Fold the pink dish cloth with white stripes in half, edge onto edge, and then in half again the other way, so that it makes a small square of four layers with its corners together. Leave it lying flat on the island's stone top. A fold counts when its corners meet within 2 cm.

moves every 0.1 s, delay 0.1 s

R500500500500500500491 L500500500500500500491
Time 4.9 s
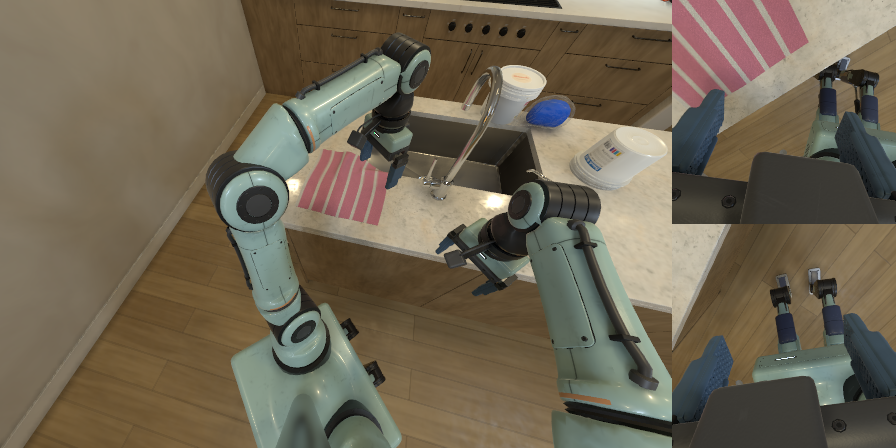C561 R565619287500600500551500414094e547566215 L524606345500600500552500414094e469564297

R494503508500496500500 L490506502500496500500
R486509521501491500486 L475514505500491500490
R477514534501486500500 L459523508499486499500
R472517541501483500490 L450527510499483499490
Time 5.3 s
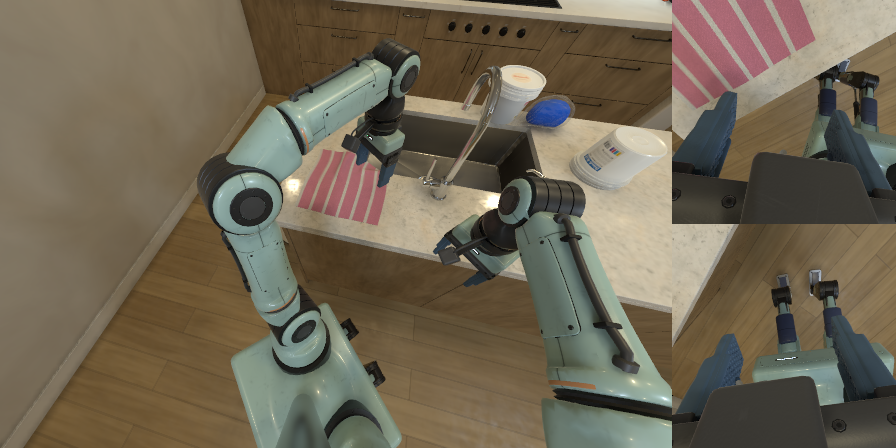C561 R562621291500600501557500418075e546567217 L520609346500600500557500418075e467563296

R470518544501481500500 L447529510499481499500
R470518544502481500490 L447529510500481499490
R470518544502481500500 L447530510500481500500
R470518543502481500490 L446530510499481500490
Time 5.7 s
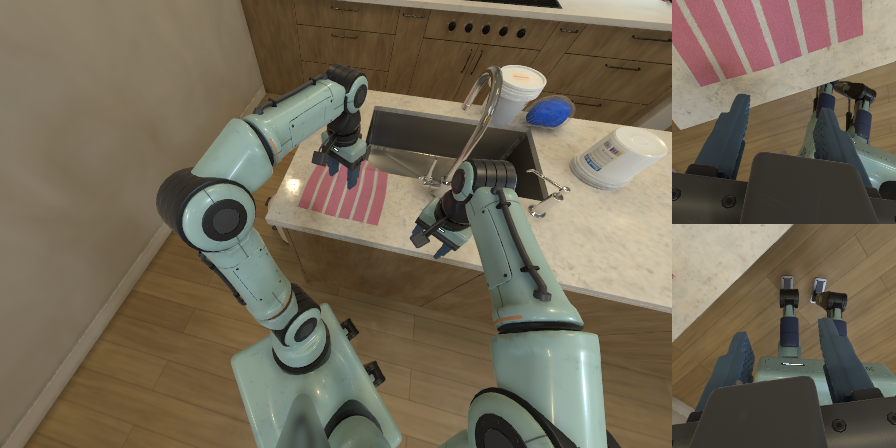C561 R552627306500600502574501432055e544571229 L501619349502600499574498433055e458562289

R470519544501480500500 L446530510499481500500
R470519544501481501490 L447529510499481499491
R470519543501481501500 L448529510500481499500
R471518542502482500495 L449528510500482499494
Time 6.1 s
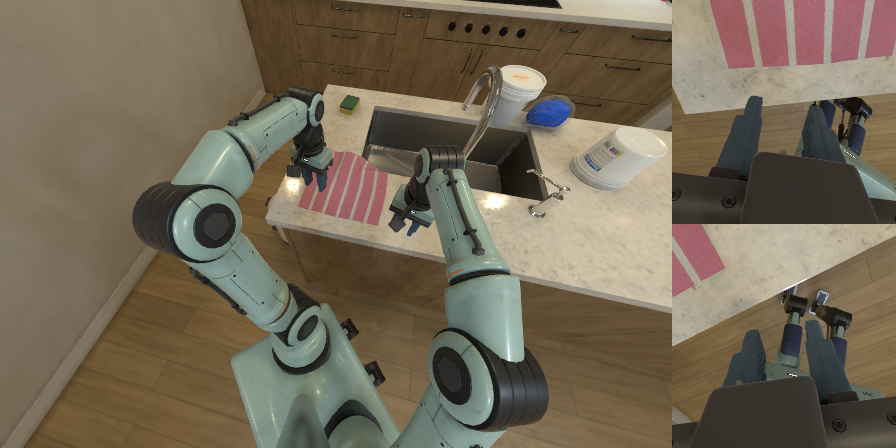C561 R541633322499600503587502451035e540579244 L483629353503600499587497452036e455562285

R474516538502483500500 L453526509500484500500
R478513533502486500500 L460522508500486500500
R485510523501490500500 L473515505500490500500
R492505512 L486508503
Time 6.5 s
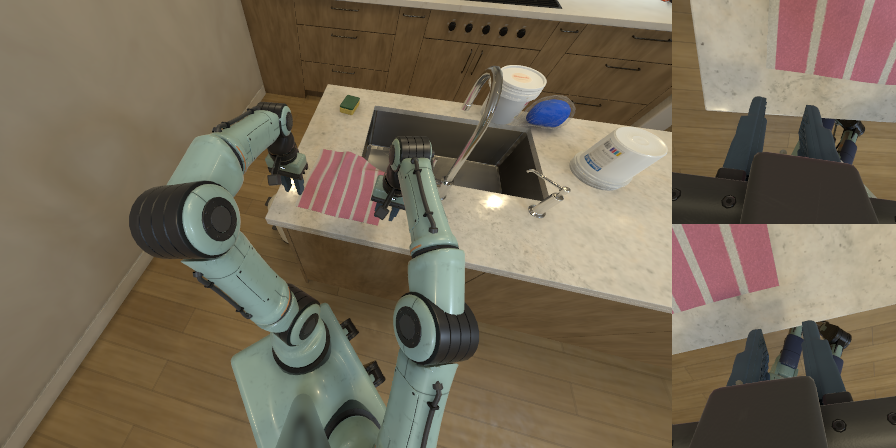C561 R532639335498600504595503469030e534591257 L467638356504600499595496469030e454562284

hold
hold
hold
R501515508501499500500 L503515504500499501500
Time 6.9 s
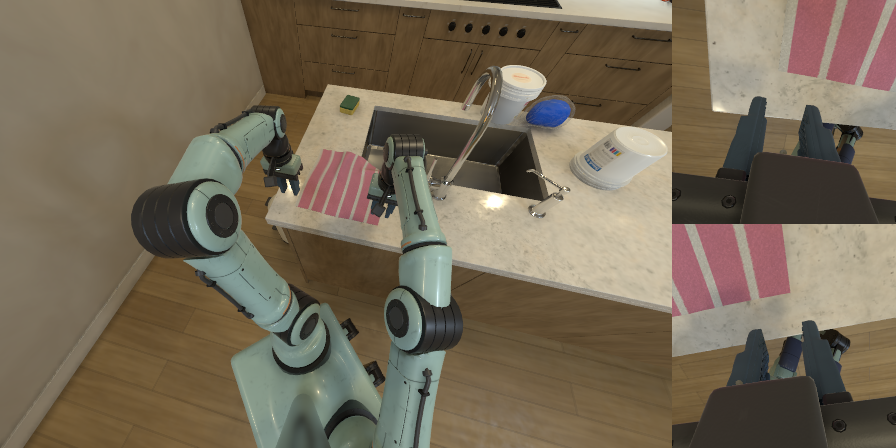C561 R531639337498600504596503472030e531595261 L464640357504600499596496472030e455562285

R503531515503499500500 L506530508500498501500
R503545518503498500500 L508543509
R503546516 L507546509500498500500
R501541510 L504541505
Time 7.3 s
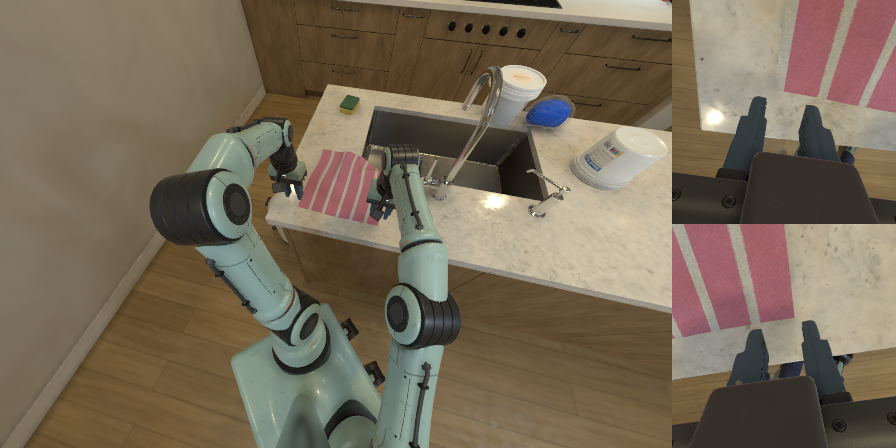C561 R532650341498600507596504474030e532598262 L466650359503600499596497474030e457563290

R501533505501500500500 L502533502
R500524502 L501524500
R500517501 L501517500
R500509500 L500510500
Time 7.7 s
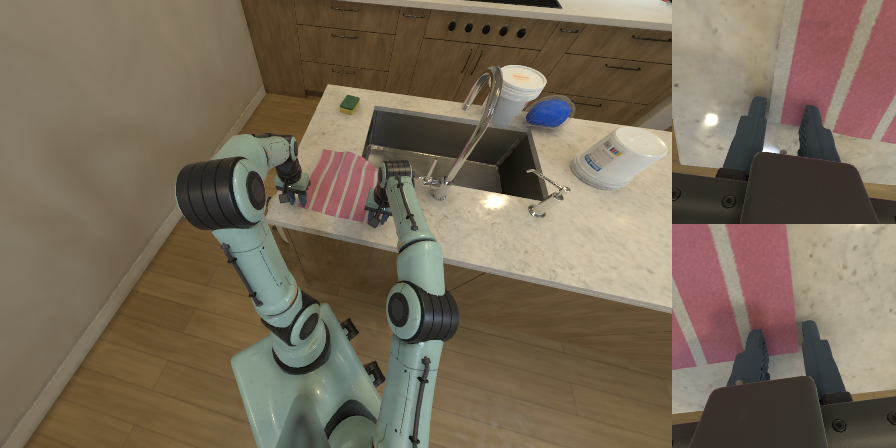C561 R532661343498600508597504474030e534601264 L467661360503600499597497474030e461564296

hold
hold
R500505500
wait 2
R499504500 L501503500
R497504501500500500490 L503502499499500500491
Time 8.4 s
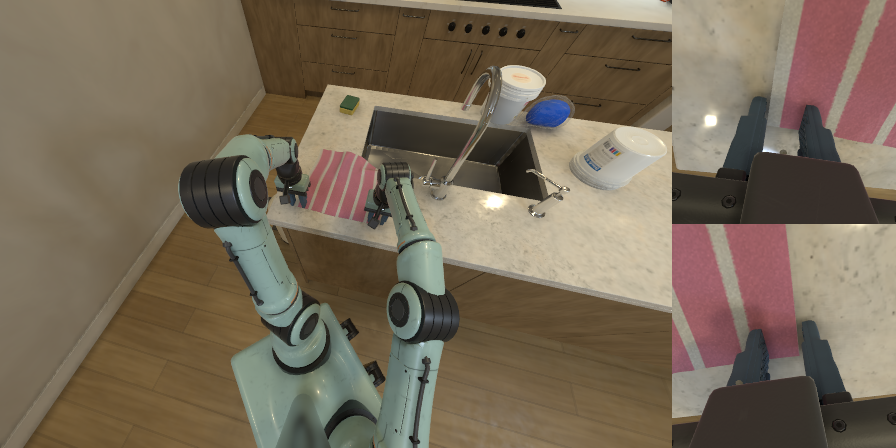C561 R532662344498600508597504474030e534601264 L467662360503600499597497475030e462564297

R495504501 L505502499
R493504502500500500490 L506502499500500500482
R493504502 L505502499
R495504502499500500494 L504503499500500500495
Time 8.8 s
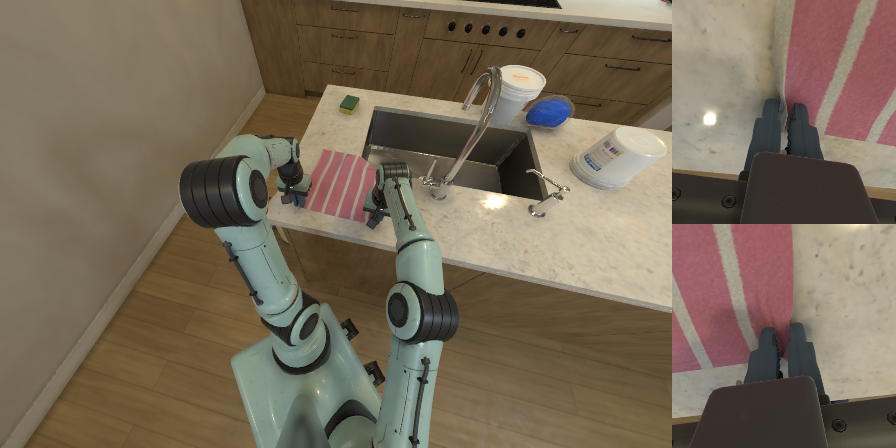C561 R531662344498600509597504474011e533601264 L469662360503600499597496475010e462564297

R495504501499500500495 L505503499500500500495
R496504501 L504503499
R496504501 L504503499
R496503501 L503501499
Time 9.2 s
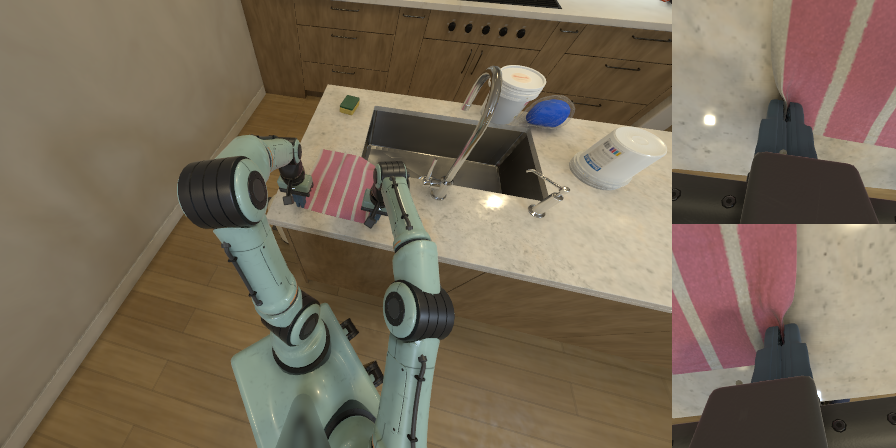C561 R530662344498600508596504474003e532602265 L470662360503600500597497475004e462564297

R497497501 L503495499
R498489501 L502488499
R499482500 L501481500
R500478499 L500478500
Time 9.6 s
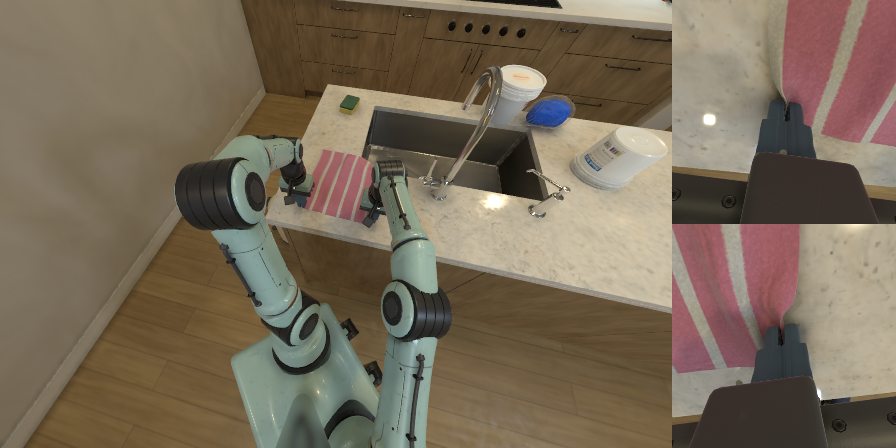C561 R529661344498600508596504474003e532602265 L471660359503600499597497475003e461564295

R500484500 L500484500
hold
R500498500
L500499500
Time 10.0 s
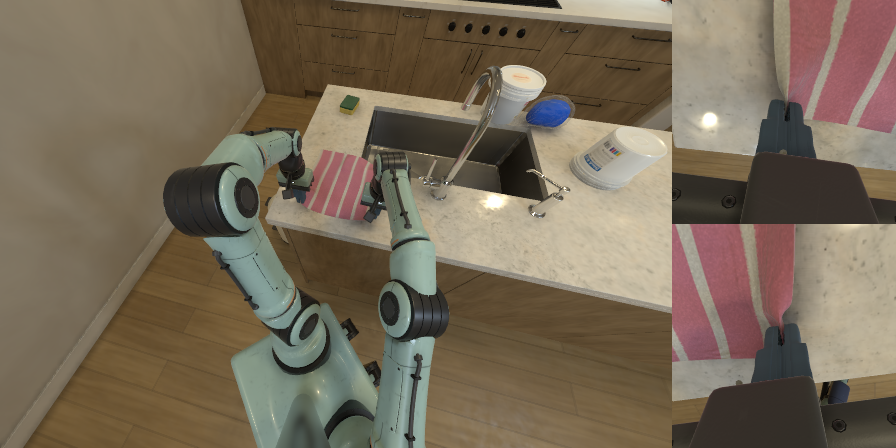C561 R529655344498600508596504474003e531602265 L471655359503600499597497475003e459563293

hold
R500500500
hold
hold
R497483490 L497484490500500501500
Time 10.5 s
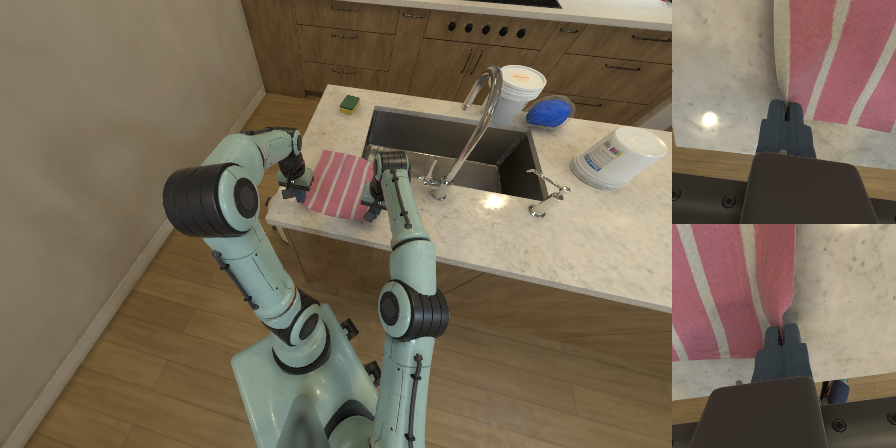C561 R529655344498600508596504474003e531602265 L471654359503600499597497475003e459563293

R494466480499499499500 L494466480500500502500
R492449472499499498500 L492450472500501502500
R492444469 L492444470500501502500
R493441473499500498500 L493442474500501502500
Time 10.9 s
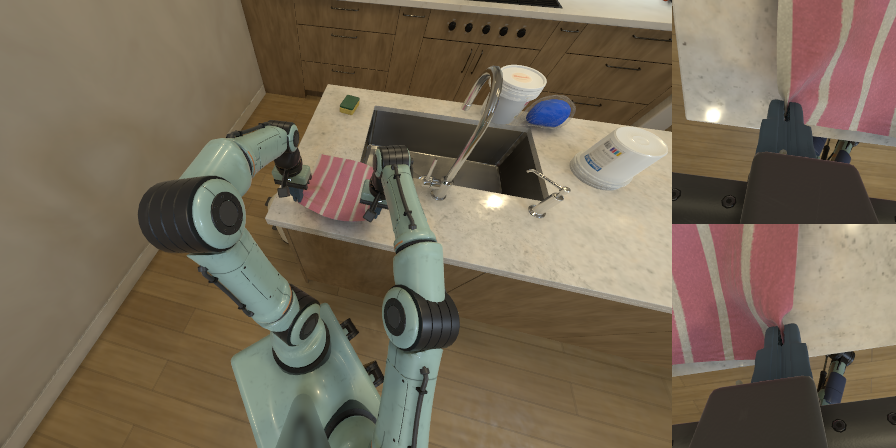C561 R527645339499600507597503475003e531594260 L469645354502600499597498475003e455562285

R494439476500500498500 L494440477500500502500
R494438480503500498500 L494439480
R495436482507500497500 L495438482
R496436484512500496500 L496438485
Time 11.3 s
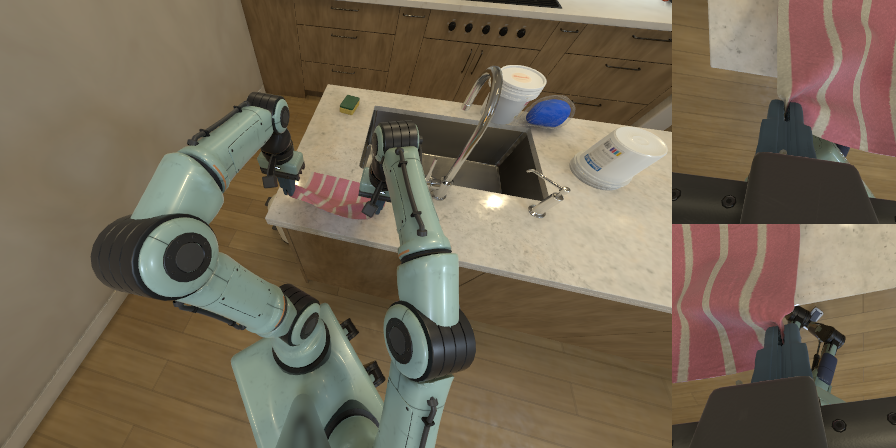C561 R525624330502600508597500475003e528585253 L467624345500600500597500474003e449562272

R498435488516500496500 L498438489
R499437494520500495500 L499439495
R501443502521500495500 L501444502
R504463514518500495500 L504464514
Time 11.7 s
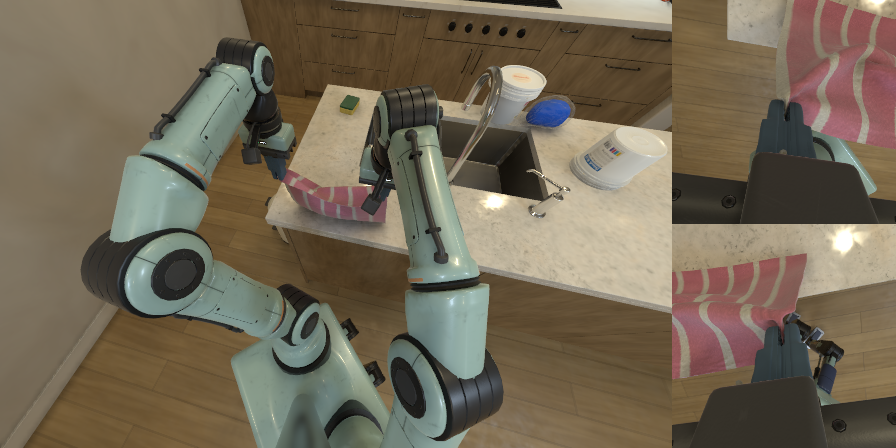C561 R524601326506597525597500475003e527575243 L466602341500600500597500474003e449562270

R506486524512500497500 L507489524
R508514529507500498500 L508516530
R508533530 L508535531
R508545529 L508545530
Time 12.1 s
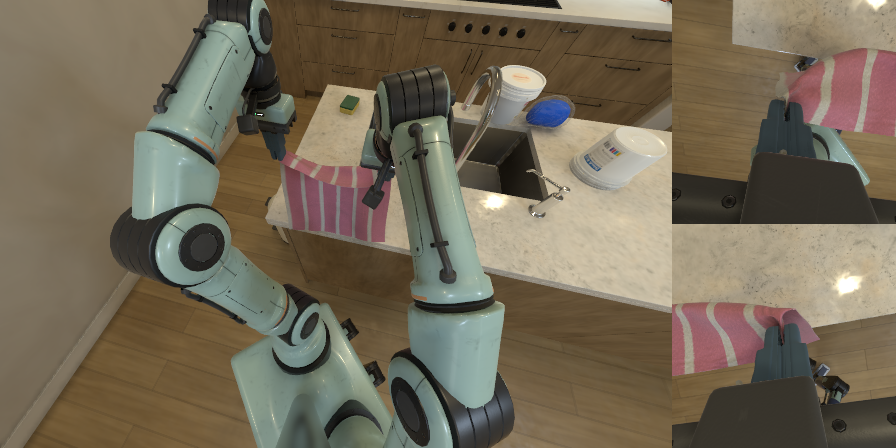C561 R525593332511590542597500475003e526573241 L467595347500600500597500474003e453561278

R508548529 L508548530
R508548532 L509548532
R509546535 L509546535
R510542537502500499500 L510543537
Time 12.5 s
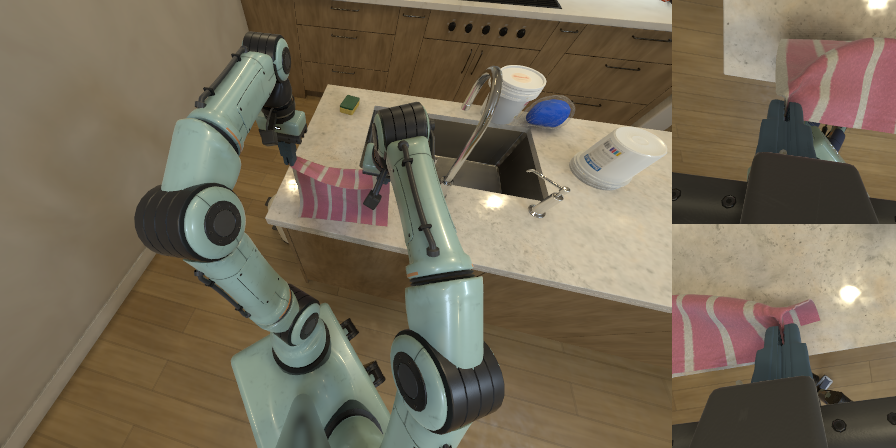C561 R528610342511590542597500475003e528578246 L470611358500600499597500474003e457562285

R510538537504500499500 L510539537
R509531534506500499500 L509532534
R508524528505500499500 L507524528
R505514518504500499500 L504514518
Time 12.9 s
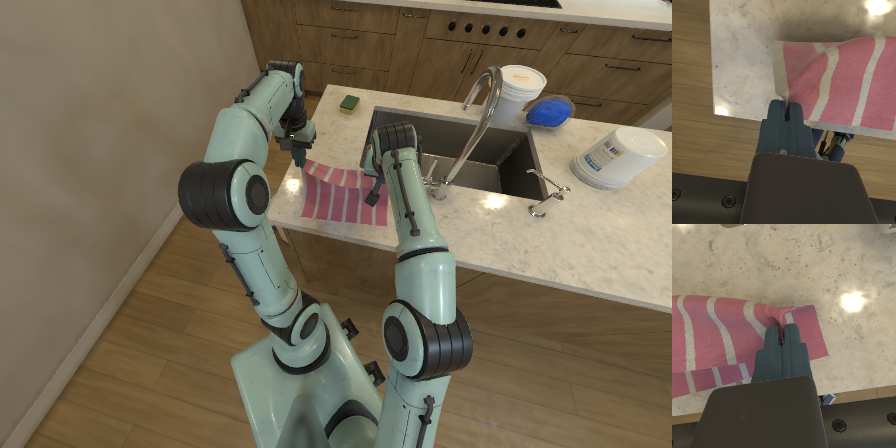C561 R532623355512588545597500475003e528587255 L474625370500600499597500474003e464564297

hold
hold
hold
hold
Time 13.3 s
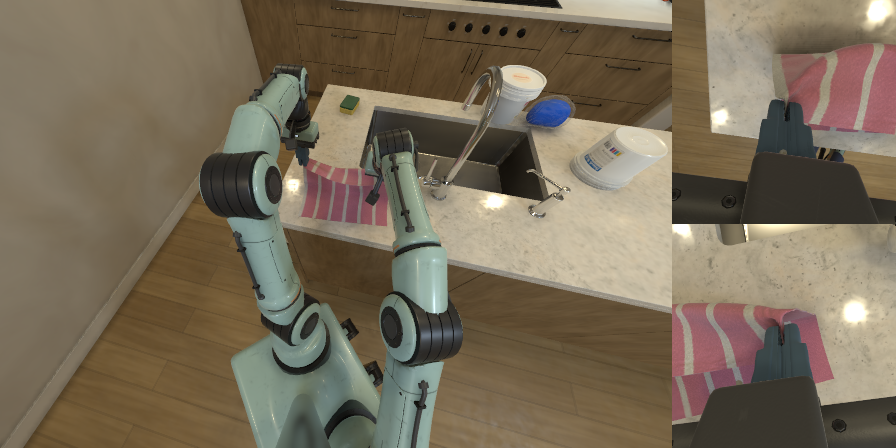C561 R533627360513587548597500475003e528590258 L475629375500600499597500474003e466565301

hold
hold
hold
hold
hold
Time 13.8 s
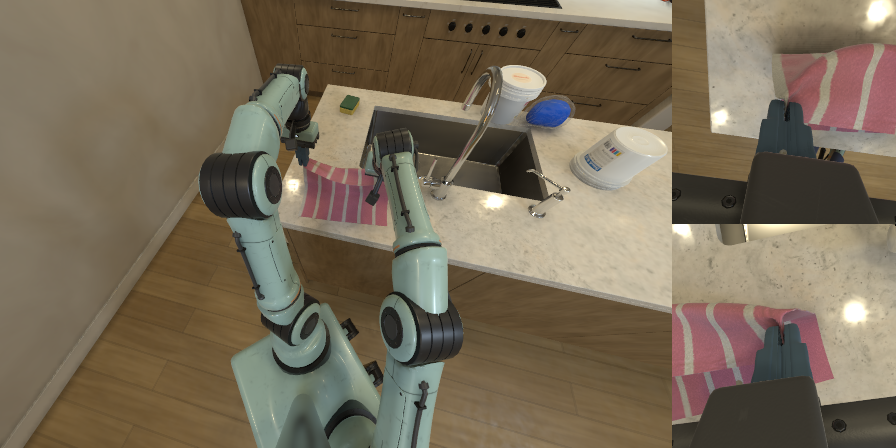C561 R533627360513587548597500475003e528590258 L475629375500600500597500474003e466565301

R502514495495497501500 L502514489500497498500
R505528490490494502500 L503527477500493496500
R508539484486492503500 L503537467499491494500
R508540480484492503500 L502538463499491493500
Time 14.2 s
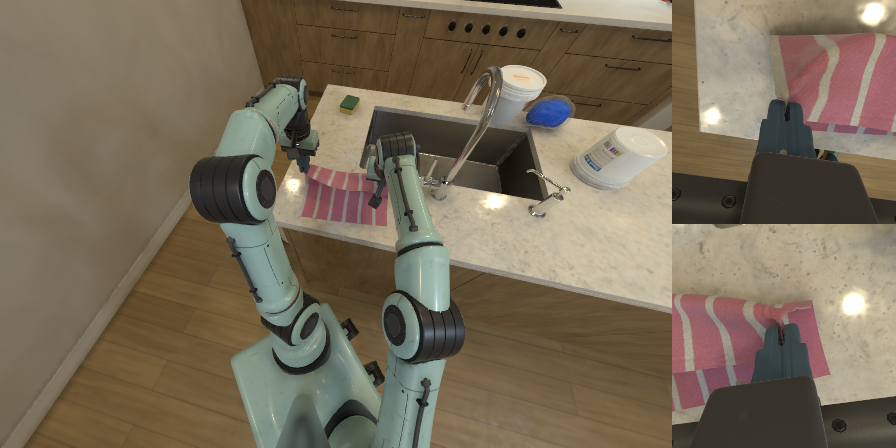C561 R534633358509590543598500479003e530591258 L475634370502600500598498479003e465564298

R505537476482494504500 L500535462499494492500
R502533472480497504500 L498531462499497491500
R499529468481499503500 L496527464499499492500
R495529466482500502500 L496525466499500493500
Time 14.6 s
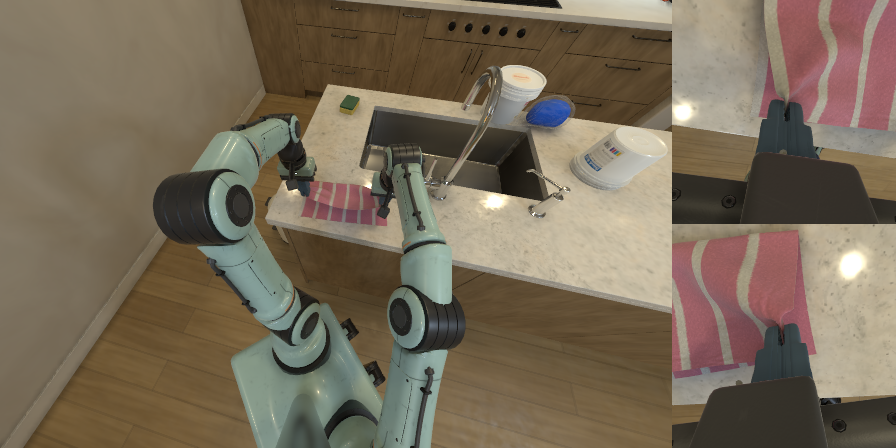C561 R536645349503597522599500485003e533596261 L475647357512599499598488485003e458562290

R495529469487500501500 L496524472499500496500
R496529476491500501500 L497524480
R499526490 L499522492
R501522501 L500518501
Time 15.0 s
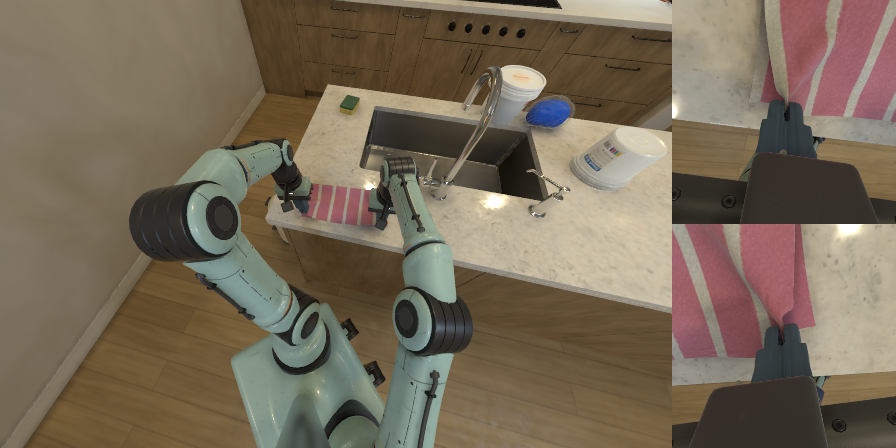C561 R534656339501600508599500485003e535595260 L474655348517599498597483486003e455562284

R502514506 L500512504
R502508504500500500509 L498505503500500500513
R503502501 L496500501
R505499499500500500510 L495498501500500502515
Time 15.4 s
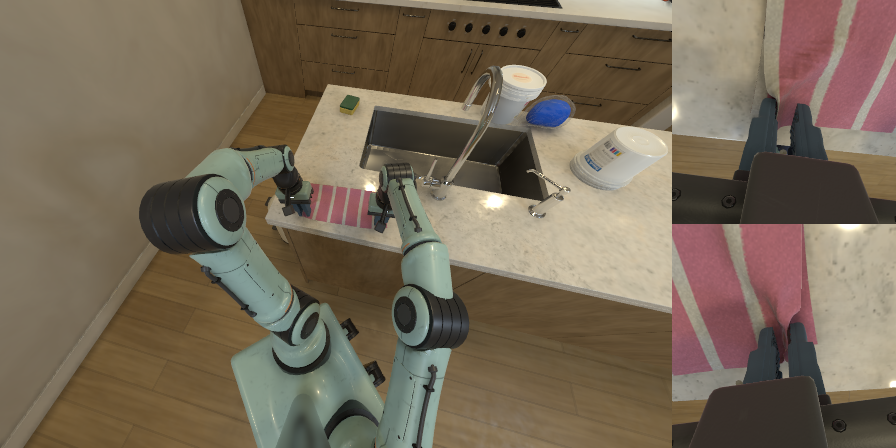C561 R535660340501600507599500485012e535598261 L474659349517599498597483486016e456562287

R506496499 L493498502500500504500
R506494499 L492498504501500505500
R507492499 L489500504501500507500
R507493499 L487501505501500508500
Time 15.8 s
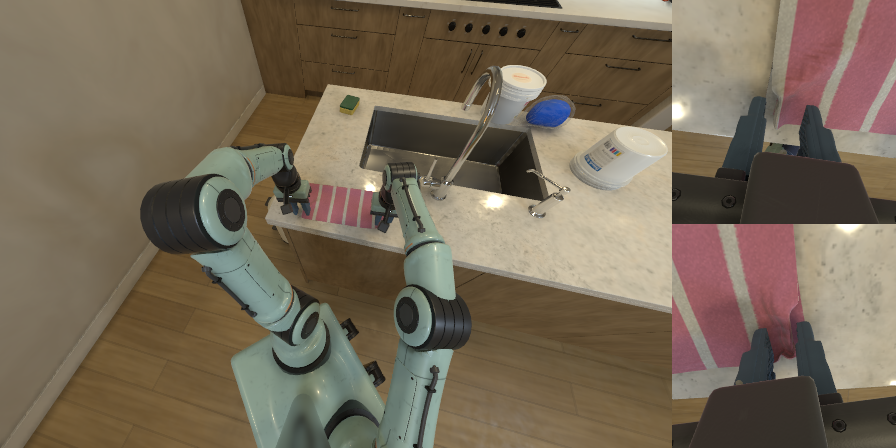C561 R536659340501600507599500485022e536598261 L471658350513599498598487486030e456562287

R508496499 L488503504501500508500
R507500499 L489505504501500508500
R507505499 L492506503501500506500
R506508499 L494507502501500504500
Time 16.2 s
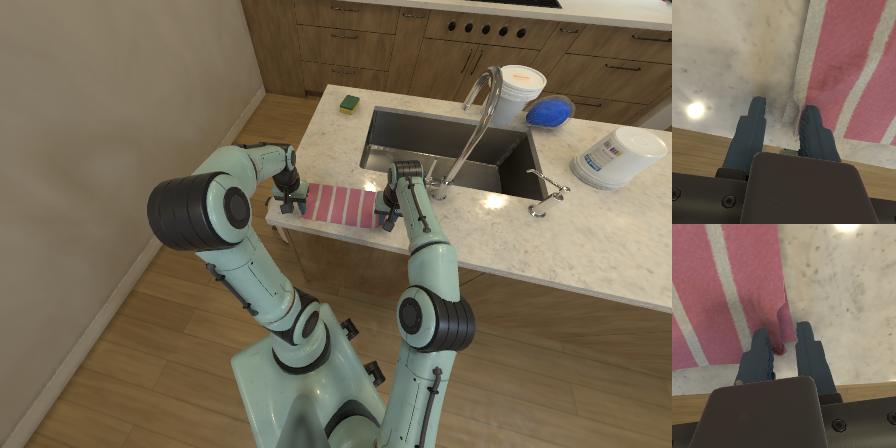C561 R539658340501600507599500485022e537597261 L467659351503600500599497485030e458562288

R505510499 L496506501
R503509500 L498506500500500501500
R501506500 L499503500500500501500
hold
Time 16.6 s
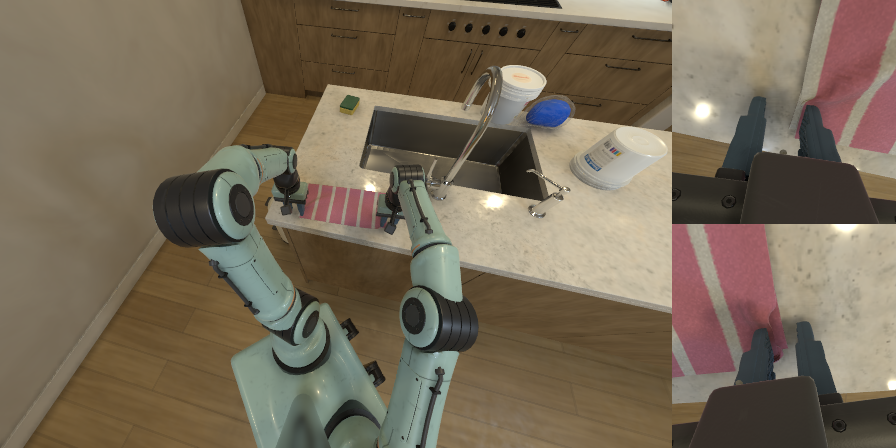C561 R541661339501600507599500485022e538598261 L466661352501600500599499485031e459562289

L499502500
R500501500
hold
R500498500500500500511 L499499500
R500485499501500500500 L499486500
R499470496502500500531 L500471500
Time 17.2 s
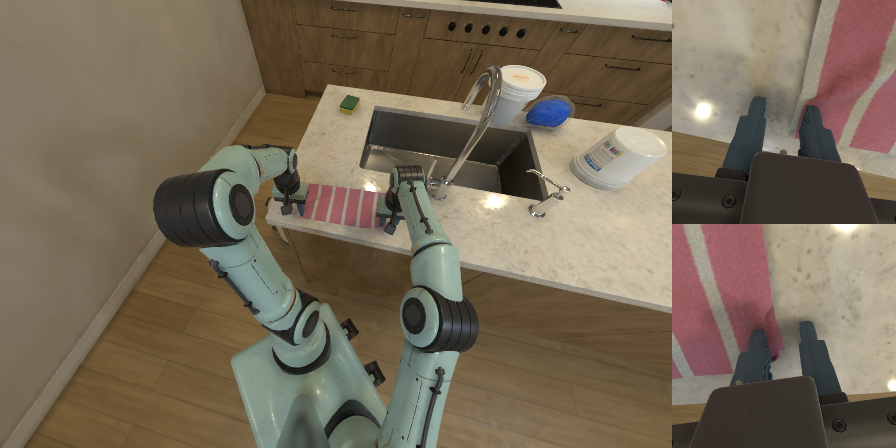C561 R541661339501600507599500485033e538598261 L466661352500600500599500485030e459562289

R497462486506499499500 L502462500500500499500
R496463475510499499500 L504462500500500498500
R495469465513498498516 L505469500499500497500
R494476458516498498500 L506476501499500497500
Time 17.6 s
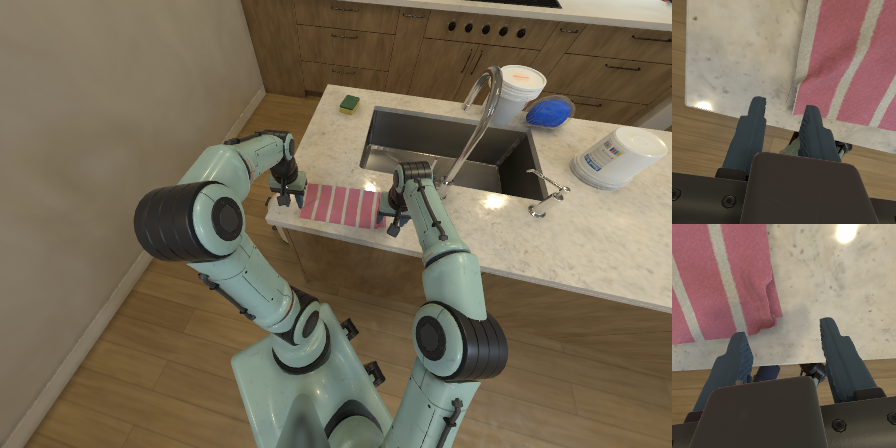C561 R540649334502599515599500486071e540588253 L466649352502600500599499485030e456561284

R493483454517497498510 L506483501499500497500
R493490453517497499500 L506488501500500497500
R493494455516497499506 L506492500500500497500
R494497461514498499500 L505496501500500497500
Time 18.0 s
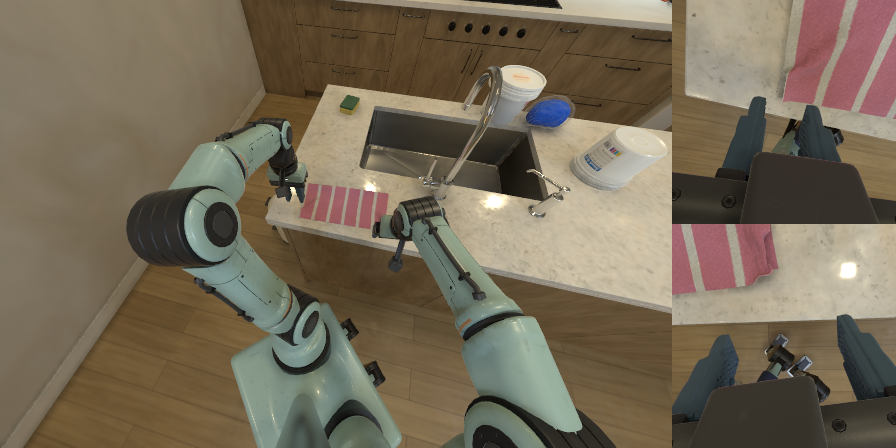C561 R538643319504593535599500489090e543570229 L469643352505600499599495486030e455561282

R495499469511498499500 L504498501
R497500481
L502500501500500499500
R499501498500500500500
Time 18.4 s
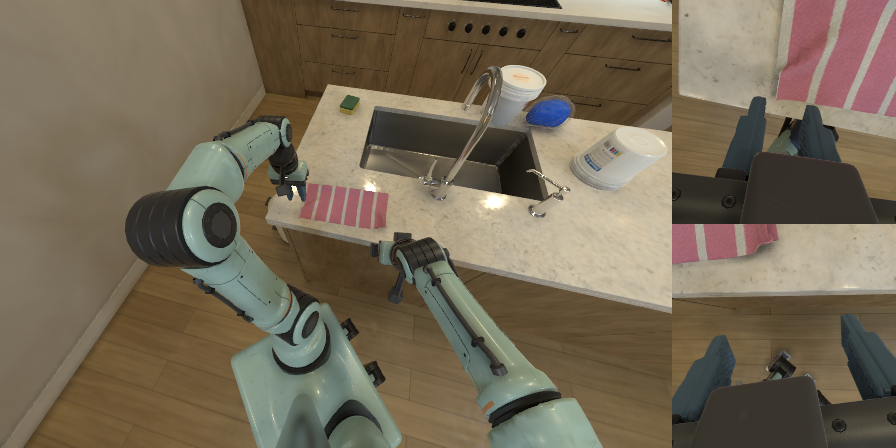C561 R536642309504588547600500492090e543564212 L470642352507600499599493486030e455561282

hold
hold
L498505496507500503500
L498510492514499505500
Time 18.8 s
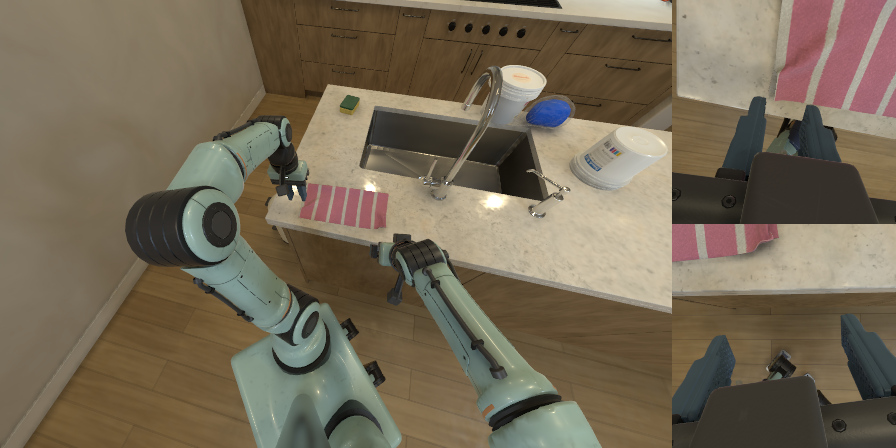C561 R536642308504588547600500491090e543564211 L470642353508600500599492485030e455561282

L497515487520499505500
L497517484522499503500
L497520482522500500500
L498521482519500498500
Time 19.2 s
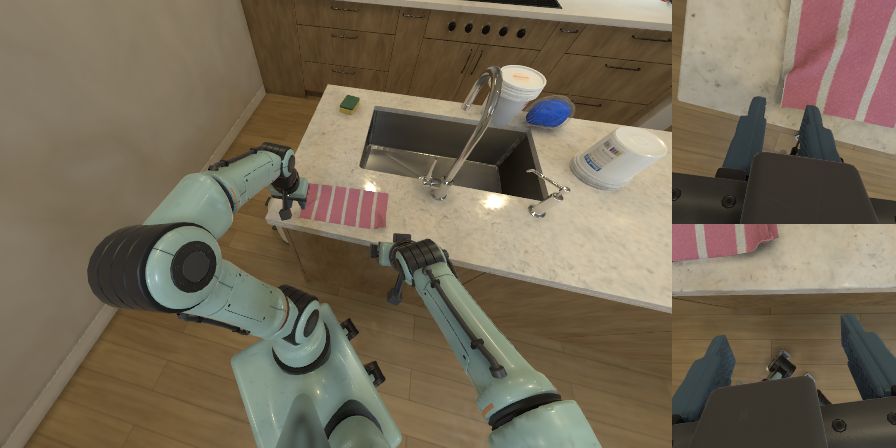C561 R536642308504588547600500491090e543564212 L469647348503597523599501486030e452561270

L499515487513500497500
hold
hold
hold
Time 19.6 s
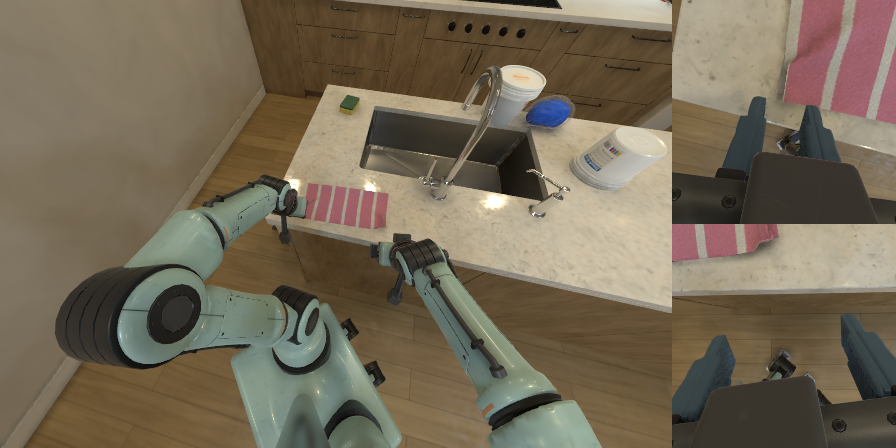C561 R536642308504588547600500491090e543564212 L469652344505593537599500486030e450562258

hold
L502501505492501500500
L503501511484501499500
L505502518479502499500
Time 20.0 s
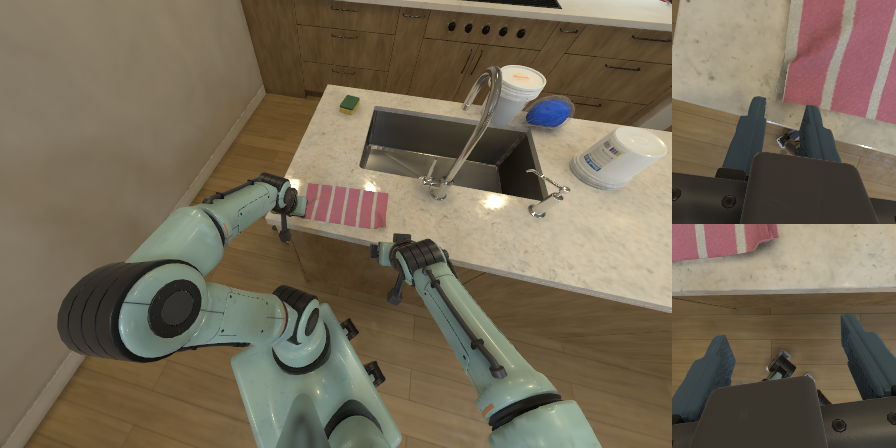C561 R536642309504588547600500491090e543564212 L469652345506594532599499485030e450562260

L506504524478501499500
L508507532479501499500
L509512539481501499500
L508517539488501499500
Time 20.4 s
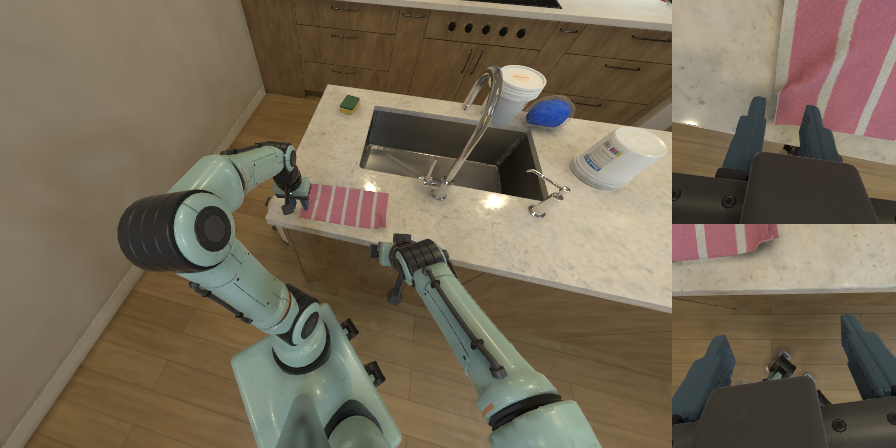C561 R536642308504588547600500491090e543564212 L471654354507600507599494485030e454562281

L506521532494501500500
L503520519
L501517508
L501511502
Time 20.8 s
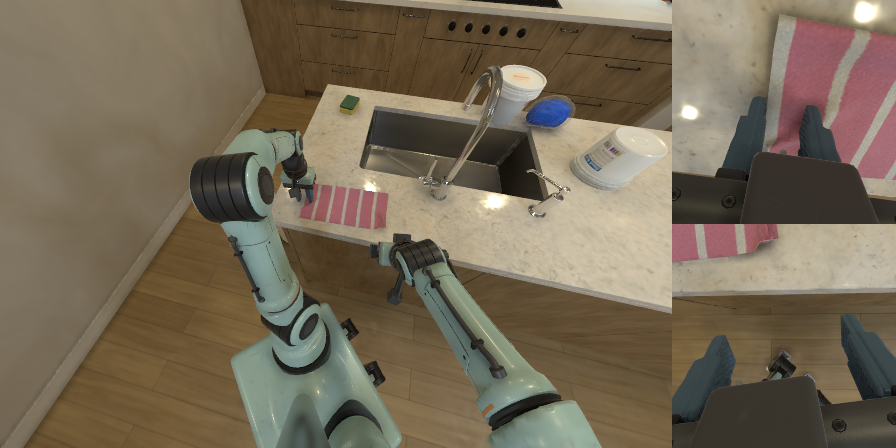C561 R536642308504588547600500491090e543564212 L473661364507600498599492485030e464565299

L502505500501499500490
L504504499
R500500501 L506504499500500500490
L507504498499500500490
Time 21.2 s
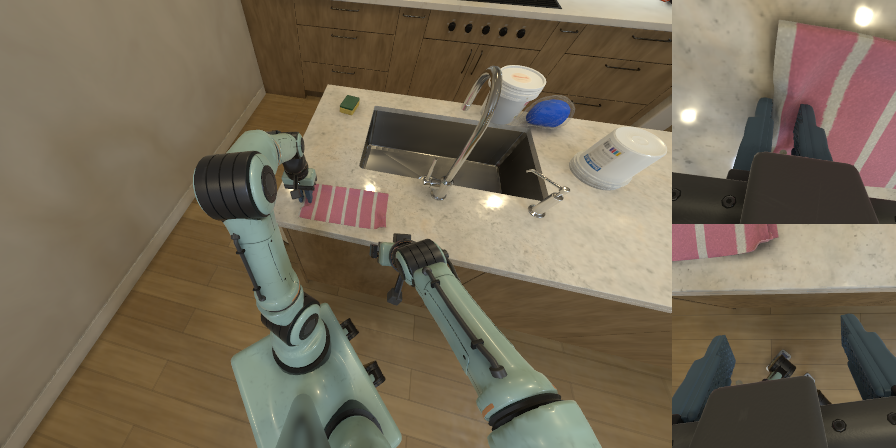C561 R536642309504588547600500491090e543564212 L474662364507600499599493485016e465565301

L507504498499500500492
L505504498499500500495
L504504499
L503504499
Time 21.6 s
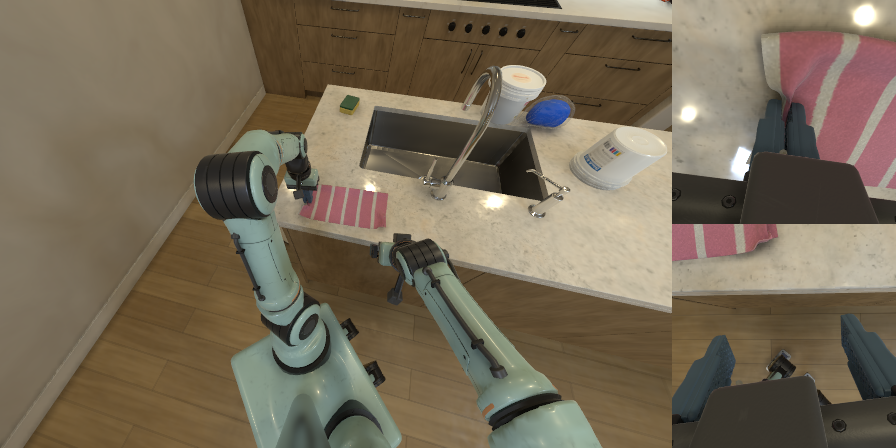C561 R536642309504588547600500491090e543564212 L475662364507600499599493485006e465565301

L504502499
L503496499
L502489499
L500481499500500499490
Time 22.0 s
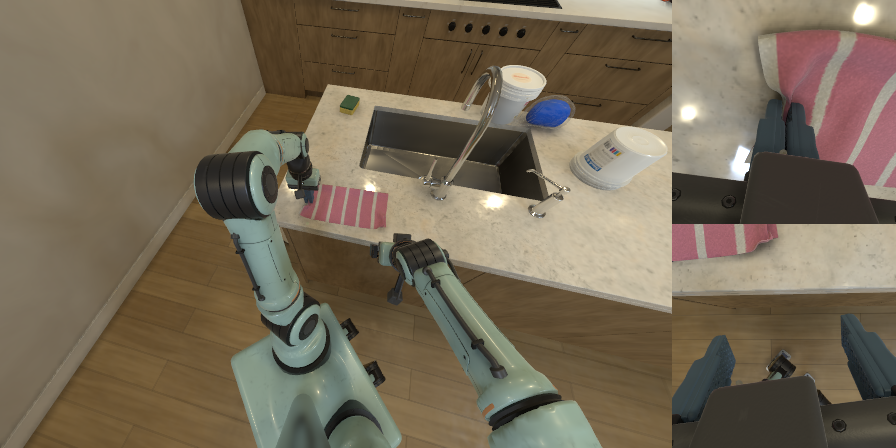C561 R536642308504588547600500491090e543564212 L476661364507600498599493485006e465565301

L500478499
L500484499
L500492500
hold
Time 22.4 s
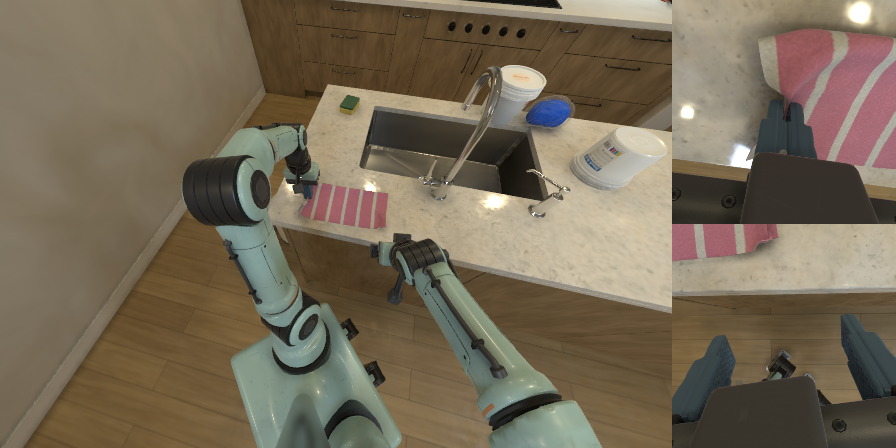C561 R536642309504588547600500491090e543564212 L476655364508600498599492485004e463564298

hold
hold
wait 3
L513489499502500506500
L526477497503500510500
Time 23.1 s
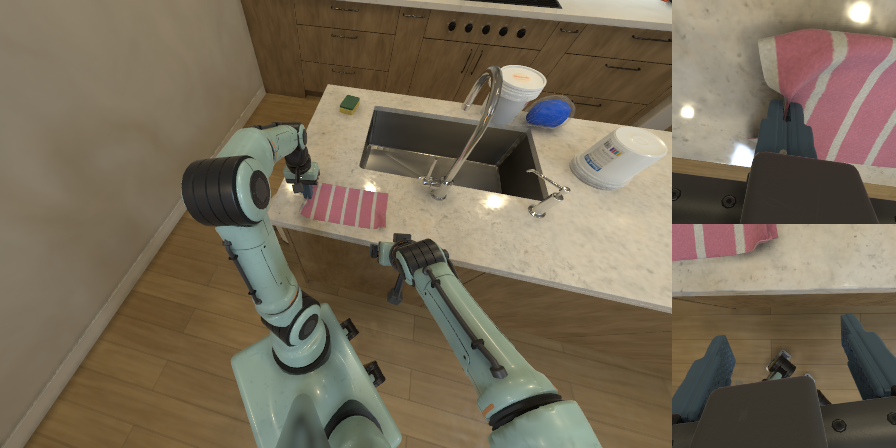C561 R536642308504588547600500491090e543564212 L476655364508600498599492485004e463564297

L537466495503500512500
L540463494502499511500
L542465493501499510500
L544469493501500510500
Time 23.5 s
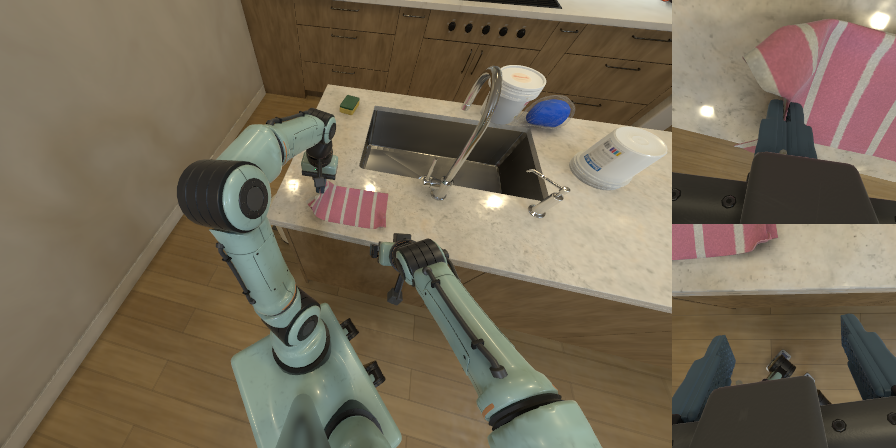C561 R536642309504588547600500491090e543564212 L489643362494600502599506486004e463563295

L548475492502500511500
L550481492502500512500
L551494492502500513500
L550507492502500513500
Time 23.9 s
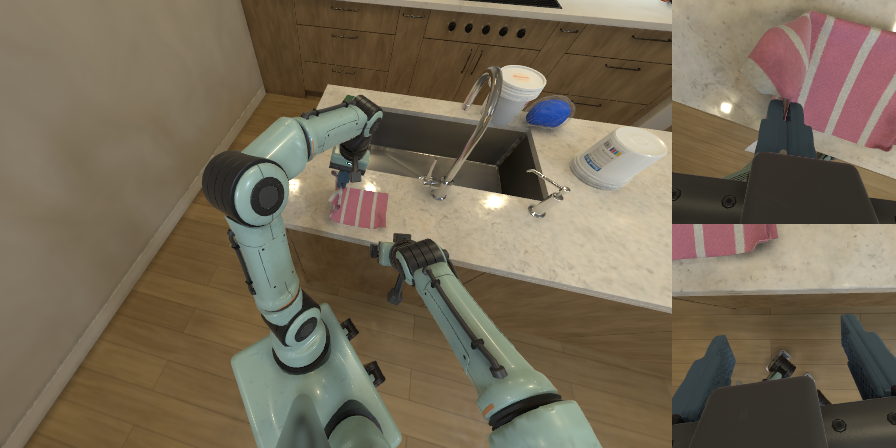C561 R536642308504588547600500491090e543564212 L505635359481598504597520486004e468564299

L549520492501500512500
L547527492501500510500
L544531493501500508500
L540533493501500506500
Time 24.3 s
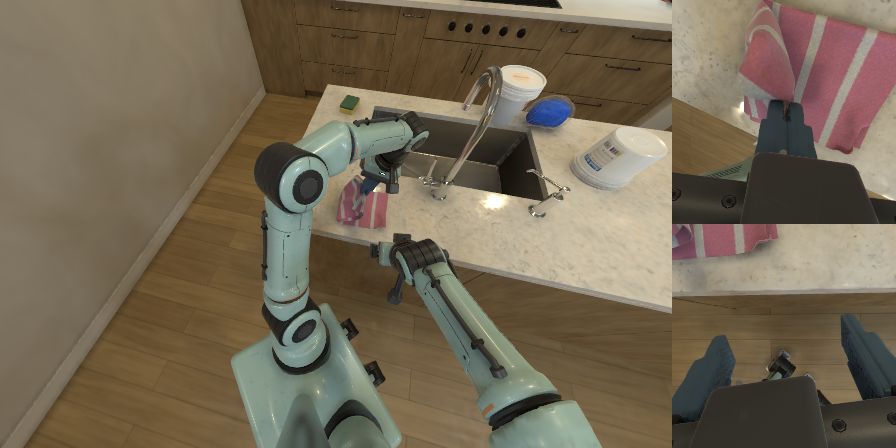C561 R536642308504588547600500491090e543564212 L522641356467594505593533487004e482569308

L532530494501500504500
L524526495
L513516498
L506508499
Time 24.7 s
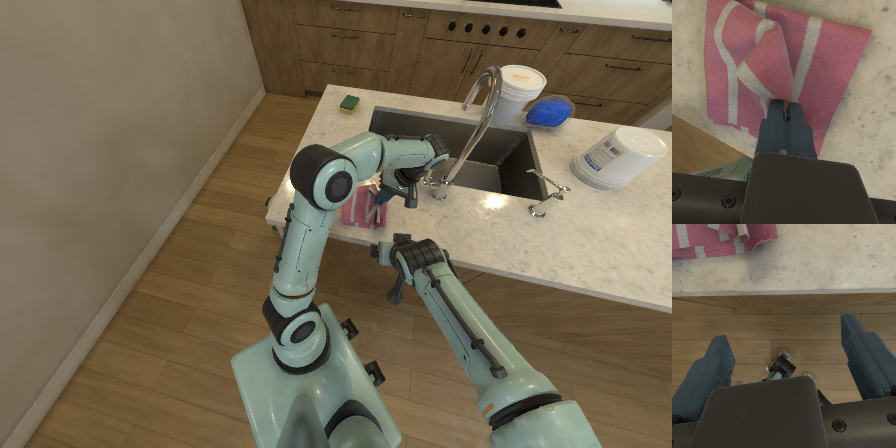C561 R536642308504588547600500491090e543564212 L533651354462593506592538487004e494575313

hold
hold
hold
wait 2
L502505499
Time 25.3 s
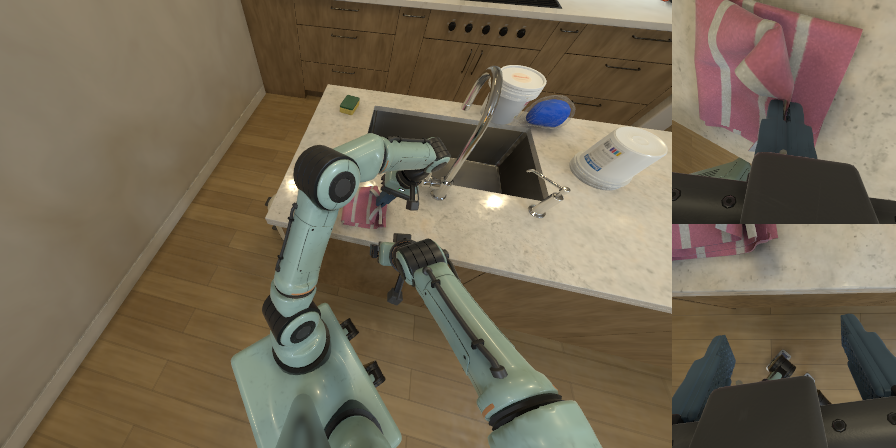C561 R536642308504588547600500491090e543564212 L534653354463593506592538487004e495575314

L504510497
L506514496
L506513496
L505508498
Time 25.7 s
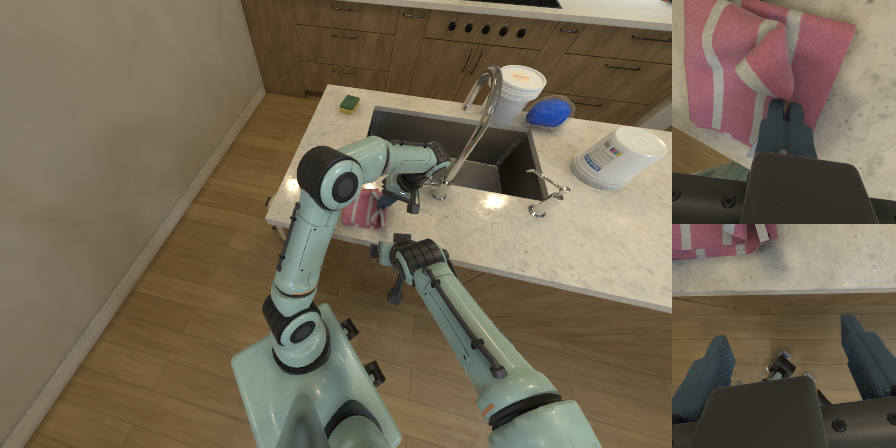C561 R536642308504588547600500491090e543564212 L536656353463593506592538487004e496576314

L504504499500500499514
L505500499499500496500
L507498499498500492512
L508498499498500488500
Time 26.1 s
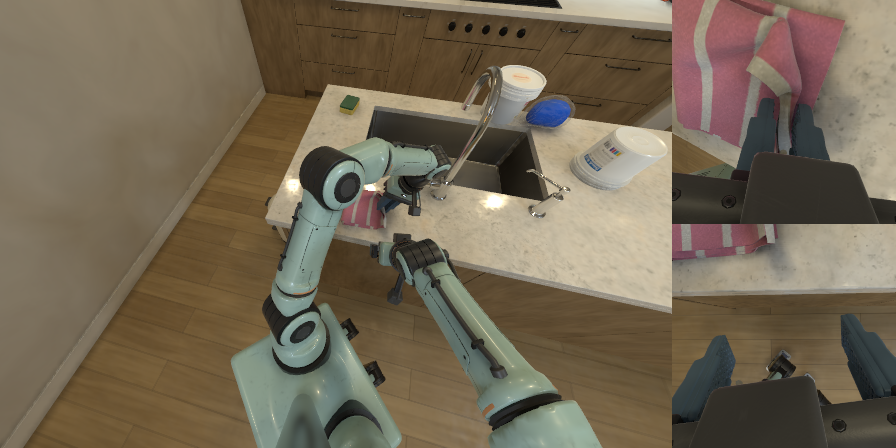C561 R536642308504588547600500491090e543564212 L537657353465594505593535487029e497577314

L509499499498500485500
L508500499498500485500
L507502499498500485500
L507503499498500486500
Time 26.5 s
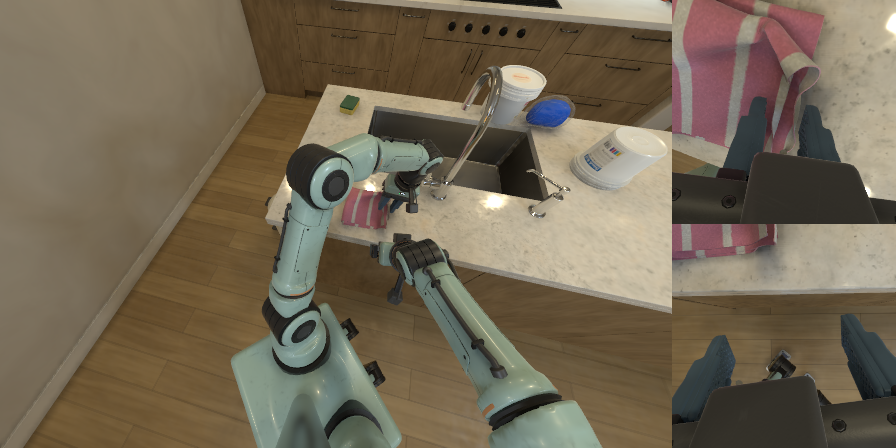C561 R536642308504588547600500491090e543564212 L540657352481598503597519486030e492574313

L507504499498500487500
L509505498498500489500
L511506499499500491500
L510508498
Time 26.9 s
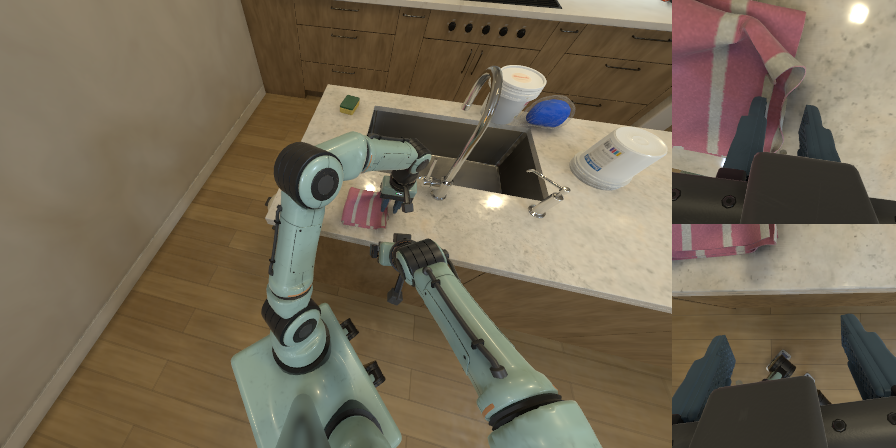C561 R536642308504588547600500491090e543564212 L543659352496600500599504485030e488572312

L508509499
L504507499
L502504500
hold
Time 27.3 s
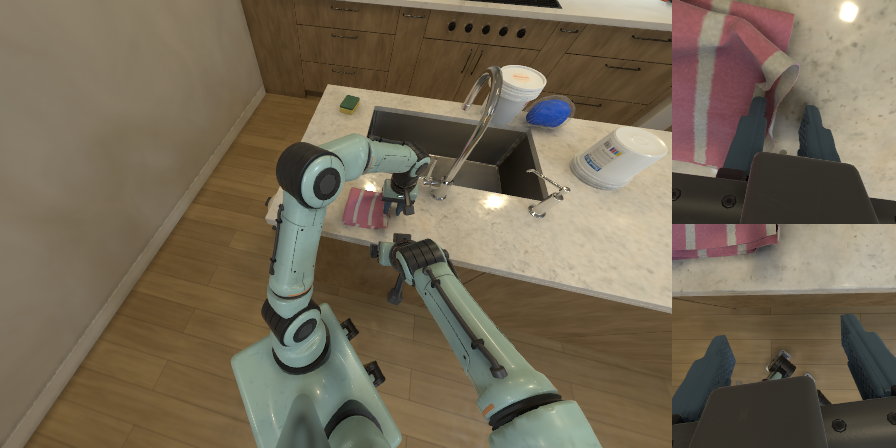C561 R536642308504588547600500491090e543564212 L546661351499600500599501485030e489573313

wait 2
L500487500500500500503
L499472499500500500516
L494457494
L487453486500500500509
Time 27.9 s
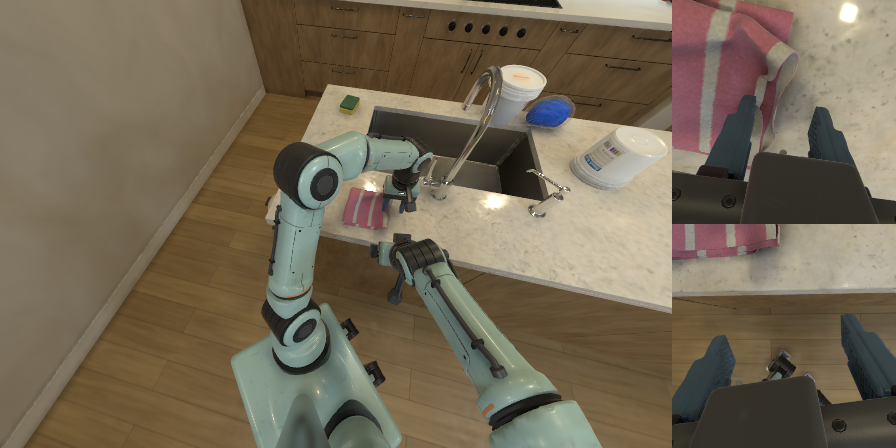C561 R536642308504588547600500491090e543564211 L545655351499600501599501485046e488572312

L480456480
L476464476499500500505
L477473477
L480481480
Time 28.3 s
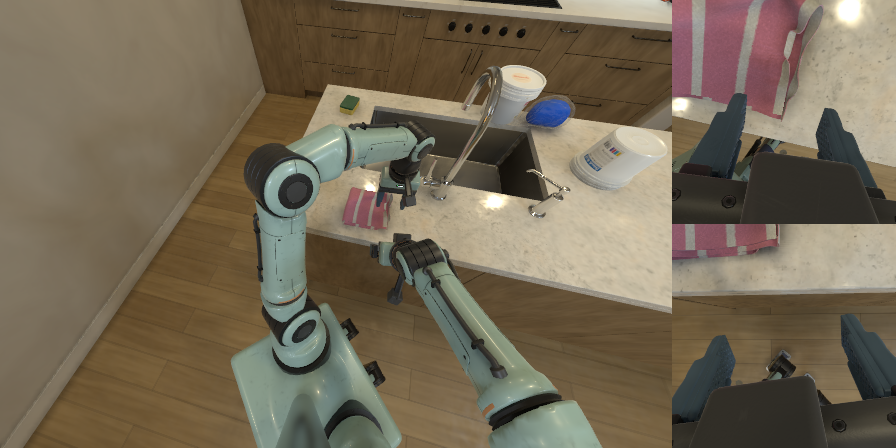C561 R536642308504588547600500491090e543564212 L539641344500600500599500485060e479567305

L487489487500500500500
hold
L498499498
hold
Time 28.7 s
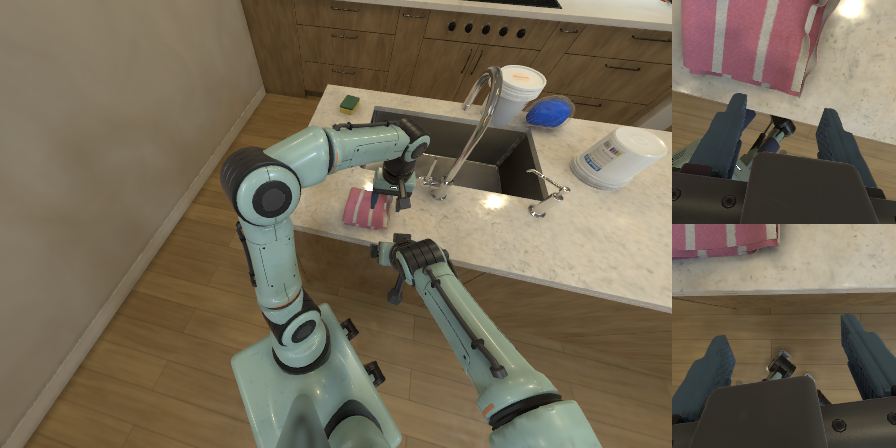C561 R536642308504588547600500491090e543564212 L535637340500600500599500485060e473564300

hold
L506504516500500500477
L513510532500500500460
L519520545500500500460
L521527546500500500470
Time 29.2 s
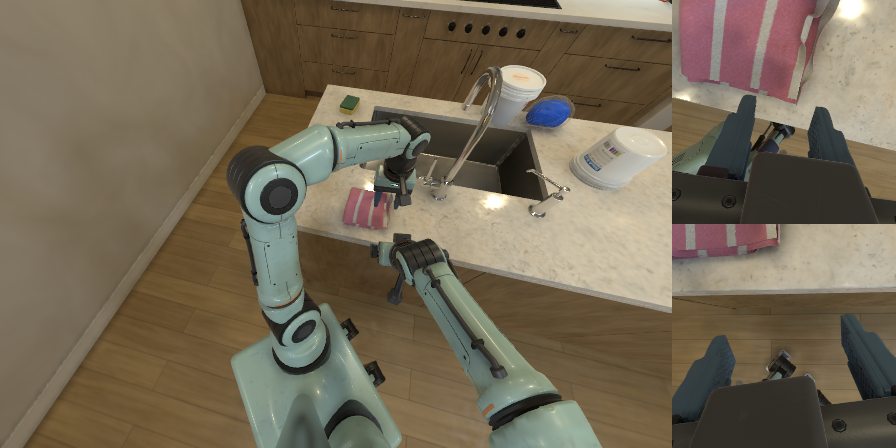C561 R536642309504588547600500491090e543564212 L536638345500600500599500485030e476566303

L520531539
L517533530
L514531520
L512529514
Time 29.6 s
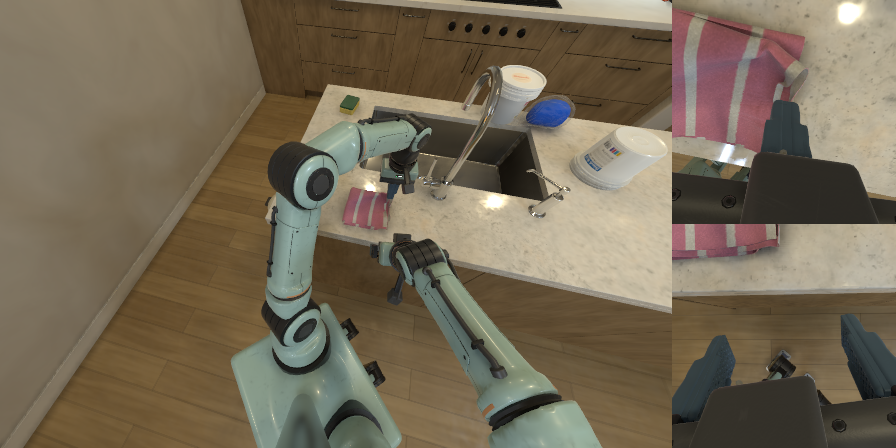C561 R536642308504588547600500491090e543564212 L543648358499600500599500485000e487572312

L509525509
L508522506
L506519504
L505515503
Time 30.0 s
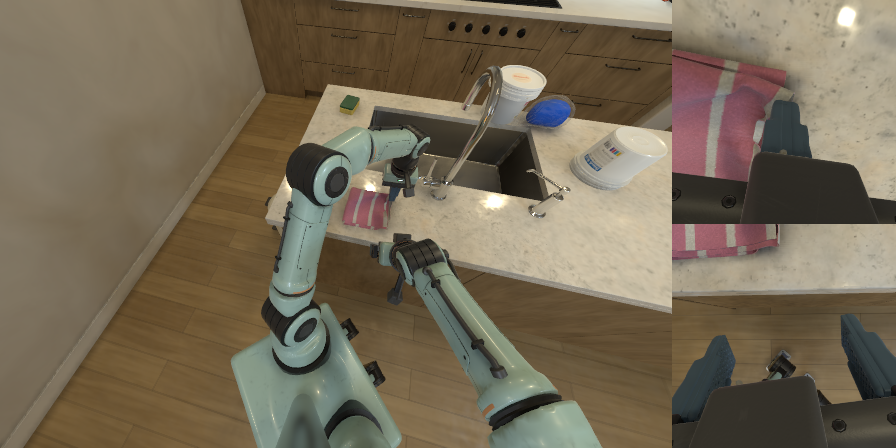C561 R536642308504588547600500491090e543564212 L547658362500600500599500485000e492576316

L503510504
L502504505
L501502505
L500501505
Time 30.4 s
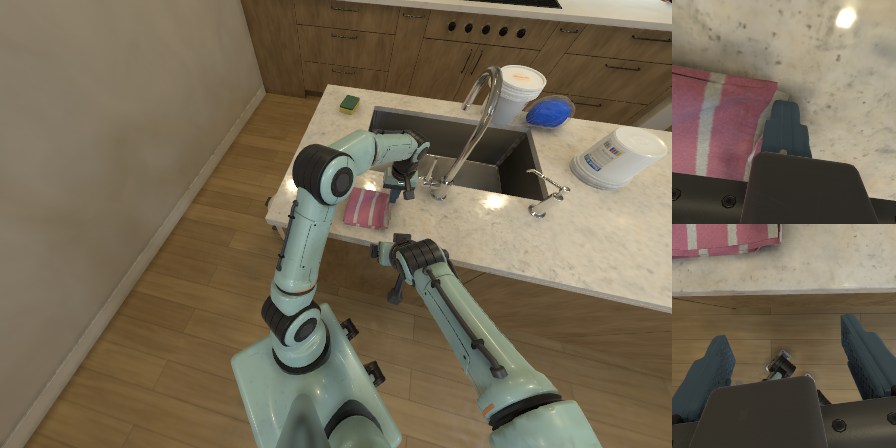C561 R536642309504588547600500491090e543564212 L548661364500600500599500485000e494578318

L500499504
L500494502500499500510
L499483500500499500509
L498470497500500500533
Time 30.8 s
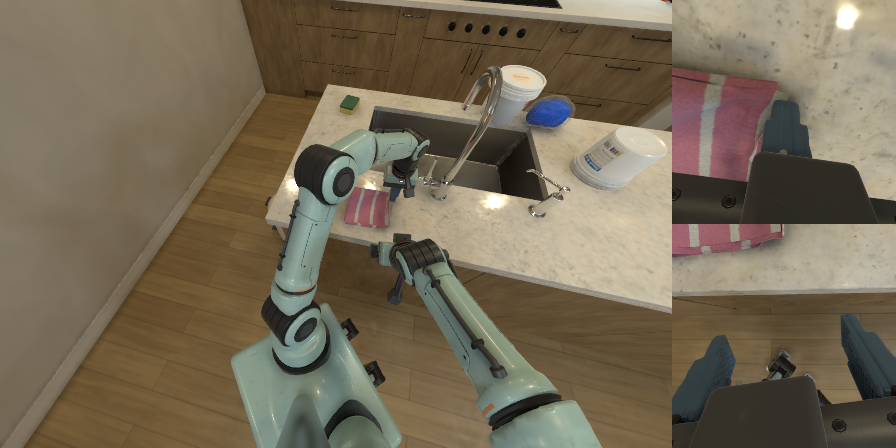C561 R536642308504588547600500491090e543564212 L548661365500600500599500485000e495579318

L495459492
L492454484500500500530
L488456474
L484462466500500500519
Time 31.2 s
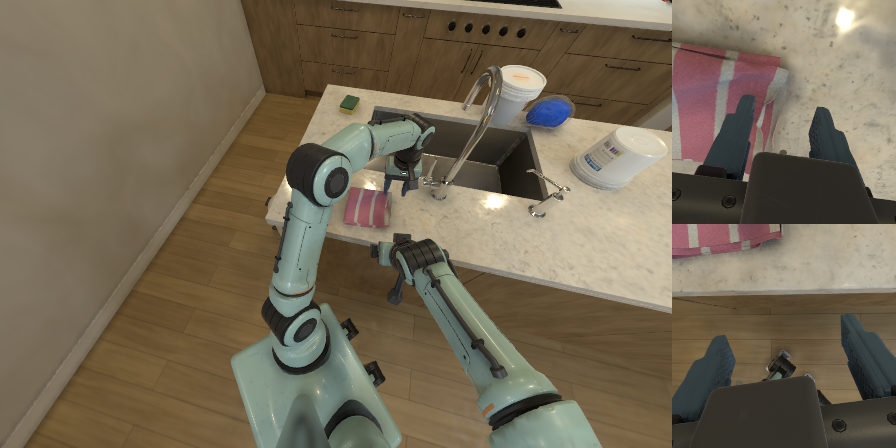C561 R536642308504588547600500491090e543564212 L547648363500600500599500486055e491575315

L481470459
L479476456499500500512
L480483456
L481488460499500501507
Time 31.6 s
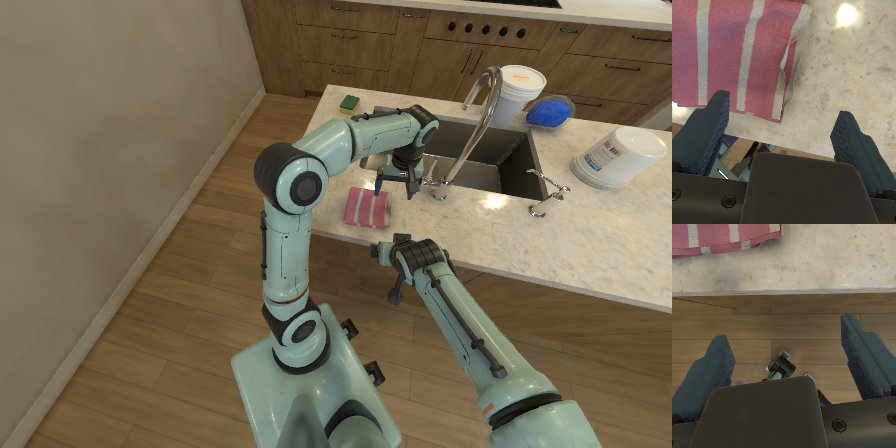C561 R536642308504588547600500491090e543564212 L541637350500600501599500486087e480568306

L484493465
L487496472
L492498482500500500500
hold
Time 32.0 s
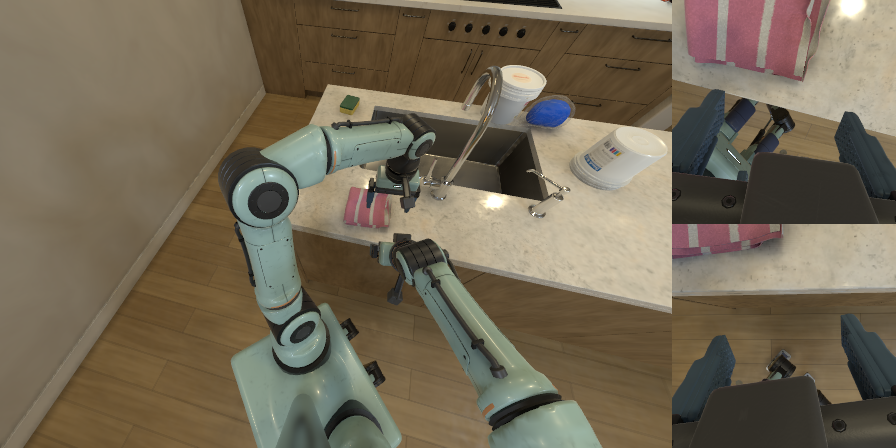C561 R536642308504588547600500491090e543564212 L535633337500600500599500486094e471564299

L499500498
hold
hold
L508516507500500500460
L515533513500500500460
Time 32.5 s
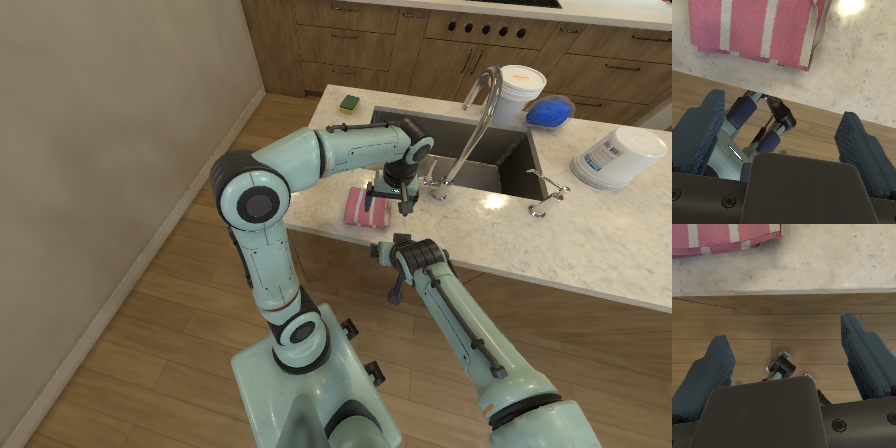C561 R536642308504588547600500491090e543564212 L534633335500600500599500486094e469564298

L517548515500500500460
L513552511500500500460
L507548505500500500461
L502539502
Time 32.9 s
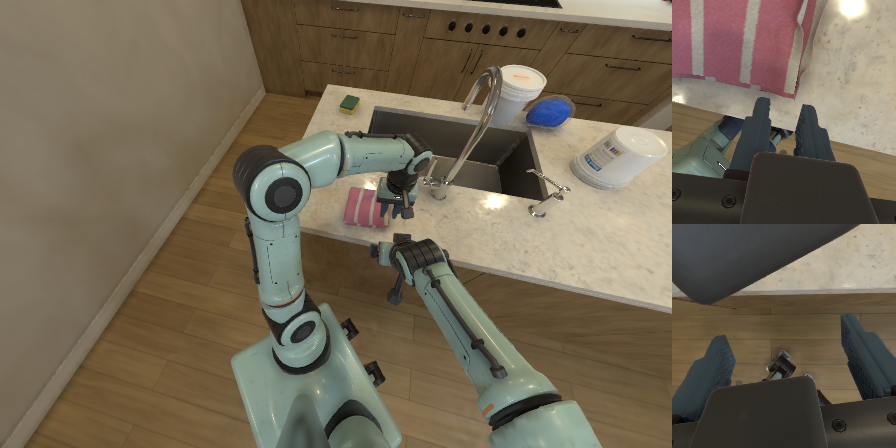C561 R536642308504588547600500491090e543564211 L538647339499600500599501486013e477566303

L498527501
L495517501
L492509501
L491505501
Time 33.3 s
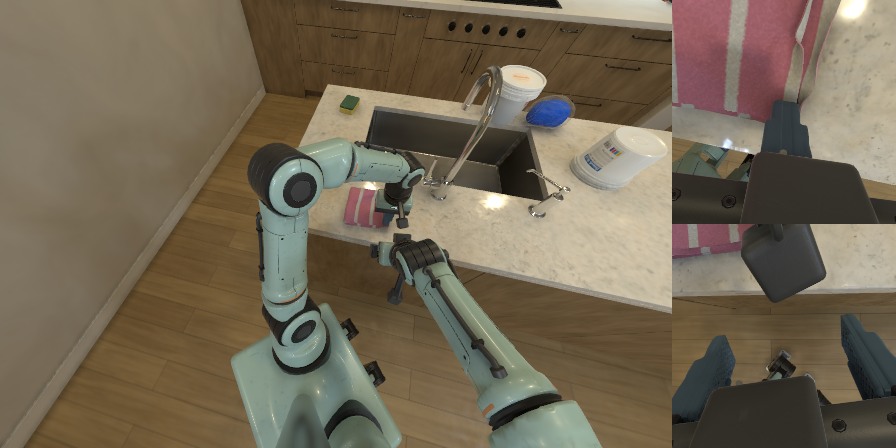C561 R536642308504588547600500491090e543564212 L539658339499600500599501486000e480567306

L493502501
hold
hold
hold
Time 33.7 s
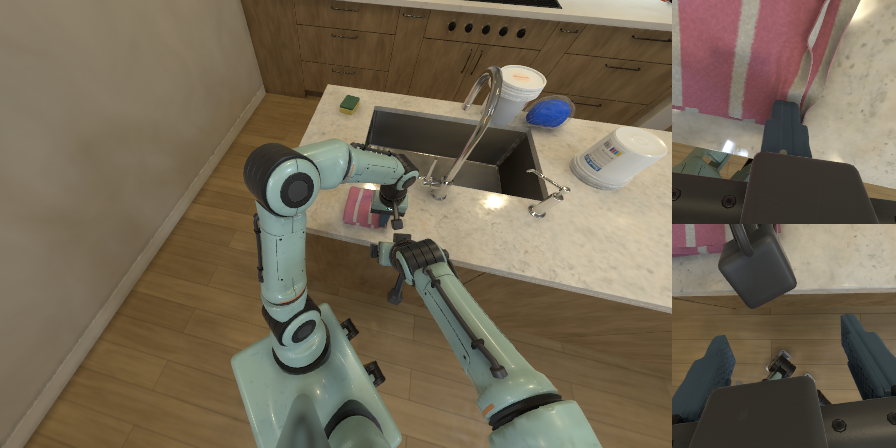C561 R536642308504588547600500491090e543564212 L536660340500600500599500486000e479567305

L501501501
L502502503
L503502503
L504502503
L504502502
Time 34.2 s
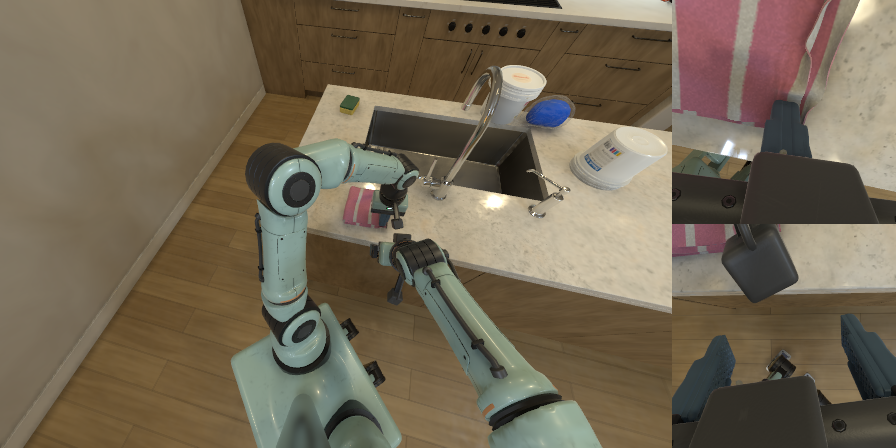C561 R536642308504588547600500491090e543564212 L537660341500600500599500486000e480567306

L505502501
L504503501
L503504500
L501503500
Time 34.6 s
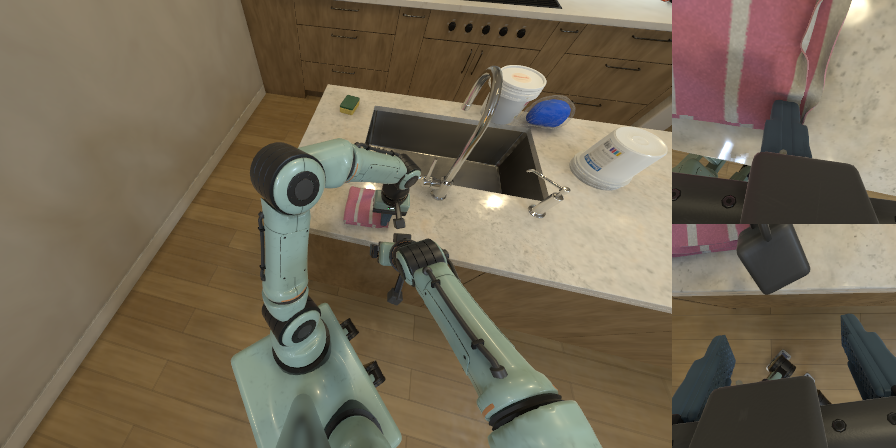C561 R536642308504588547600500491090e543564212 L538661341500600500599500486000e481568307

hold
L500499500
L500494500500500500510
L500483500500500500509
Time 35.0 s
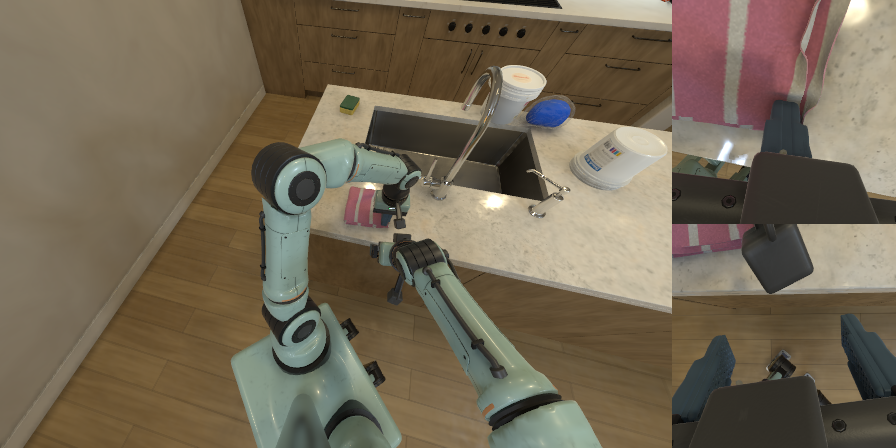C561 R536642308504588547600500491090e543564212 L538661341500600500599500486002e481568307

L499472499500500500528
L498461498
L496454497500500500540
L492453494500500500535
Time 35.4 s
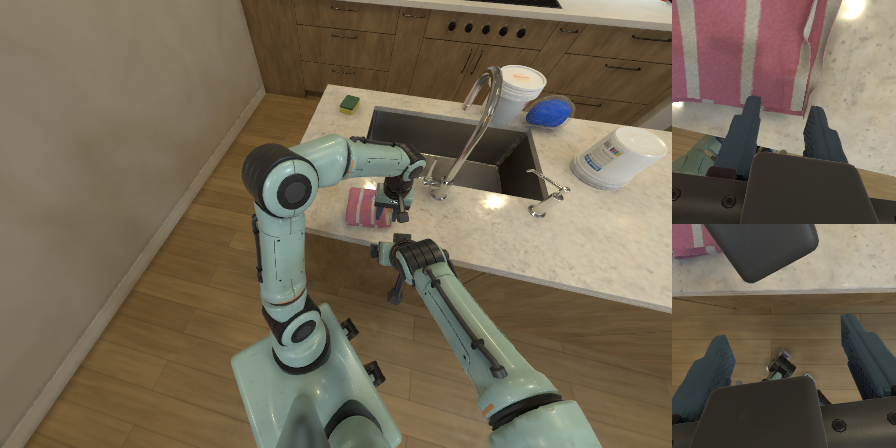C561 R536642308504588547600500491090e543564212 L538651341500600500599500486052e479567305

L489456492500500500538
L488463490
L489471491
L493482494
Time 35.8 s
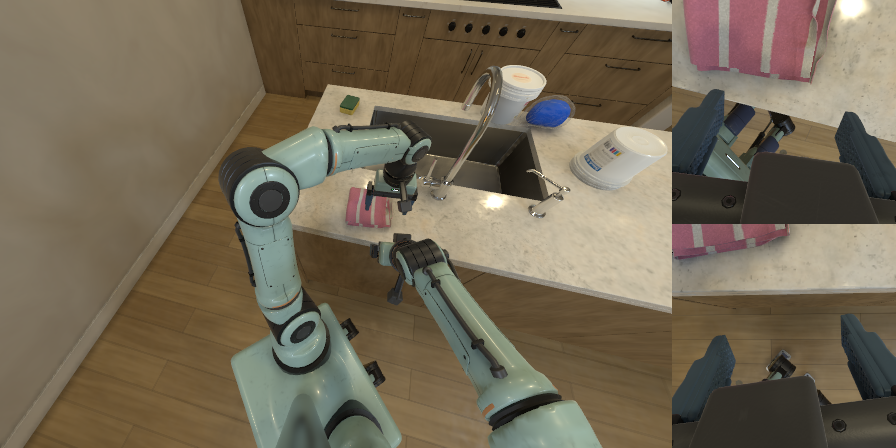C561 R536642308504588547600500491090e543564212 L534636338500600500599500486094e472564300

L496492497
hold
hold
hold
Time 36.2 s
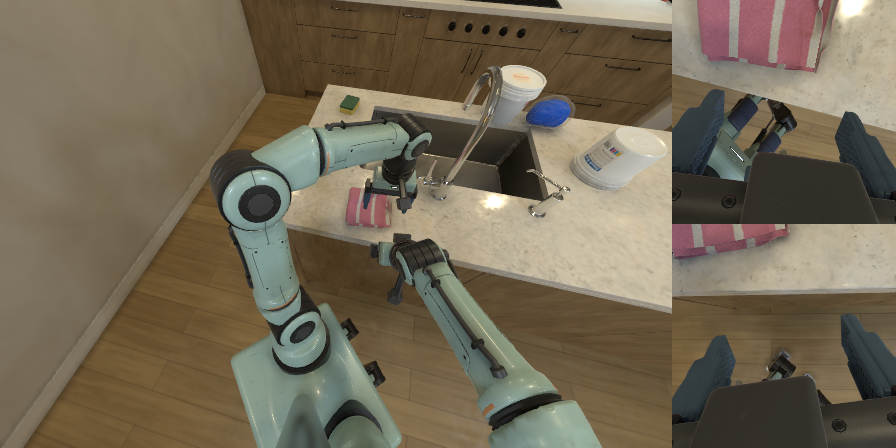C561 R536642308504588547600500491090e543564212 L533633337500600500599500486094e470564298

hold
hold
hold
hold
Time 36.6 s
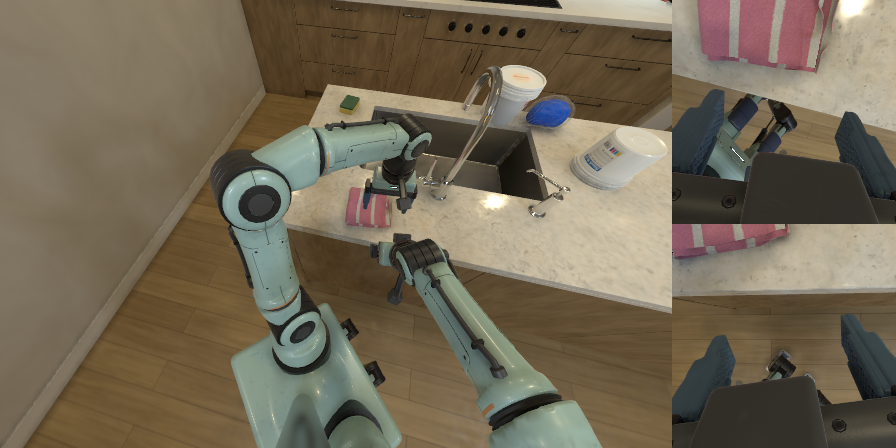C561 R536642308504588547600500491090e543564212 L533633337500600500599500486094e470564298

hold
hold
hold
hold
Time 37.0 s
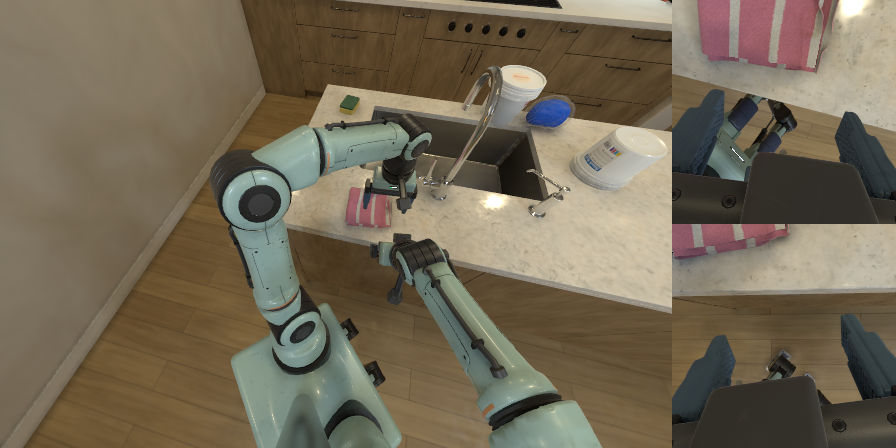C561 R536642308504588547600500491090e543564212 L533633337500600500599500486094e470564298

done
